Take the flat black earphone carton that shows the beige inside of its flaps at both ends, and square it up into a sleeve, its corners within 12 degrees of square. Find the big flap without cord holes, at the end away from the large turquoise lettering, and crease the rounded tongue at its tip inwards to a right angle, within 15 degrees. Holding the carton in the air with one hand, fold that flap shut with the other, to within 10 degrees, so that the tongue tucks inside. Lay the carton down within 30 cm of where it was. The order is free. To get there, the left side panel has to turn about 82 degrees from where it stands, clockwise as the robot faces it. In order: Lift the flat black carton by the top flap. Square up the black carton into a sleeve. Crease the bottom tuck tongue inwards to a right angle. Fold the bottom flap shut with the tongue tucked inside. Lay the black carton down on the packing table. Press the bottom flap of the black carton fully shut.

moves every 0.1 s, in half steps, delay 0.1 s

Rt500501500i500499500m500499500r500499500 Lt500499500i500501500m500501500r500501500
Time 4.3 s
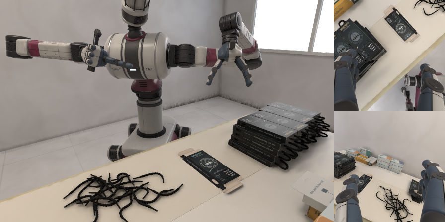C522 R454522428571507430436464432126t500425645i523574647m500574647r477574647e337513493 L560548449492590457403503523126t500576645i523426647m500426647r477426647e609537526

R503514503506500494500t500509500i500491500m500491500r500491500 L498502485498496501500t500491500i500509500m500509500r500509500
R508534509513502485500t500512500i500488500m500488500r500488500 L495508463495490503500t500488500i500512500m500512500r500512500
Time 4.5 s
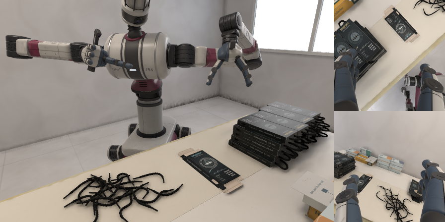C522 R454522429571507430436464432126t500425645i523573647m500573647r477573647e337513493 L560548449492590457403503523126t500575645i523427647m500427647r477427647e609537526

R514566515525502472500t500511500i500489500m500489500r500489500 L484518437493482502500t500490500i500508500m500508500r500508500
R521592521535502460500t500509499i500490499m500490499r500490499 L473526417491474503500t500494502i500502501m500502501r500502501
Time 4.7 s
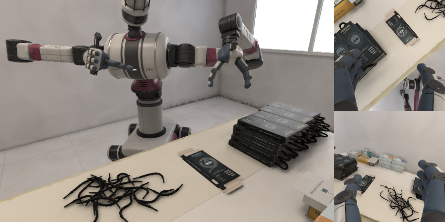C522 R456527430571507429433473431112t500434646i523564647m500564647r477564647e337517491 L560549444493589455402502519113t500567645i523436647m500436647r477436647e609536524

R525608527542504452500t500507499i500489499m500489499r500489499 L466532406488470507500t500501500i500502500m500502500r500502500
R528612532542504450500t500506500i500489500m500489500r500489500 L464534405488470507500t500500499
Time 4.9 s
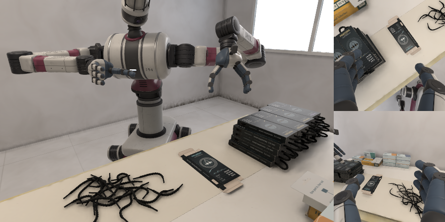C522 R458538432571506430430494429102t500438645i523558647m500558647r477558647e338529489 L557552435497587452400501508111t500565646i523436647m500436647r477436647e610533517

R530610538542504450500t500506500i500488500m500488500r500488500 L463534407486470506500t500499498
R532610547542504450500t500507500i500487500m500487500r500487500e535664538 L464534405486468506500t500498500i500499500m500499500r500499500
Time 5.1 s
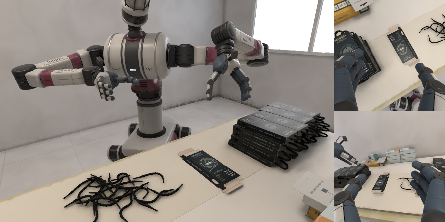C522 R461549436571504429430518431092t500441645i523552647m500552647r477552647e340545488 L553556425500585448400499498109t500565646i523438647m500438647r477438647e610531508

R533606558542504450500t500508500i500488500m500488500r500488500e538660560 L466534406486468506500t500488502i500505501m500505501r500505501
R532600568544504453500t500509500i500488500m500488500r500488500e540646581 L466534404486470506500t500499500i500499500m500499500r500499500
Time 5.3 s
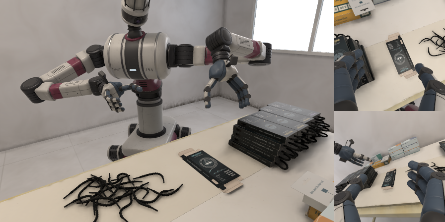C522 R464561441570502429434541437082t500445645i523544647m500544647r477544647e344562491 L550559414505583445401496486108t500564645i523438647m500438647r477438647e608529498

R531592576544502453500t500510499i500488500m500488500r500488500e541630598 L466532404486470506500t500494501i500503500m500503500r500503500
R530586580542502450500t500510500i500488500m500488500r500488500e541614613 L467532402486468506500t500503499i500498499m500498499r500498499
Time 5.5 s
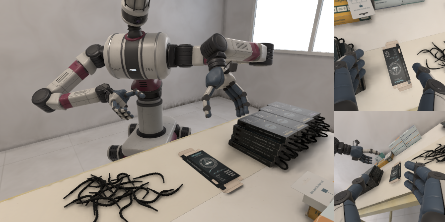C522 R468571448569502428442561446071t500449645i523538647m500538647r477538647e348578499 L546563404509581441403493476102t500559646i523440647m500440648r477440647e605528488

R529580582542504450500t500511500i500488500m500488500r500488500e544598622 L466534400486468506500t500497500i500502500m500502500r500502500
R529574582544504453500t500510500i500490500m500490500r500490500e546582631 L468534400486470506500t500503498i500499499m500499499r500499499
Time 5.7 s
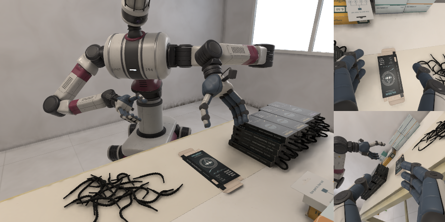C522 R471579457569500427455579458058t500454645i523531647m500531647r477531647e352590511 L543566394514578439407490465102t500560646i523440647m500440647r477440647e601528477

R531570583544504453500t500511500i500495500m500495500r500495500e546564637 L474538406486472504500t500503499
R532568581542504452500t500512500i500496500m500496500r500496500 L483550413489476503500
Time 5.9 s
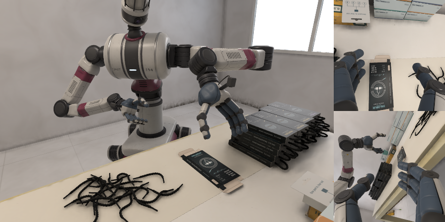C522 R474587466568500426469591472047t500460645i523525647m500525647r477525647e357599525 L540570383519576438411486456102t500560645i523440647m500440647r477440647e595529468

R535568565538502457500t500512500 L498562424493484504500i500499500m500499500r500499500
R538572541532502464500t500512500 L513574437495492503500e477532474
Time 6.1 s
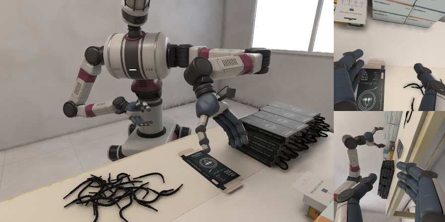C522 R477594474566500425485598487039t500466645i523523647m500523647r477523647e362605539 L538575375524574437415484449105t500562645i523440646m500440646r477440646e589530460

R535568515522502475500t500506498i500496499m500496499r500496499 L521572452
R531556495510500488500t500504500i500499500m500499500r500499500 L521560465
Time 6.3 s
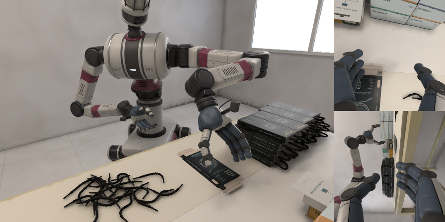C522 R481602477566500425497600497032t500472645i523522647m500522647r477522647e368607550 L540584368524574437417483448106t500562645i523439647m500439647r477439647e587533457

R521534487503500497500t500505498i500498499m500498499r500498499 L515536479
Rt500511497i500496499m500496499r500496499
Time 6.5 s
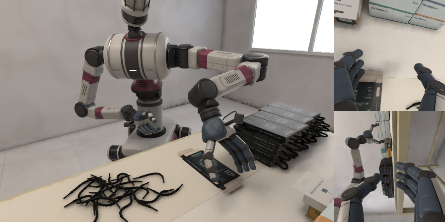C522 R484607476566500425500600499028t500474645i523521646m500521646r477521646e373609553 L542589365524573437417483448106t500562645i523439647m500439647r477439647e586536456

R501504498t500501500i500501500m500501500r500501500 L501504498
Rt500499501i500502501m500502501r500502501
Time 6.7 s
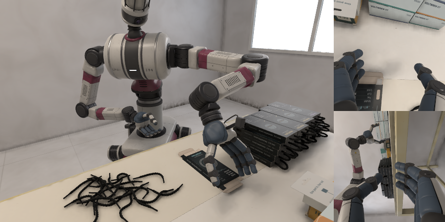C522 R485608475566500425500600500022t500479643i523519646m500519646r477519646e374610553 L543590365524573436417483448106t500562645i523439647m500439647r477439647e585536456

hold
L501502498
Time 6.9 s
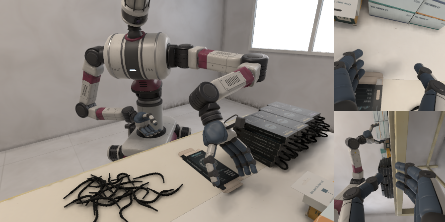C522 R485608475566500425500600500025t500478644i523521646m500521646r477521646e374610552 L543590365524573436417483448106t500562645i523439647m500439647r477439647e585536456

Ri500501500m500501500r500501500 L500504494
L500506492
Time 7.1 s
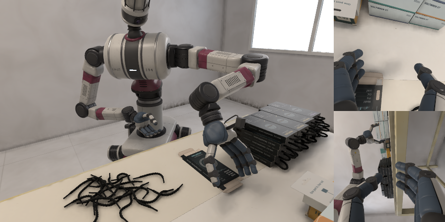C522 R484608475566500425500600500026t500477645i523521647m500521647r477521647e374610552 L543590364524573436417482448106t500562645i523439647m500439647r477439647e585536456

L501506490
L500506492
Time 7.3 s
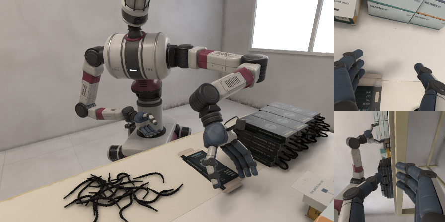C522 R484608475566500425500600500027t500477645i523522647m500522647r477522647e374610552 L543591363524573436416483448106t500562645i523439647m500439647r477439647e585536455

L500508492
L501508490
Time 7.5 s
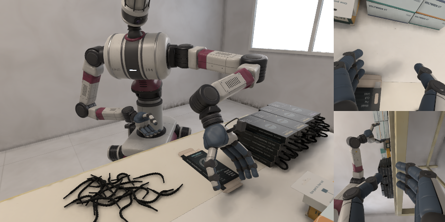C522 R484608475566500425500600500027t500477645i523522647m500522647r477522647e374610552 L543592362524573436416483448106t500562645i523439647m500439647r477439647e584537455

L501506490
L500506492
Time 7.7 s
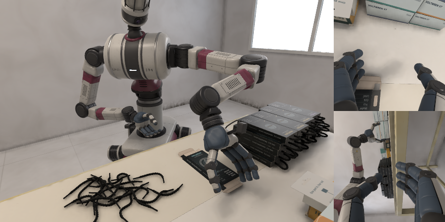C522 R484608475566500425500600500027t500477645i523522647m500522647r477522647e374610552 L543593361524573436417483448106t500562645i523439647m500439647r477439647e584537454

L500508492
L500508492
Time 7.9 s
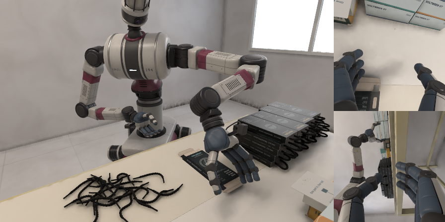C522 R484608475566500425500600500027t500477645i523522647m500522647r477522647e374610552 L543593360524573436417482448106t500562645i523439647m500439647r477439647e583537454

L501508496
L501508498
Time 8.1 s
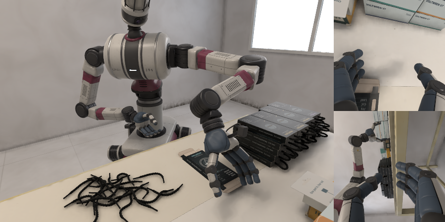C522 R484608475566500425500600500027t500477645i523522647m500522647r477522647e374610552 L543594360524573436416483448106t500562645i523439647m500439647r477439647e583538453

L500510500
L500510500
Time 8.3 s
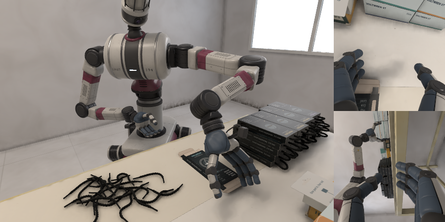C522 R484608475566500425500600500027t500477645i523522647m500522647r477522647e374610552 L543595359524573436417482448106t500562645i523439647m500439647r477439647e583538453

L500510500
L500510500
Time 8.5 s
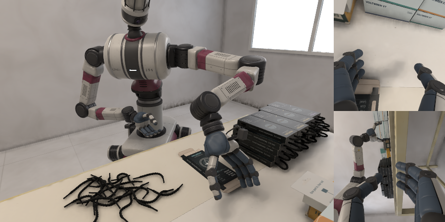C522 R484608475566500425500600500027t500477645i523522647m500522647r477522647e374610552 L543596359524573436417482448106t500562645i523439647m500439647r477439647e582538453

L500510500
L500508500
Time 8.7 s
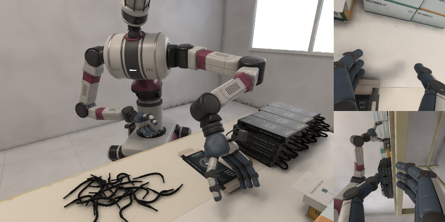C522 R484608475566500425500600500027t500477645i523522647m500522647r477522647e374610552 L543597359524573436417482448106t500562645i523439647m500439647r477439647e582539453

L500508500
L500508500
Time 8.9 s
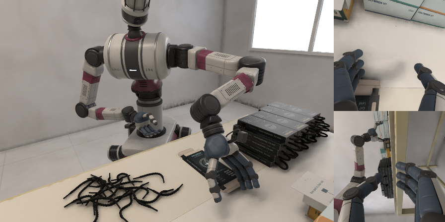C522 R484608475566500425500600500027t500477645i523522647m500522647r477522647e374610552 L543598359524573436417482448106t500562645i523439647m500439647r477439647e582539453

L500510500
L500510500
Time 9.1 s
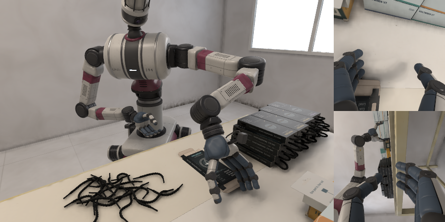C522 R484608475566500425500600500027t500477645i523522647m500522647r477522647e374610552 L543599359524573436417483448106t500562645i523439647m500439647r477439647e582539453

L500510500
L500500500
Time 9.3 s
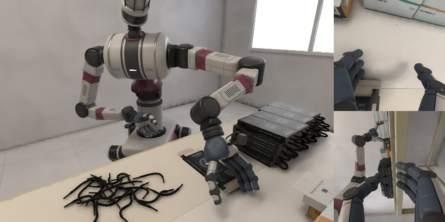C522 R484608475566500425500600500027t500477645i523522647m500522647r477522647e374610552 L543600359525573436416483448106t500562645i523439647m500439647r477439647e582539453

hold
hold
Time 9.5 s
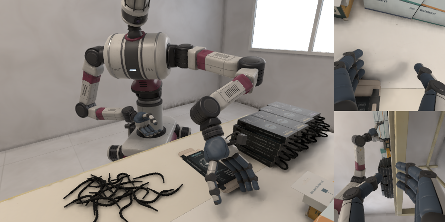C522 R484608475566500425500600500027t500477645i523522647m500522647r477522647e374610552 L543600359525573437416483448106t500562645i523439647m500439647r477439647e582539453

hold
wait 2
L492500512
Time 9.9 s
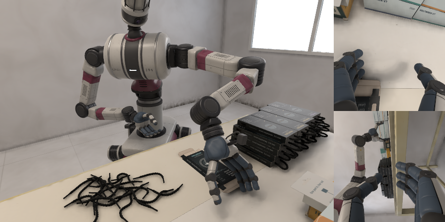C522 R484608475566500425500600500027t500477645i523522647m500522647r477522647e374610552 L543600359525573436416483448106t500562645i523439647m500439647r477439647e582539453

L484498524
L474498544
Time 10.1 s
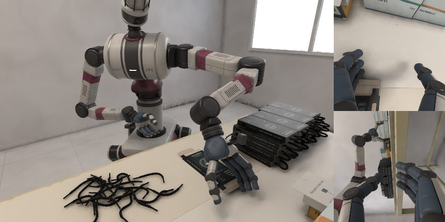C522 R484608475566500425500600500027t500477645i523522647m500522647r477522647e374610552 L542600360524573436416483448106t500562645i523439647m500439647r477439647e582539453

L464500558
L454500574
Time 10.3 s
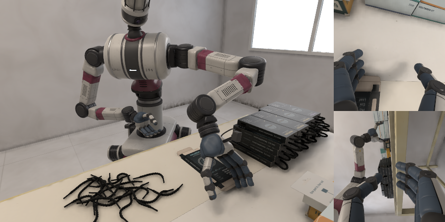C522 R484608475566500425500600500027t500477645i523522647m500522647r477522647e374610552 L540599365524573436416482448106t500562645i523439647m500439647r477439647e583539454

L447502584
L443502589
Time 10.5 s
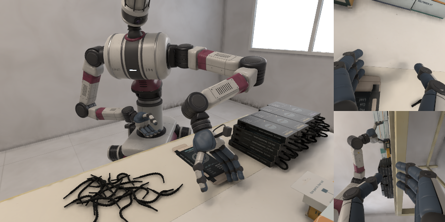C522 R484608475566500425500600500027t500477645i523522647m500522647r477522647e374610552 L535599372524573436416482448106t500562645i523439647m500439647r477439647e584539455

L446502588
L451500577
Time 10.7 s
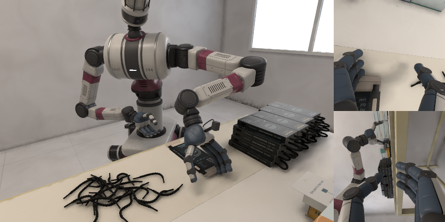C522 R484608475566500425500600500027t500477645i523522647m500522647r477522647e374610552 L529599382524573436416482448106t500562645i523439647m500439647r477439647e584540455

L460500563e488514490
L473500540
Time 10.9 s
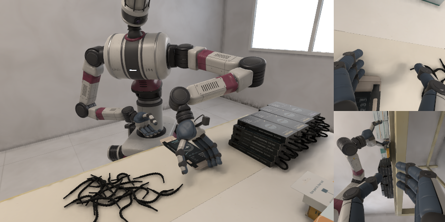C522 R484608475566500425500600500027t500477645i523522647m500522647r477522647e374610552 L524599390524573436416482448106t500562645i523439647m500439647r477439647e583540454

L487498521
L503478509
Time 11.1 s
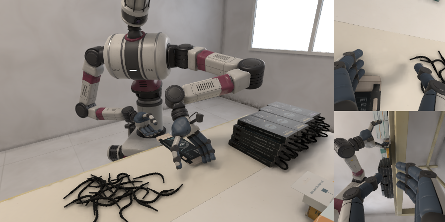C522 R484608475566500425500600500027t500477645i523522647m500522647r477522647e374610552 L521599395524573436416482448106t500562645i523439647m500439647r477439647e582542453

L517454507
L535432515
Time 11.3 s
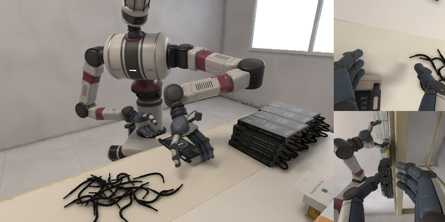C522 R484608475566500425500600500027t500477645i523522647m500522647r477522647e374610552 L521598396524573436417482448106t500562645i523439647m500439647r477439647e582541453

L545426524
L534450519
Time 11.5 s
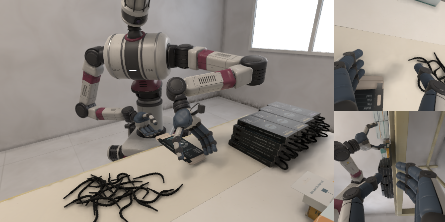C522 R484608475566500425500600500027t500477645i523522647m500522647r477522647e374610552 L524591398524573436416482448106t500562645i523439647m500439647r477439647e586538456

hold
hold
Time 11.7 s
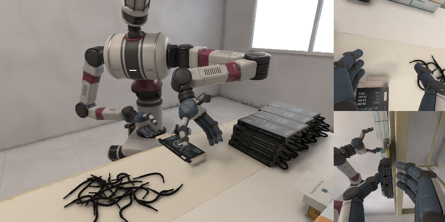C522 R484608475566500425500600500027t500477645i523522647m500522647r477522647e374610552 L528584400524573436416482448106t500562645i523439647m500439647r477439647e590535460

hold
R507502485 L500488500499506496500t500503500i500497500m500497500r500497500
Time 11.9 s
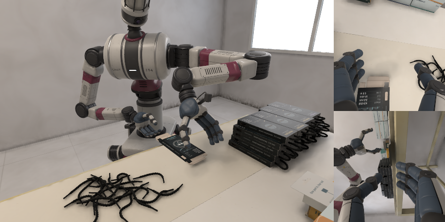C522 R484608475566500425500600500027t500477645i523522647m500522647r477522647e374610552 L528585400524573436416483448106t500562645i523439647m500439647r477439647e590535461

R512504466500498500500t500503499i500498499m500498499r500498499 L501476498500514492500
R518506449500496500500t500502500i500498500m500498500r500498500 L502462499500524487500
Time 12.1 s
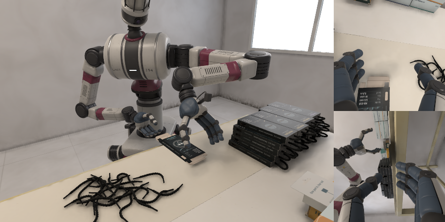C522 R485608474566500425500600500027t500477645i523522647m500522647r477522647e374610551 L528583400524573436415483449107t500563645i523439647m500439647r477439647e590534461

R522508442500496500500t500503500 L502452499500532485500
R526508441500496500500i500498501m500498501r500498501 L505446497500534485500
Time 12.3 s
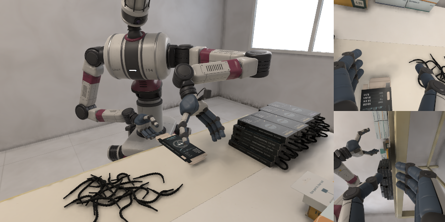C522 R487609469567500426500600500025t500478644i523521646m500521646r477521646e376611546 L528580400522572434411487456111t500565645i523436647m500436647r477436647e591533462

R530506444t500502500i500499500m500499500r500499500 L506446495501534484500
R530502455t500507498i500496499m500496499r500496499 L503446497499536483500
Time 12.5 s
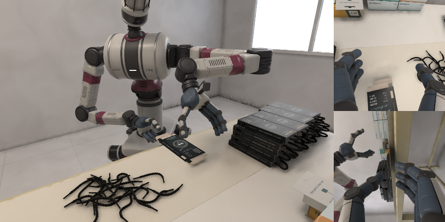C522 R490610463568500426500600500023t500479644i523520647m500520647r477520647e378612540 L529574399517571432406492468112t500566645i523436647m500436647r477436647e594531465

R527500466t500501500i500499500m500499500r500499500 L503446497499536483500
R516500482t500504499i500497499m500497499r500497499 L505446497498534485500
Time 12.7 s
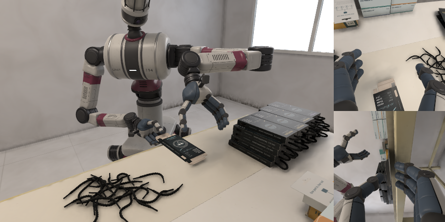C522 R493610458568499427500600500021t500481644i523519646m500519646r477519646e382613535 L529568399513570430402499481112t500566645i523436647m500436647r477436647e596529468

Rt500502501i500496500m500496500r500496500 L503448497500534485500
L503452497501534484500
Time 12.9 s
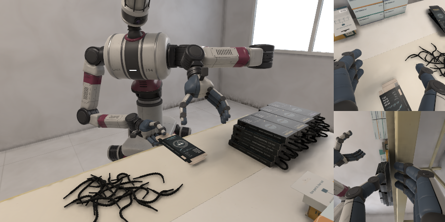C522 R495610455568500427500600500018t500482644i523518646m500518646r477518646e384613532 L529562399508569428400504493112t500566645i523436647m500436647r477436647e598527472

Rt500502501i500496500m500496500r500496500 L503458497499534483500
Rt500503501i500496501m500496501r500496501 L503468497499536483500
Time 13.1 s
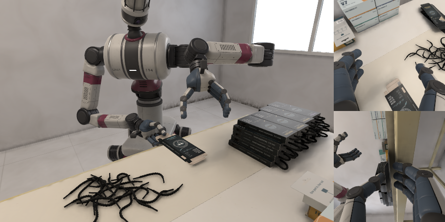C522 R495610455568500427500600500014t500484644i523515646m500515646r477515646e383613532 L529557398503569428401510506112t500566645i523436647m500436647r477436647e599526474

Rt500504500i500496500m500496500r500496500 L502476499501536484500
Rt500505500i500496500m500496500r500496500 L502482499501534484500
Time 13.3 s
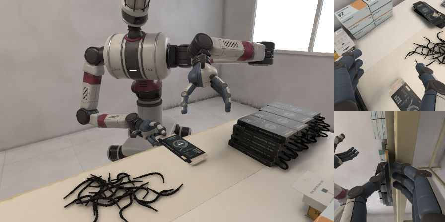C522 R495610455568500427500600500011t500485645i523513646m500513646r477513646e383613532 L530553398498569427403517519112t500566645i523436647m500436647r477436647e601526477

R500500500499498502500t500505500i500495500m500495500r500495500 L502484499499534483500
R500496494495496509500t500505500i500495500m500495500r500495500 L502484499499534483500
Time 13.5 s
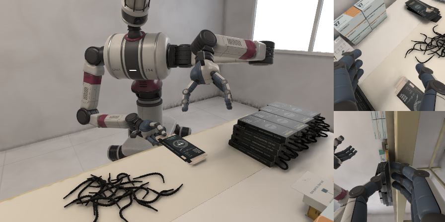C522 R495610455568500427500600500006t500487645i523511647m500511647r477511647e383613532 L530551398493569428408522531112t500566645i523436647m500436647r477436647e602526479

R498490487488494517500t500505500i500495500m500495500r500495500 L502484499499534483500
R498482480479492529500t500501500i500499500m500499500r500499500 L500486500499534483500
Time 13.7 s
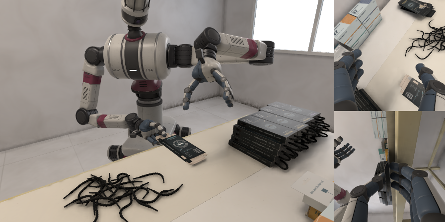C522 R495609455569501428497600498001t500490645i523508647m500508647r477508647e382613529 L530550398488570429414528542112t500566645i523436647m500436647r477436647e602526481

R496478478472490537500t500505498i500498499m500498499r500498499 L499490504496534484500
R497476476469488541500t500510495i500496498m500496498r500496498 L496496507492534485500
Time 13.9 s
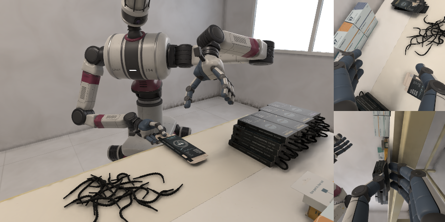C522 R495608453571502429488599491000t500491645i523507647m500507647r477507647e379610522 L530548398484570431422534552112t500566645i523436647m500436647r477436647e603526482

R499476477469488541500t500512494i500494497m500494497r500494497 L492502512488532484500
R500476479469488539500 L491504516486532483500
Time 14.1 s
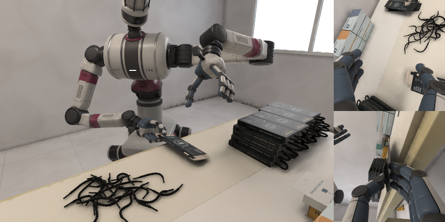C522 R494605451573505432474594479000t500492645i523507647m500507647r477507646e375605512 L529548399479569431431539561112t500566645i523436647m500436647r477436647e604527484

R502476480467488538500i500493497m500493497r500493497 L488506517484532485500
R503480482466488538500t500511495r500494498 L488508517484530485500
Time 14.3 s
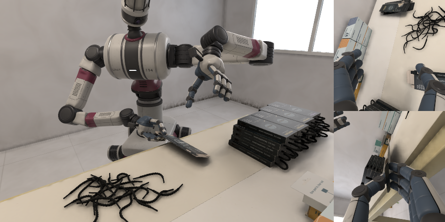C522 R494603448575508434462587467000t500493644i523507646m500507646r477506646e373600502 L528548400475567430441547566112t500566645i523436647m500436647r477436647e605527487

R505480485466488538500 L488510519486530485500
R506482487464488537500 L488510517486532485500
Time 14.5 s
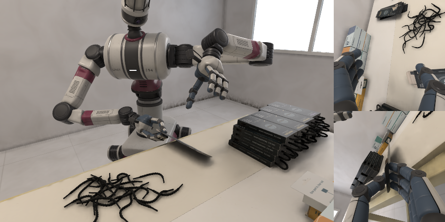C522 R495601446576510436453576455000t500492644i523507646m500506646r477506646e371593494 L527549402471564429452554569112t500566645i523436647m500436647r477436647e606528490

R504480487464488535500 L488508517484532485500
R500470485470490531500 L488508517484532485500
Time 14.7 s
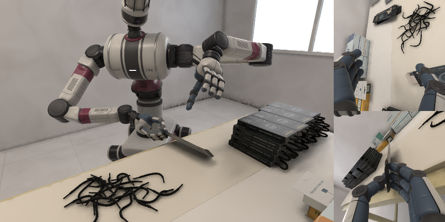C522 R495599445578512438445562443000t500493644i523506646m500506646r477506646e371587487 L525550404467563429463560571112t500566645i523436647m500436647r477436647e607529493

R493454483478492525500 L488506517484532485500
R483434480489494515500 L488506517484532485500
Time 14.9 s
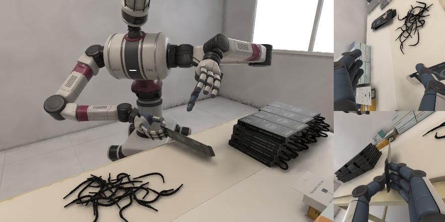C522 R495596444578514440441548435000t500493644i523506646m500506646r477506646e370580481 L524550406462560430475566570112t500566645i523436647m500436647r477436647e607530495

R473418473500496508500 L487508515486530485500
R460418465504498501500 L487510515486530485500e501498517
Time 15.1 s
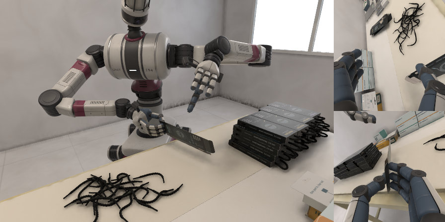C522 R494589442579516441440541431000t500493644i523506646m500506646r477506646e369572476 L523551408457558431487572568112t500566645i523436647m500436647r477436647e608531498

R449426455505498497500e446424500 L486514512484532485500e504496516
R439436448506496495500e440434513 L482522505484532485500
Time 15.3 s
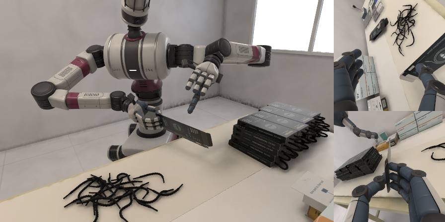C522 R490581438579518441440541431000t500493644i523506646m500506646r477506646e365562473 L521552409453557433499576565112t500566645i523436647m500436647r477436647e608531499

R435450445507496496500 L477534493486530485500
R444458451506498495500 L473544479486530485500
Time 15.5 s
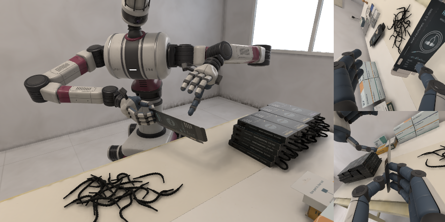C522 R484574433580518443442543431000t500493644i523506646m500506646r477506646e358555474 L519554410449556435511579560112t500566645i523436647m500436647r477436647e608531500

R460468467503498497500 L472550475486528485500
R479484481 L476546476489522488500
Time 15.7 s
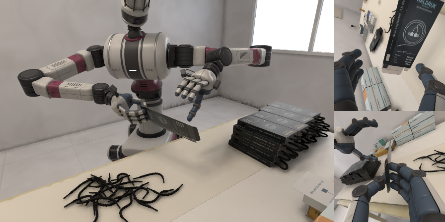C522 R477569428581518444443546432000t500493644i523506646m500506646r477506646e353548476 L517559408445556438521581554112t500566645i523436647m500436647r477436647e608531497

R494496492501500498500 L481534482492516491500
R500500500 L490516491495510496500
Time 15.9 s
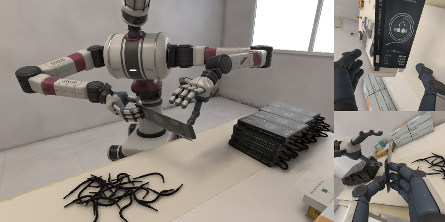C522 R475567425581518445444546432000t500493644i523506646m500506646r477506646e351546477 L514564405442556440530582548112t500566645i523436647m500436647r477436647e607531493

L497506497
hold
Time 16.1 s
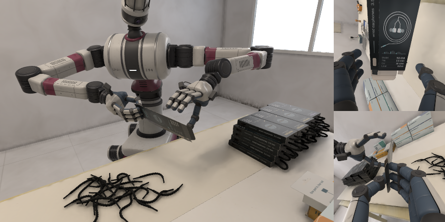C522 R475567425582517445444547432000t500493644i523506646m500506646r477506646e351546477 L512566404441555442533583545112t500566645i523436647m500436647r477436647e606531491

hold
L492506493502500501500t500499500i500501500m500501500r500501500
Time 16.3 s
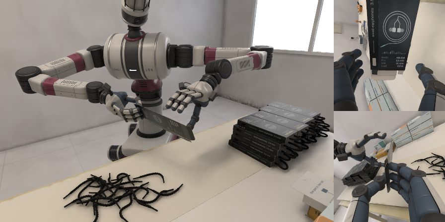C522 R475567425581517445444547432000t500493644i523506646m500506646r477506646e351547477 L512566404440555442533583545112t500566645i523436647m500436647r477436647e606531491

L481516486504502499500t500496500i500504500m500504500r500504500
L472526477t500495500i500502500m500502500r500502500
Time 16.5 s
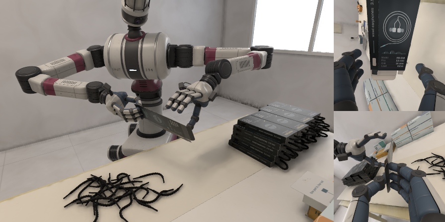C522 R475567425581517445444547432000t500493644i523506646m500506646r477506646e351547477 L512566404440555442533583545111t500565645i523436647m500436647r477436647e606531490

L469530472t500497500i500503500m500503500r500503500
L467530471t500497500i500504500m500504500r500504500
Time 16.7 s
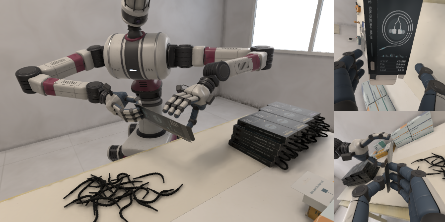C522 R475567425581517445444547432000t500493644i523506646m500506646r477506646e351547477 L509569401440557443534582546106t500563645i523439647m500439647r477439647e604531486

L469528472i500505500m500505500r500505500
L476524476t500497500i500505500m500505500r500505500
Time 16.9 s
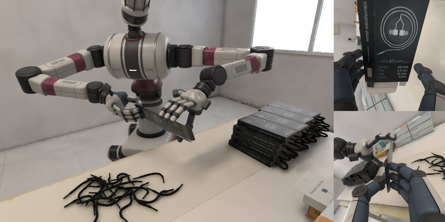C522 R475567425581517445444547432000t500493644i523506646m500506646r477506646e351547477 L505572398440557444534582546104t500561645i523440647m500440647r477440647e602531480

L484516485t500497500i500504500m500504500r500504500
L492506491t500497500i500503500m500503500r500503500
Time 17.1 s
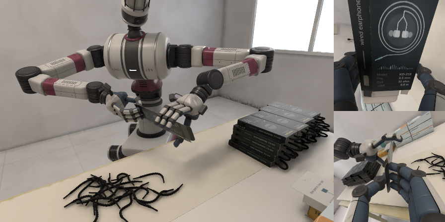C522 R475567425581517445444547432000t500493644i523506646m500506646r477506646e351547477 L502575396440557444534582546099t500560645i523443647m500443647r477443647e600532476

L497502497t500497500
Lt500500501
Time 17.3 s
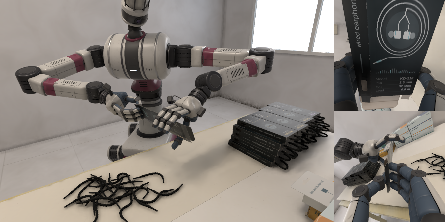C522 R475567425581517445444547432000t500493644i523506646m500506646r477506646e351547477 L501576395440557444534582546096t500558645i523445647m500445647r477445647e599532475

Lt500496500i500504500m500504500r500504500
Lt500496500
Lt500495499i500503500m500503500r500503500
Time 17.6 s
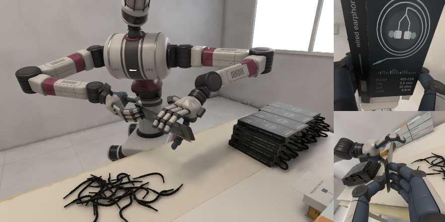C522 R475567425581517445444547432000t500493644i523506646m500506646r477506646e351547477 L501576395440557443534582546094t500558645i523446646m500446646r477446646e599532475

Lt500497500i500502500m500502500r500502500
Li500501500m500501500r500501500
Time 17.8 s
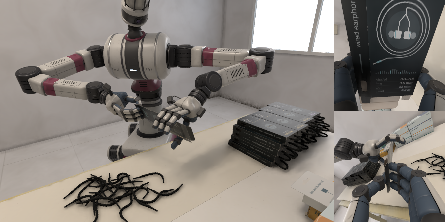C522 R475567425581517445444547432000t500493644i523506646m500506646r477506646e351547477 L501576395440557443534582546087t500554645i523449646m500449646r477449646e599532475

Li500502500m500502500r500502500
Lt500495500i500504500m500504500r500504500
Rm500494498r500493497 L502498501502500499500t500499500i500501500m500501500r500501500
L503498503506500495500t500496500i500503500m500503500r500503500
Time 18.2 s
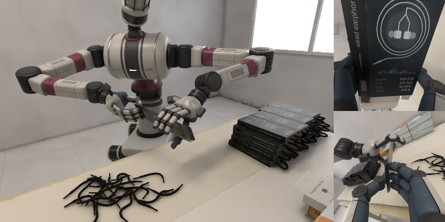C522 R475567425581517445444547432000t500493644i523506646m500506646r477506646e351547477 L501576395440557443534582546085t500553645i523450646m500450646r477450646e599532475

L505498506512502489500t500493500i500504500m500504500r500504500
L506496506518502482500t500490500i500505500m500505500r500505500
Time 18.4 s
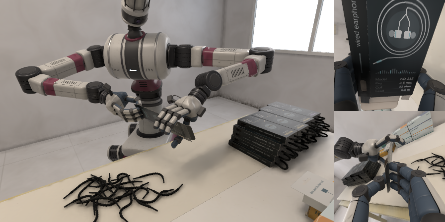C522 R475567425581517445444547432000t500493644i523506646m500506646r477506646e351547477 L502576395441558444535581548082t500552645i523451646m500451646r477451646e599532475

L506496506518502482500
L505496506515502486500t500491499i500506500m500506500r500506500
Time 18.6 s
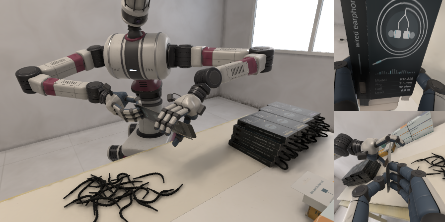C522 R475567425581517445444547432000t500492644i523507646m500506646r477505646e351547477 L503576396444565449540575552077t500548645i523454646m500454646r477454646e599530473

L503496503512502489500i500506500m500506500r500506500
L501496502511502491500t500492500i500506500m500506500r500507500
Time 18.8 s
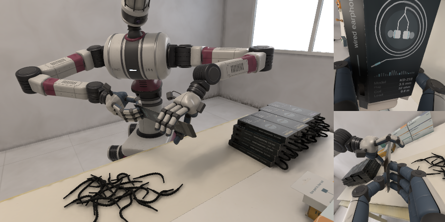C522 R475567425581517444444547432000t500492644i523507646m500506646r477505646e351547477 L503576396447571453544570556073t500546645i523455646m500455646r477455646e598529471

L501496502511502493500t500491500i500507500m500508500r500508500
L504496501509500492500t500490500i500507500m500507500r500507500
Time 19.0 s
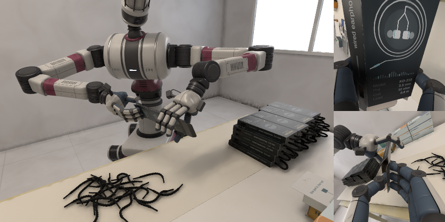C522 R475567425581517444444547432000t500492644i523507646m500506646r477505646e351547477 L503575397449574456547566558067t500543644i523459646m500458646r477459646e597529470

L504496501509500492500t500490499i500507500m500507500r500507500
L502496501509500492500t500491499i500507500m500507500r500506500
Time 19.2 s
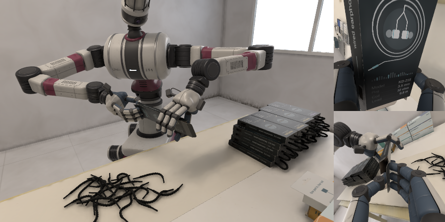C522 R475567425581517444444547432000t500492644i523507646m500506646r477506646e351547477 L504575397451577459549563560059t500539645i523462646m500462646r477462646e596528469

L500496500507500492500t500491499i500508500m500507500r500507500
L502498501506502494500t500492499i500508499m500507499r500507499
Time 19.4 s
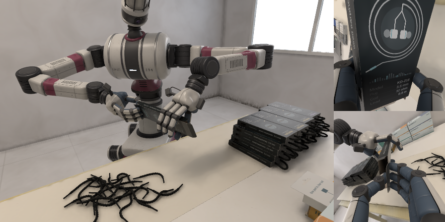C522 R475567425581517444444547432000t500492644i523507646m500506646r477506646e351547477 L504574397453579461551560562052t500535644i523465646m500465646r477466646e595527467

L502498501506502495500t500492499i500507499m500507499r500507499
L500498500506500495500t500493499i500506499m500506499r500506499
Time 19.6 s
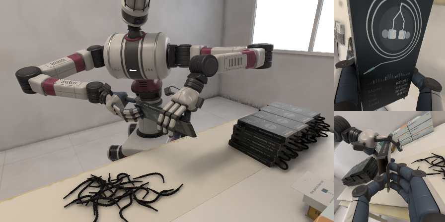C522 R475567425581517445444547432000t500492644i523507646m500506646r477505646e351547477 L504574397455581463553557563045t500532644i523469646m500469646r477469646e594527466

Lt500493499i500505500m500505500r500505500
Lt500493499
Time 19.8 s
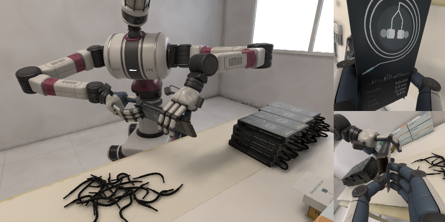C522 R475567425581517444444547432000t500492644i523507646m500506646r477505646e351547477 L504574397457583465553555564040t500530644i523472645m500472645r477472645e593526465

Lt500494499i500502500m500502500
Lt500493499i500502500m500502500
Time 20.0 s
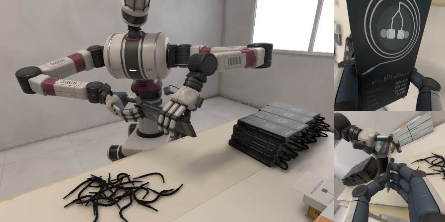C522 R475567425581517444444547432000t500492644i523507646m500506646r477505646e351547477 L504574397457583465554555564039t500530644i523474646m500474646r477473646e593526465

hold
Lt500492499
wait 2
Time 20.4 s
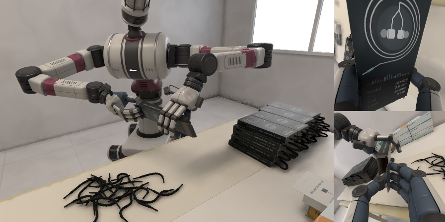C522 R475567425581517445444547432000t500492644i523507646m500506646r477505646e351547477 L504574397457583465554555564039t500530644i523474646m500474646r477474646e593526465

hold
Rt500505498i500496499m500497499r500497499
Rt500501500i500499500m500499500r500499500
Rt500498500i500502500m500502500r500502500
Rt500497500i500503500m500503500r500503500
Rt500496500i500504500m500504500r500504500
Rt500492500i500508500m500508500r500509500
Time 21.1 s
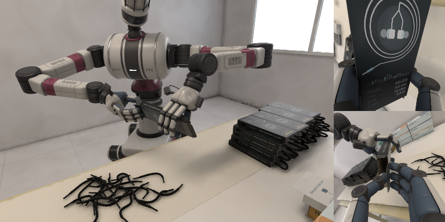C522 R475567425581517445444547432000t500490645i523509647m500508647r477507647e351547477 L504574397457583465554555564039t500530644i523474646m500474646r477474646e593526465

Rt500490500i500509500m500510500r500511500
Rr500509500
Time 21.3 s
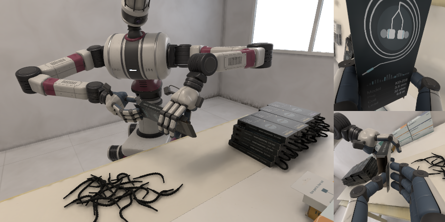C522 R475567425581517445444547432005t500488645i523511647m500511647r477510647e351547477 L504574397457583465554555564038t500530644i523474646m500474646r477474646e593526465

hold
Ri500502500
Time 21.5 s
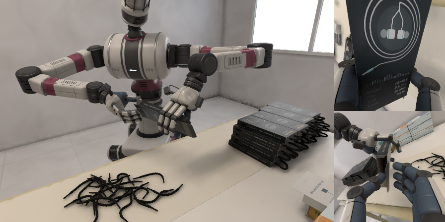C522 R475567425581517445444547432017t500482645i523517647m500517647r477517646e351547477 L504574397457583465554555564038t500530644i523474646m500474646r477474646e593526465

hold
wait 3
R497498503t500494500i500506500m500506500r500506500
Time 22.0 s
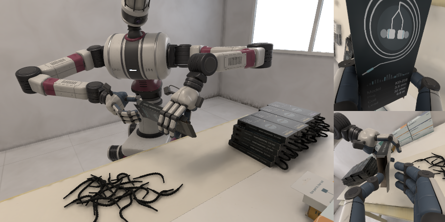C522 R475567425581517445444547432021t500480645i523519647m500519647r477519647e351547477 L504574397457583465554555564038t500530644i523474646m500474646r477474646e593526465

R489498509
R474496517
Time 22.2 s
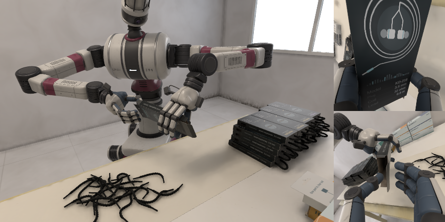C522 R474567426581517445444547432025t500478645i523521647m500521647r477521647e351547478 L504574397457583465554555564038t500530644i523474646m500474646r477474646e593526465

R458492527t500497500i500503500
R460490528t500493500i500507500m500507500r500507500 L502500501503494503500
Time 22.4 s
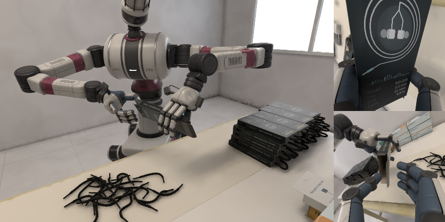C522 R471567428581517444444547432032t500475645i523524647m500524647r477524647e348546480 L504574397457583465554555564038t500530644i523474646m500474646r477474646e593526465

R475492520499500502500t500491500i500509500m500509500r500509500 L502500499508484507500
R491494510i500507500m500507500r500507500 L506500495515468513500
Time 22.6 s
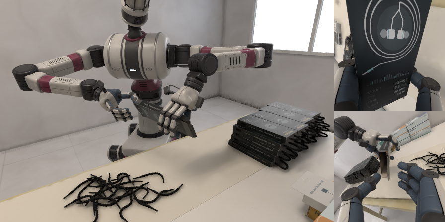C522 R467565431581517444444547432037t500472645i523527647m500527647r477527647e344545483 L504574397457583465551554567038t500530644i523474646m500474646r477474646e593526465

R498494506497502503500t500487500i500512500m500512500r500512500 L509498492524454518500
R505494504494502505500t500482500i500517500m500517500r500517500 L511498491527446521500
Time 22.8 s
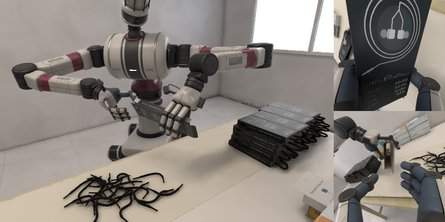C522 R466565431581518444443546432047t500467645i523532647m500532647r477532647e343544484 L505574397457583465538552576038t500530644i523474646m500474646r477474646e593526465

R517494499492504506500t500485500r500515500 L509498490528444523500
R530494492491504508500 L511500491528444523500e503508503
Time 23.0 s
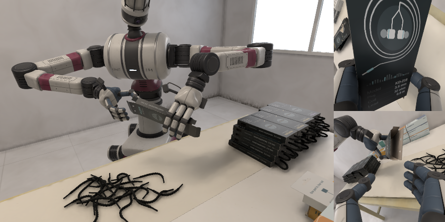C522 R467564432580518443441543431066t500458645i523542647m500542647r477542647e343543484 L506574396458583465518546587038t500530644i523474646m500474646r477474646e593526465

R539494489491504510500 L511498491528442523500
R544494486491504510500 L511498491528442523500
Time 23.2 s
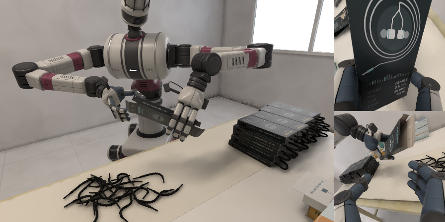C522 R470564431579518441439539431077t500452645i523547647m500547647r477547647e346542481 L507574395457583465495537593038t500530644i523474646m500474646r477474646e594526466

R546494485489506509500 L509498492528444523500
R547494483489506509500t500499500 L509498492530444524500
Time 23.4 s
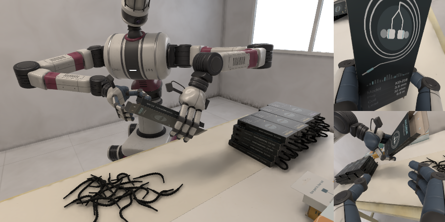C522 R475563429577519439437534430079t500451645i523548647m500548647r477548647e351541476 L508573394458583465473526593038t500530644i523474646m500474646r477474646e594527466

R547494483489504509500 L509498490530444524500
R545494482488504511500 L509498490528444523500
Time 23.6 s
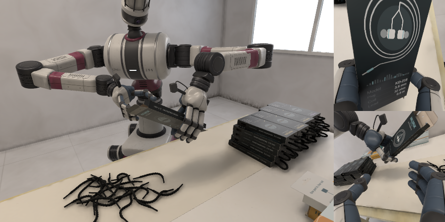C522 R480562427575519437434529430079t500451645i523548647m500548647r477548647e357540472 L509573393458584465452512587038t500530644i523474646m500474646r477474646e594526466

R545494484488506511500 L511500493529444521500
R545494482489506509500 L511500491529444521500
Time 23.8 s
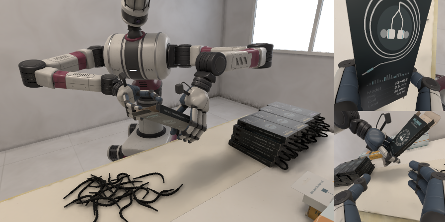C522 R485562425573519435432523430079t500451645i523548647m500548647r477548647e362538468 L510573392458584465435499576038t500530644i523474646m500474646r477474646e594526466

R543496482489506509500 L509498490528444523500
R541498481489506509500 L512498489528442523500
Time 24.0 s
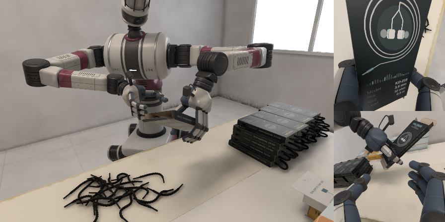C522 R490561423571518433430518431079t500451645i523548647m500548647r477548647e368537464 L512573391458584466421485560038t500530644i523474646m500474646r477474646e594526466

R538498478489506509500 L514496488527442521500
R535500473488506511500 L514496488527442521500
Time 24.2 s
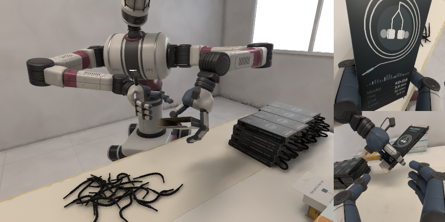C522 R494561421569518430428513432079t500451645i523548647m500548647r477548647e374536462 L513573390458584466412473540038t500530644i523474646m500474646r477474646e594526466

R532504472488506511500 L512498487528442523500
R530506469488504511500 L514498488528442523500
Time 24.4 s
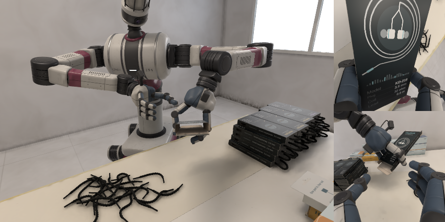C522 R498561418567518428426507433079t500451645i523548647m500548647r477548647e379534460 L514572389459584465409463518038t500530644i523474646m500474646r477474646e594526466

R529506467488504511500 L514498488529444521500
R527506466488506511500 L514498488529444521500e499506498
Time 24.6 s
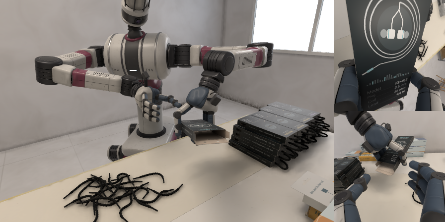C522 R501562415565517426425501434079t500451645i523548647m500548647r477548647e384534458 L516572387459584466411454494038t500530644i523474646m500474646r477474646e594525466

R526506468488506511500 L514498488527442521500
R523506472489506509500 L514498490523448520500
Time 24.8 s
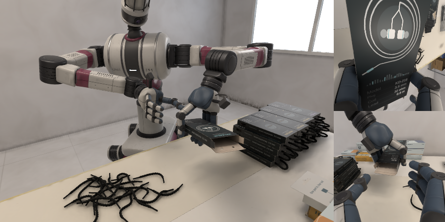C522 R504562411563516424424495435079t500451645i523548647m500548647r477548647e389533457 L517572386459585466419450471038t500530644i523474646m500474646r477474646e593526465

R517504478491504508500 L509498490518460516500
R510502486 L506500495514476510500
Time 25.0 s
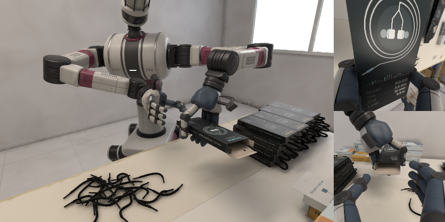C522 R506563408561515422423490437079t500451645i523548647m500548647r477548647e393533457 L519572385460585466429447453038t500530644i523474646m500474646r477474646e594526465

R504500493498502501500 L502500499505490504500
hold
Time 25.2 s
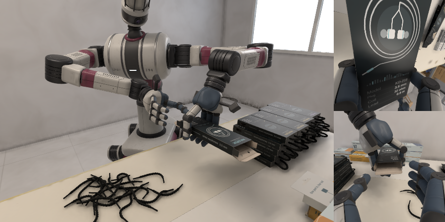C522 R507563407561515422423488438079t500451645i523548647m500548647r477548647e395532456 L519572384459585466434447446038t500530644i523474646m500474646r477474646e593526465

R499500502500500500500 L500498500500500500500
hold
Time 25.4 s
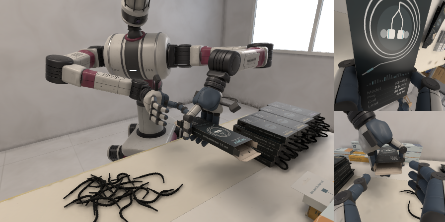C522 R507563407560515422422488438079t500451645i523548647m500548647r477548647e396533456 L519572384460585466435447446038t500530644i523474646m500474646r477474646e594526465

hold
R514502490506500502500
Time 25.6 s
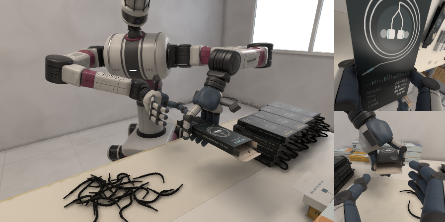C522 R507563407560515422422488438079t500451645i523548647m500548647r477548647e395532456 L519572384459585466435447446038t500530644i523474646m500474646r477474646e593526465

R526504477510500503500
R530506469507500504500
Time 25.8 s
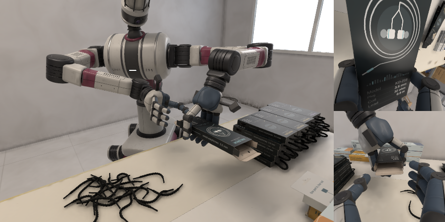C522 R509563406560517422423489438079t500451645i523548647m500548647r477548647e396532456 L519572384460585466435447446038t500530644i523474646m500474646r477474646e593526465

R529506473
R526504485502500501500
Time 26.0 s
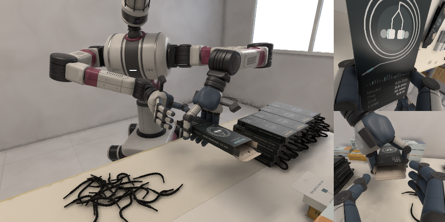C522 R512564402560520423423489437079t500451645i523548647m500548647r477548647e400531456 L519572384460585466435447446038t500530644i523474646m500474646r477474646e593526465

R525504499e523512499
R523502507
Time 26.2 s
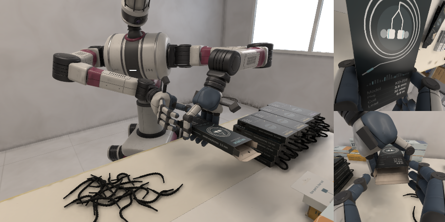C522 R515564401560520423423489437079t500451645i523548647m500548647r477548647e403531456 L519572384460585466435447446038t500530644i523474646m500474646r477474646e593526465

R519502506
R516502503
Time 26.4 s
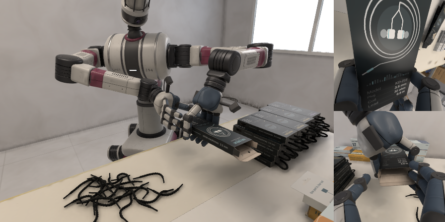C522 R517565402560520423423490437080t500451645i523548647m500548647r477548647e405532455 L519572384460585466435447446038t500530644i523474646m500474646r477474646e593526465

R515504498
R512504493
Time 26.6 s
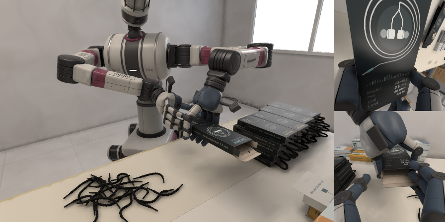C522 R519565402560520423423490437080t500451645i523548647m500548647r477548647e407532455 L519572384459585466435447446038t500530644i523474646m500474646r477474646e593526465

hold
R497498503
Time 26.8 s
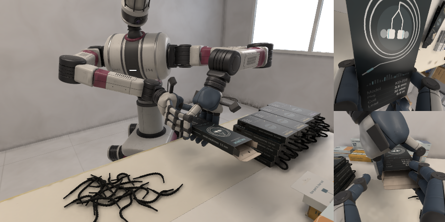C522 R520565401560520423423490437080t500451645i523548647m500548647r477548647e408533456 L519572384459585466435447446038t500530644i523474646m500474646r477474646e593526465

R485496508 L500500500
R474496503
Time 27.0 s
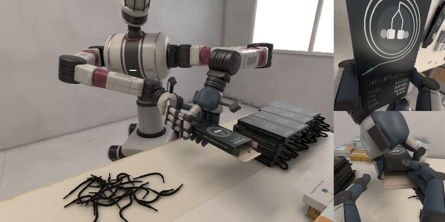C522 R519565402560520423423490437080t500451645i523548647m500548647r477548647e408533456 L519572384459585466435447446038t500530644i523474646m500474646r477474646e593526465

R467496490
R468496480
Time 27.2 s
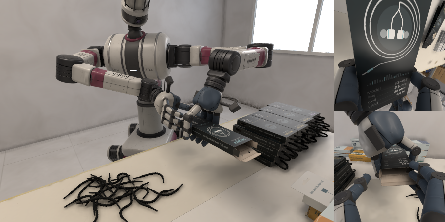C522 R516565402560520423423490437080t500451645i523548647m500548647r477548647e406532455 L519572384459585466435447446038t500530644i523474646m500474646r477474646e593526465

R472496475
R478498477
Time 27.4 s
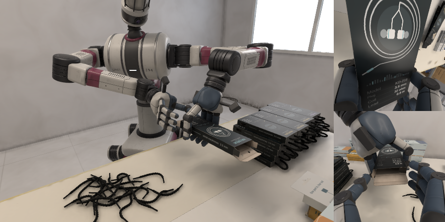C522 R513564399560520423423490437080t500451645i523548647m500548647r477548647e403531456 L519572384459585466435447446038t500530644i523474646m500474646r477474646e593526465

R484498478
R493498481
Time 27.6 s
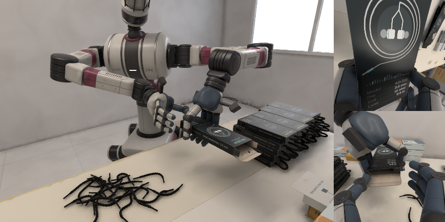C522 R511564397560520423423490437080t500451645i523548647m500548647r477548647e401531456 L519572384459585466435447446038t500530644i523474646m500474646r477474646e593526465

R498500485
R503502489
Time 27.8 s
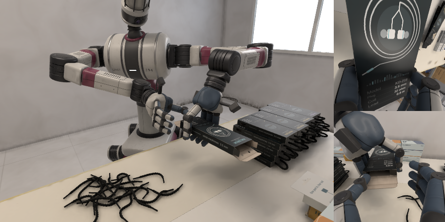C522 R510564395560520423423490437080t500451645i523548647m500548647r477548647e400531456 L519572384459585466435447446038t500530644i523474646m500474646r477474646e593526465

R505502491
R499500504
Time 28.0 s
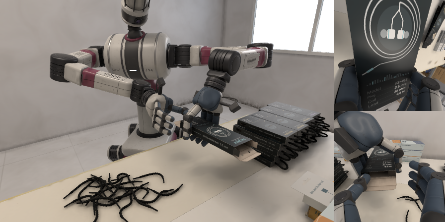C522 R511564394560520423423490437080t500451645i523548647m500548647r477548647e400531456 L519572384459585466435447446038t500530644i523474646m500474646r477474646e593526465

R491496516t500504500i500496500m500496500r500496500
R481492528498500499500t500512500i500489500m500489500r500488500
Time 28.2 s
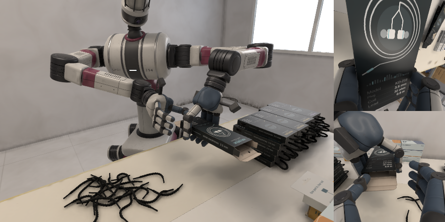C522 R510564395560520423423490437080t500451645i523548647m500548647r477548647e401531456 L519572384459585466435447446038t500530644i523474646m500474646r477474646e593526465

R478492537497500497500i500489500m500489500
R484502545495500496500i500488500m500488500r500488500
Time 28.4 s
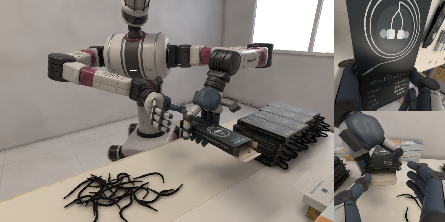C522 R508563398560520423423489437069t500456645i523542647m500542647r477542647e398530456 L519572384459585466435447446038t500530644i523474646m500474646r477474646e593526465

R494514553493498496500t500509500i500495500m500495500r500495500
R509530553497500497500t500504500i500495500m500495500r500495500
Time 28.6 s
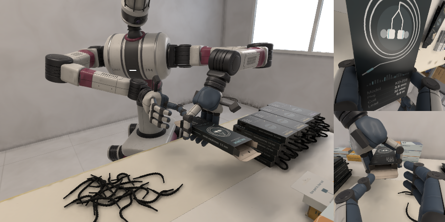C522 R507564403561517422423489437058t500461645i523536647m500536647r477535647e396532456 L519572384459585466435447446038t500530644i523474646m500474646r477474646e593526465

R521542546502500501500t500505500i500496500m500496500r500496500
R519536527503500503500t500502500i500498500m500498500r500498500
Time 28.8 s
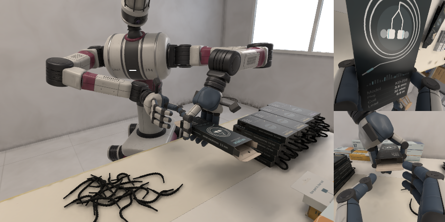C522 R508567409561516422423490437053t500464645i523534647m500535647r477534647e395535456 L519572384460585466435447446038t500530644i523474646m500474646r477474646e593526465

R508522507503500503500t500507499i500496499m500496499r500496499
Rt500503499i500498499m500498499r500498499
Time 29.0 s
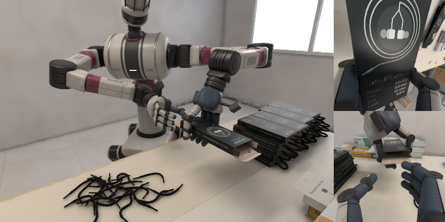C522 R510571411560518422423489437050t500465645i523533647m500533647r477532647e398537456 L519572384459585466435447446038t500530644i523474646m500474646r477474646e593526465

R501504498t500506498i500496499m500496499r500496499
R501500498t500499500i500500501m500500501r500501500
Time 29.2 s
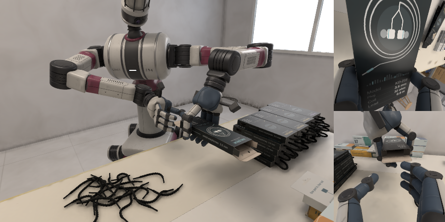C522 R510571411561518423423489437044t500469644i523530646m500531646r477530646e398538456 L519572384459585466435447446038t500530644i523474646m500474646r477474646e593526465

Ri500501501m500500501
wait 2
R504500493500502500500
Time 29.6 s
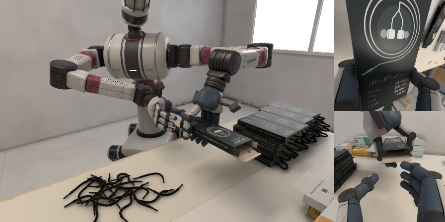C522 R510571411561518423423489437045t500468644i523531647m500531647r477531646e398538456 L519572384459585466435447446038t500530644i523474646m500474646r477474646e593526465

R508502486
R508500486
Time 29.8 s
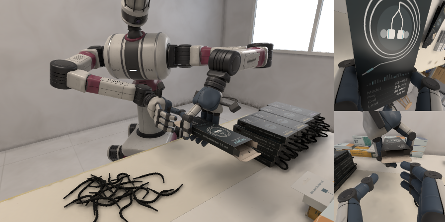C522 R510571410560518422423489438045t500468645i523531647m500531647r477531646e399538456 L519572384460585466435447446038t500530644i523474646m500474646r477474646e593526465

R505498491499500498500
R506494494498500499500
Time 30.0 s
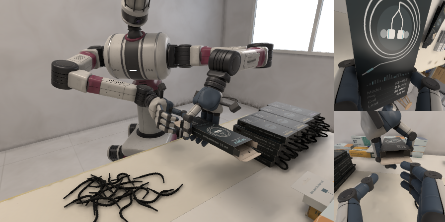C522 R511572408560519422422489438045t500468645i523531647m500531647r477531646e400538456 L519572384459585466435447446038t500530644i523474646m500474646r477474646e593526465

R506494494501500502500
R506490494508500507500
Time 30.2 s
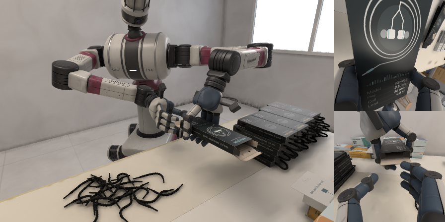C522 R512571408560518422422489438045t500468645i523531647m500531647r477531646e400538456 L519572384460585466435447446038t500530644i523474646m500474646r477474646e593526465

R506490495512502508500i500500499
R506492495512502510500
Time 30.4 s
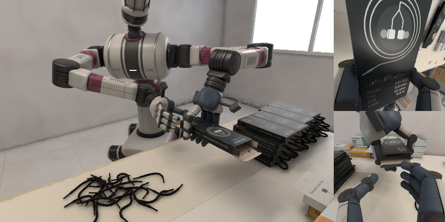C522 R512570407559521422422489438045t500468645i523531647m500531647r477531646e401535456 L519572384459585466435447446038t500530644i523474646m500474646r477474646e593526465

R506496495
R507498492497500497500
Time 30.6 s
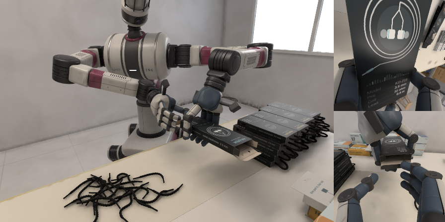C522 R513569407558526423422489438045t500468645i523531646m500531647r477531646e403532456 L519572384459585466435447446038t500530644i523474646m500474646r477474646e593526465

R507502490485498487500
R507504492482496484500i500500501e493562504
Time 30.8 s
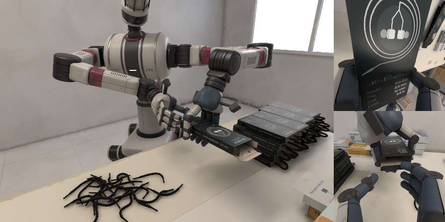C522 R513569406558525423422489438045t500468645i523531646m500531647r477531646e403532456 L519572384459585466435447446038t500530644i523474646m500474646r477474646e593526465

R504500493481496486500
R506496495
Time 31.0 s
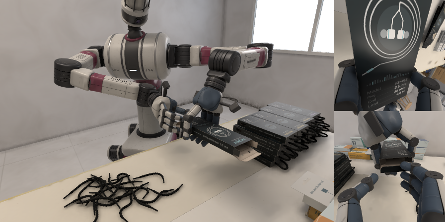C522 R514569405560517422422490438045t500468645i523531646m500531647r477531646e403538456 L519572384459585466435447446038t500530644i523474646m500474646r477474646e593526465

R506492495500500500500
R506490495514502510500
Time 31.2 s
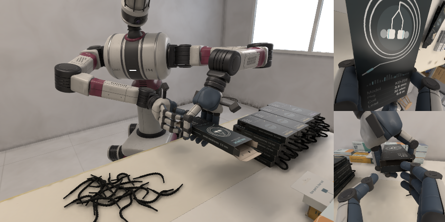C522 R515569404561511422423489438045t500468645i523531647m500531647r477531646e403541456 L519572384459585466435447446038t500530644i523474646m500474646r477474646e593526465

R503488497524504518500
R503488497525504520500
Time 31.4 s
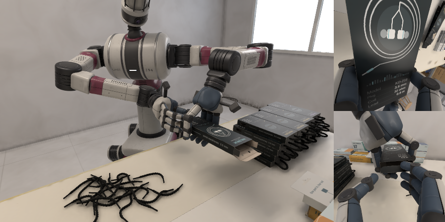C522 R515568404561516422422490438045t500468645i523531647m500531647r477531646e404538456 L519572384459585466435447446038t500530644i523474646m500474646r477474646e593526465

R503490497523504520500m500500499
R505492497517502513500
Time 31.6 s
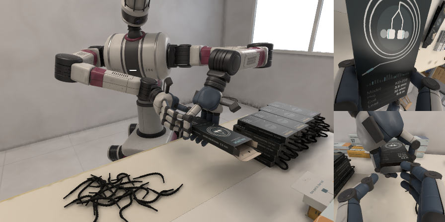C522 R516567403558528423422490438045t500468645i523531647m500531647r477531646e406529456 L519572384459585466435447446038t500530644i523474646m500474646r477474646e593526465

R505494497510500507500
R504498495
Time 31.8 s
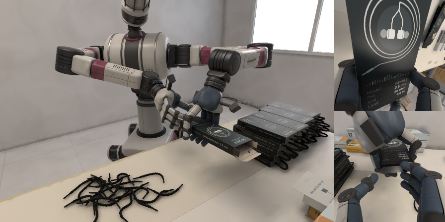C522 R516566403555536425422490438045t500468645i523531647m500531646r477531646e408524456 L519572384459585466435447446038t500530644i523474646m500474646r477474646e593526465

R504500495498500499500m500501500
R503498497490500493500
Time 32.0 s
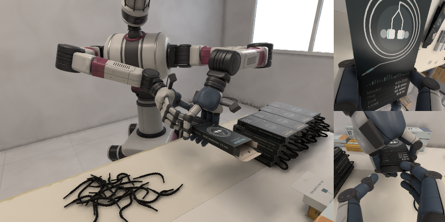C522 R516566403555538426422490438045t500468645i523531647m500531646r477531646e408522456 L519572384459585466435447446038t500530644i523474646m500474646r477474646e593526465

R500498500481498486500
R497496503478496483500m500501501
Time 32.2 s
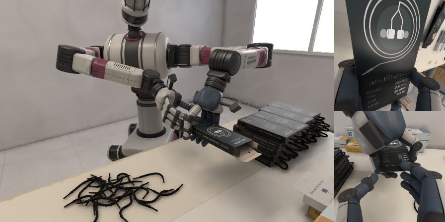C522 R517566402556534424422489438045t500468645i523531647m500531646r477531646e408524456 L519572384459585466435447446038t500530644i523474646m500474646r477474646e593526465

R494494506478496483500
R496496507486498490500
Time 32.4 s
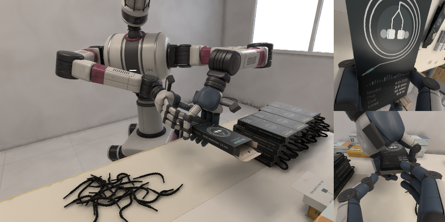C522 R517565403558525423422489438046t500468645i523531647m500531646r477531646e406530456 L519572384459585466435447446038t500530644i523474646m500474646r477474646e593526465

R499500504m500499500
R500500500499500498500
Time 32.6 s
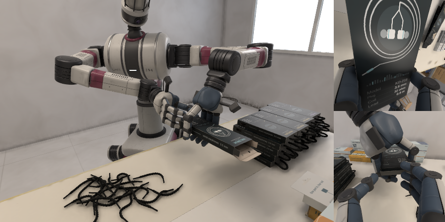C522 R516564403560518422423489438046t500468645i523531647m500532647r477531646e404534456 L519572384459585466435447446038t500530644i523474646m500474646r477474646e593526465

hold
hold
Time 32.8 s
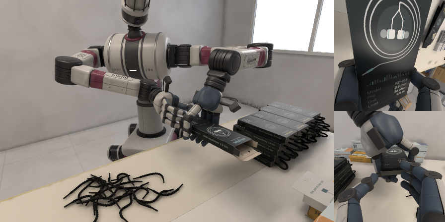C522 R516564403560517422422489438046t500468645i523531647m500531647r477531646e404534456 L519572384459585466435447446038t500530644i523474646m500474646r477474646e593526465

R507500504495500496500
R515498511492500493500
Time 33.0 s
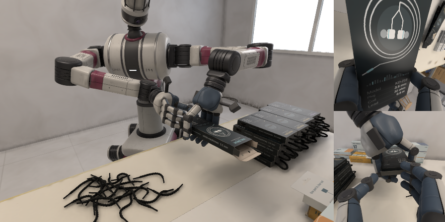C522 R516564403560517422422490438046t500468645i523531647m500531647r477531646e404534456 L519572384459585466435447446038t500530644i523474646m500474646r477474646e593526465

R520500510490498493500
R520500504492498493500
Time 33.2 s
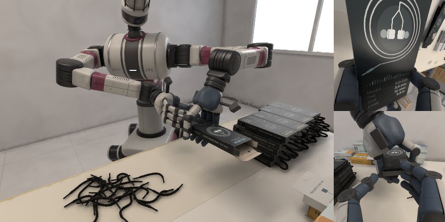C522 R517564404561513422422490438046t500468645i523531647m500531647r477531646e405537456 L519572384459585466435447446038t500530644i523474646m500474646r477474646e593526465

R516502501
R511502497
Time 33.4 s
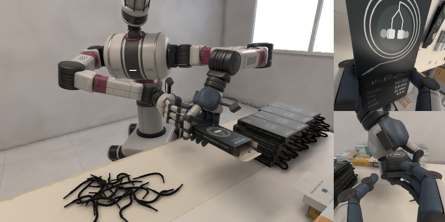C522 R520564405562509422422490438046t500468645i523531647m500531647r477531646e407539456 L519572384460585466435447446038t500530644i523474646m500474646r477474646e593526465

R507502496
R506500495
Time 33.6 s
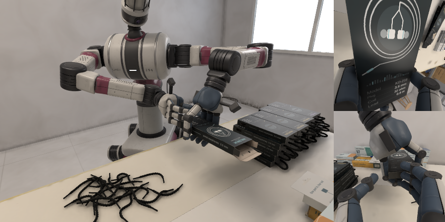C522 R521564405562508422422490438046t500468645i523531647m500531647r477531646e408540456 L519572384459585466435447446038t500530644i523474646m500474646r477474646e593526465

R504500495
hold
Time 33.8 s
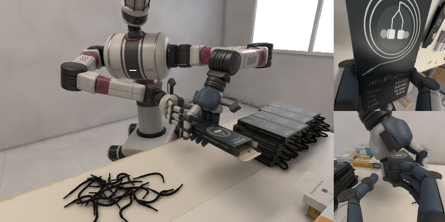C522 R521564404562508422422490438046t500468645i523531647m500531647r477531646e409540456 L519572384459585466435447446038t500530644i523474646m500474646r477474646e593526465

hold
hold
R493502502
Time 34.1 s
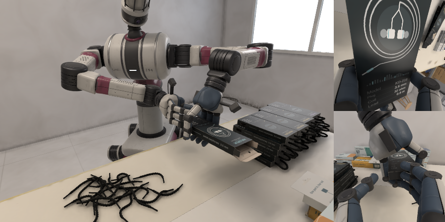C522 R521564404561508422422490438045t500468645i523531647m500531646r477531646e409540456 L519572384459585466435447446038t500530644i523474646m500474646r477474646e593526465

R479504506
R455514509505500504500
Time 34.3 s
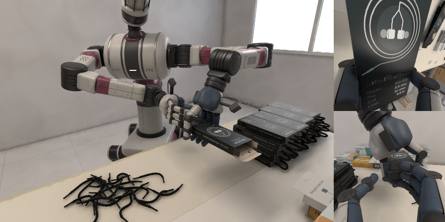C522 R521564404562508422422490438045t500468645i523531647m500531647r477531646e408540456 L519572384459585467435447446038t500530644i523474646m500474646r477474646e593526465

R440520511508500507500
R458514508
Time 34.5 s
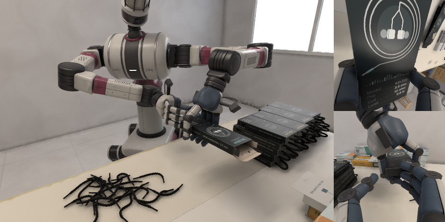C522 R517566405561510422422490438045t500468645i523531647m500531647r477531646e404540456 L519572384459585466435447446038t500530644i523474646m500474646r477474646e593526465

R485506502
hold
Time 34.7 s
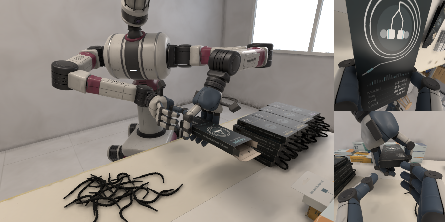C522 R511567406561513422423490437045t500468645i523531647m500531647r477531646e399538456 L519572384459585466435447446038t500530644i523474646m500474646r477474646e593526465

hold
R487498517
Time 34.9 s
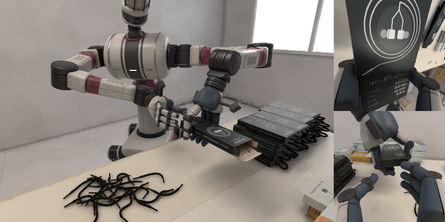C522 R511568406561513422423490437045t500468645i523531647m500531647r477531646e399539456 L519572384459585466435447446038t500530644i523474646m500474646r477474646e593526465

R473496534 L501500502501500498500
R452494548e450500506 L502506513506502494500
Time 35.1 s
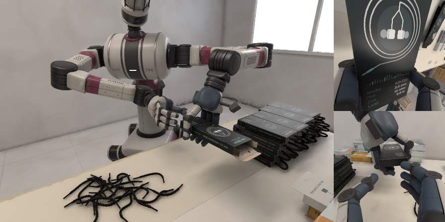C522 R510568407561513422423490438045t500468645i523531647m500531647r477531646e398538456 L519572384459585466435447446038t500530644i523474646m500474646r477474646e593526465

R434496553e434500511 L506510527514504490500
R418500548e421500518 L508516542519508485500
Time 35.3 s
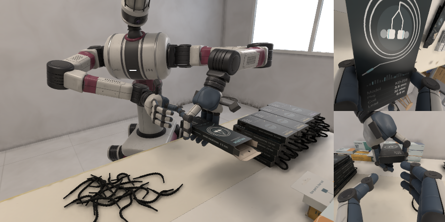C522 R506567412561513422423490438045t500468645i523531647m500531647r477531646e393538457 L520572385461586468433449445038t500530644i523474646m500474646r477474646e593526465

R412504540e415500524 L511518552525510480500
R410510535e412504530 L511522553525510478500
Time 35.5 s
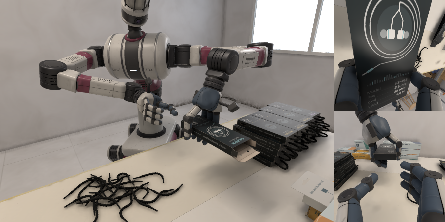C522 R497567418561513422423490438045t500468645i523531647m500531647r477531646e385538458 L521574390465590475430457444038t500530644i523474646m500474646r477474646e593525465

R407512530e410504535 L511522553525510478500
R407510530e410502542 L511528553525510478500
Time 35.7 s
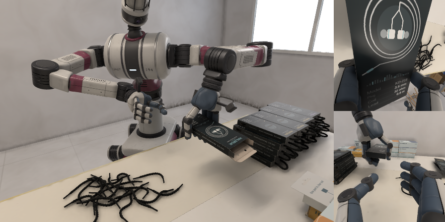C522 R488568421561513422423490438045t500468645i523531647m500531647r477531646e376538461 L522576396471594484425467443038t500530644i523474646m500474646r477474646e592524464

R410510529e412500548 L511534552525510480500
R425508525e428502545 L509556545522508484500
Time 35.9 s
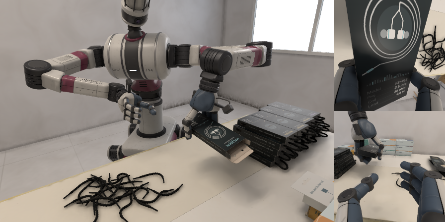C522 R478569425561513422423490438045t500468645i523531647m500531647r477531646e366538466 L523579402478597494420479443038t500530644i523474646m500474646r477474646e591524463

R447506517e447502536 L509576540517508486500
R472504508 L508578534514506490500
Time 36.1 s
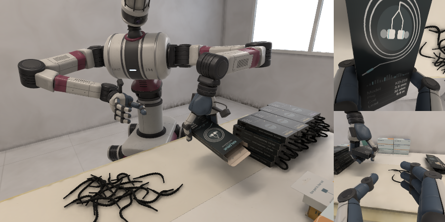C522 R469570427561513422423490438045t500468645i523531647m500531647r477531646e358538471 L525584407484599502418488444038t500530644i523474646m500474646r477474646e590525461

L507564525509504492500
L502552513
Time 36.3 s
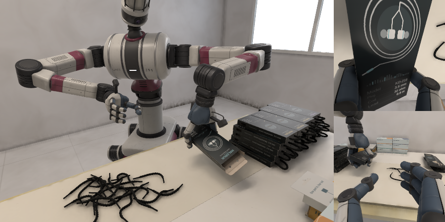C522 R466570428561513422423490438045t500468645i523531647m500531647r477531646e354539473 L526593411488599508416494446038t500530644i523474646m500474646r477474646e590527461

L501544504
L500530500500500500500
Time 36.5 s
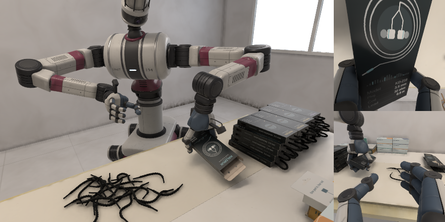C522 R466570429561513422423490437045t500468645i523531647m500531647r477531646e354539473 L526599413490599510415497447038t500530644i523474646m500474646r477474646e589528460

R500500500 L500518500
L500508500
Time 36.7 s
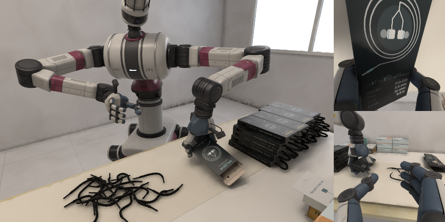C522 R466570429561513422423490438045t500468645i523531647m500531647r477531646e354539473 L526602413490599510415497447038t500530644i523474646m500474646r477474646e589529460

hold
L500500500
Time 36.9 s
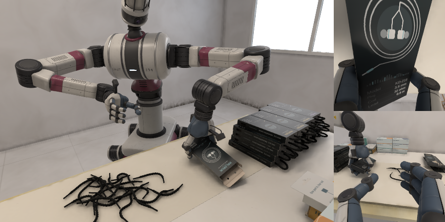C522 R466570429561513422423490438045t500468645i523531647m500531647r477531646e354539473 L526603413490599510415497447038t500530644i523474646m500474646r477474646e589530460

hold
Lt500495499m500501500r500502500
Lt500498500i500501500r500501500
Lt500501500i500499500m500499500r500499500
Lt500502500i500497500m500498500r500498500
Lt500503500i500496500m500496500r500496500
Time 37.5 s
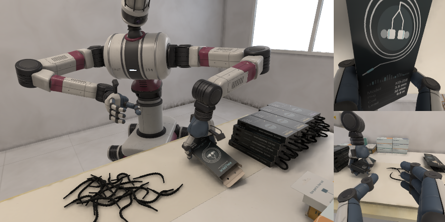C522 R466570429561513422423490438045t500468645i523531647m500531647r477531646e354539473 L526603413490599510415497447040t500531645i523474646m500474646r477473646e589530460

Lt500503500i500495500m500495500r500495500
Lt500512500i500486501m500485501r500486501
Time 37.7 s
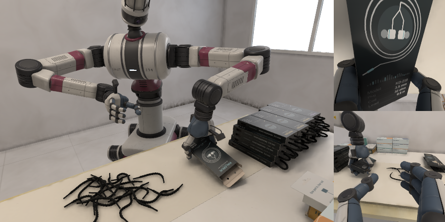C522 R466570429561513422423490438045t500468645i523531647m500531647r477531646e354539473 L526603413490599510415497447044t500533645i523472646m500472646r477471646e589530460

Lt500523500i500479501m500479501r500477501
Lt500526500i500476501m500476501r500475501
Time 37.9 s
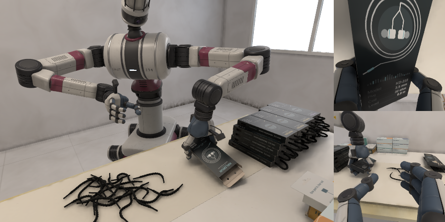C522 R466570429561513422423490438045t500468645i523531647m500531647r477531646e354539473 L526603413490599510415497447050t500536645i523468646m500468646r477467646e589530460

Lt500518500m500483500r500483500
Lt500509499
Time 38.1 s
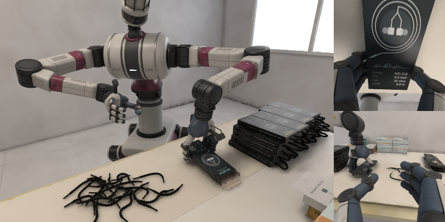C522 R466570429561513422423490438045t500468645i523531647m500531647r477531646e354539473 L526603413490599510415497447080t500550645i523453647m500453647r477451647e589530460

Li500496499
hold
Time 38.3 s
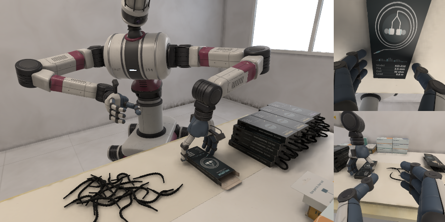C522 R466570429561513422423490438045t500468645i523531647m500531647r477531646e354539473 L526603413490599510415497447096t500558645i523445647m500445647r477444647e589530460

hold
hold
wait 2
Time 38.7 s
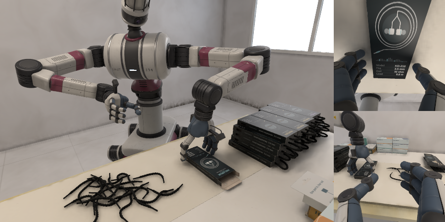C522 R466570429561513422423490438045t500468645i523531647m500531647r477531646e354539473 L526603413490599510415497447097t500559644i523443646m500444647r477443647e589530460

L500502500
L500498500i500499501m500498500r500499500
L500478500i500499501
L500454500i500499500
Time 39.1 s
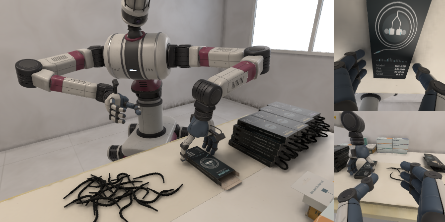C522 R466570429561513422423490438045t500468645i523531647m500531647r477531646e354539473 L526603413490599510415497447098t500559644i523442647m500443647r477443647e589530460

L497436503493500496500
L493430508485500489500
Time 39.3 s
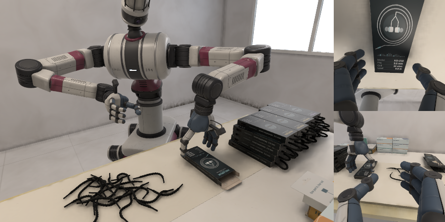C522 R466570429561513422423490438045t500468645i523531647m500531647r477531646e354539473 L526597413490599509415497447099t500559644i523442647m500442647r477443647e589528460

L491434516476500484500
L488444519470500481500
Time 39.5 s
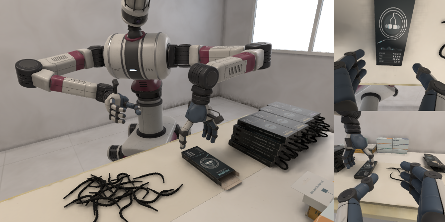C522 R466570429561513422423490438045t500468645i523531647m500531647r477531646e354539473 L525589414495600502415497447099t500559644i523442647m500442647r477443647e590526461

L488450519468500480500
L487454517470500481500
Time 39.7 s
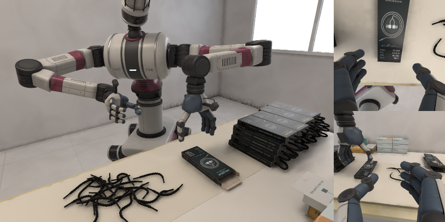C522 R466570429561513422423490438045t500468645i523531647m500531647r477531646e354539473 L524584416502599490415497447099t500559644i523442647m500442647r477443647e591523462

L489462515476500484500e495488494
L492472512483500488500e492496491
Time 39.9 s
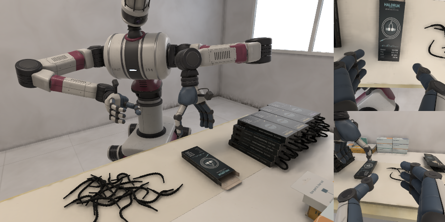C522 R466570429561513422423490438045t500468645i523531647m500531647r477531646e354539473 L523579417509597480415497448099t500559644i523442647m500442647r477443647e590521462

L496486505492500493500
L500496500497500497500
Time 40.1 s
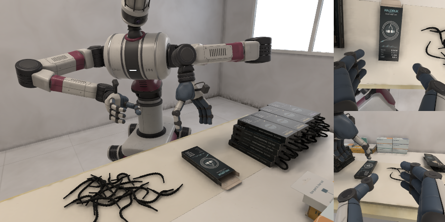C522 R466570429561513422423490437045t500468645i523531647m500531647r477531646e354539473 L522576418513596474415497448099t500559644i523442647m500442647r477443647e590521461

L500500500
hold
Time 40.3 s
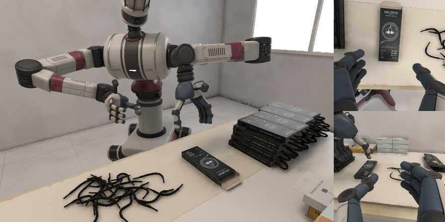C522 R466570429561513422423490438045t500468645i523531647m500531647r477531646e354539473 L522576418513595473415497448099t500559644i523442647m500442647r477443647e589520461

hold
hold
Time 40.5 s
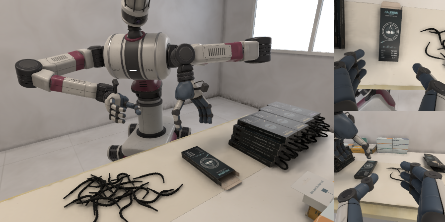C522 R466570429561513422423490438045t500468645i523531647m500531647r477531646e354539473 L522576418513595473415497448099t500559644i523442647m500442647r477443647e589520461

hold
hold
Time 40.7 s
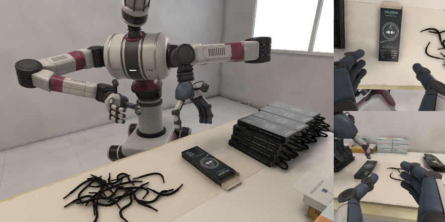C522 R466570429561513422423490438045t500468645i523531647m500531647r477531646e354539473 L522576418513596473415497448099t500559644i523442647m500442647r477443647e589520461

hold
hold
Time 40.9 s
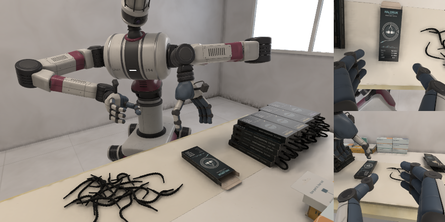C522 R466570429561513422423490438045t500468645i523531647m500531647r477531646e354539473 L522576418513596474415497448099t500559644i523442647m500442647r477443647e589520461

hold
hold
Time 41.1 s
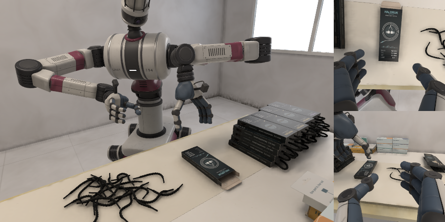C522 R466570429561513422423490438045t500468645i523531647m500531647r477531646e354539473 L522576418513596474415497448099t500559644i523442647m500442647r477443647e589520461

done
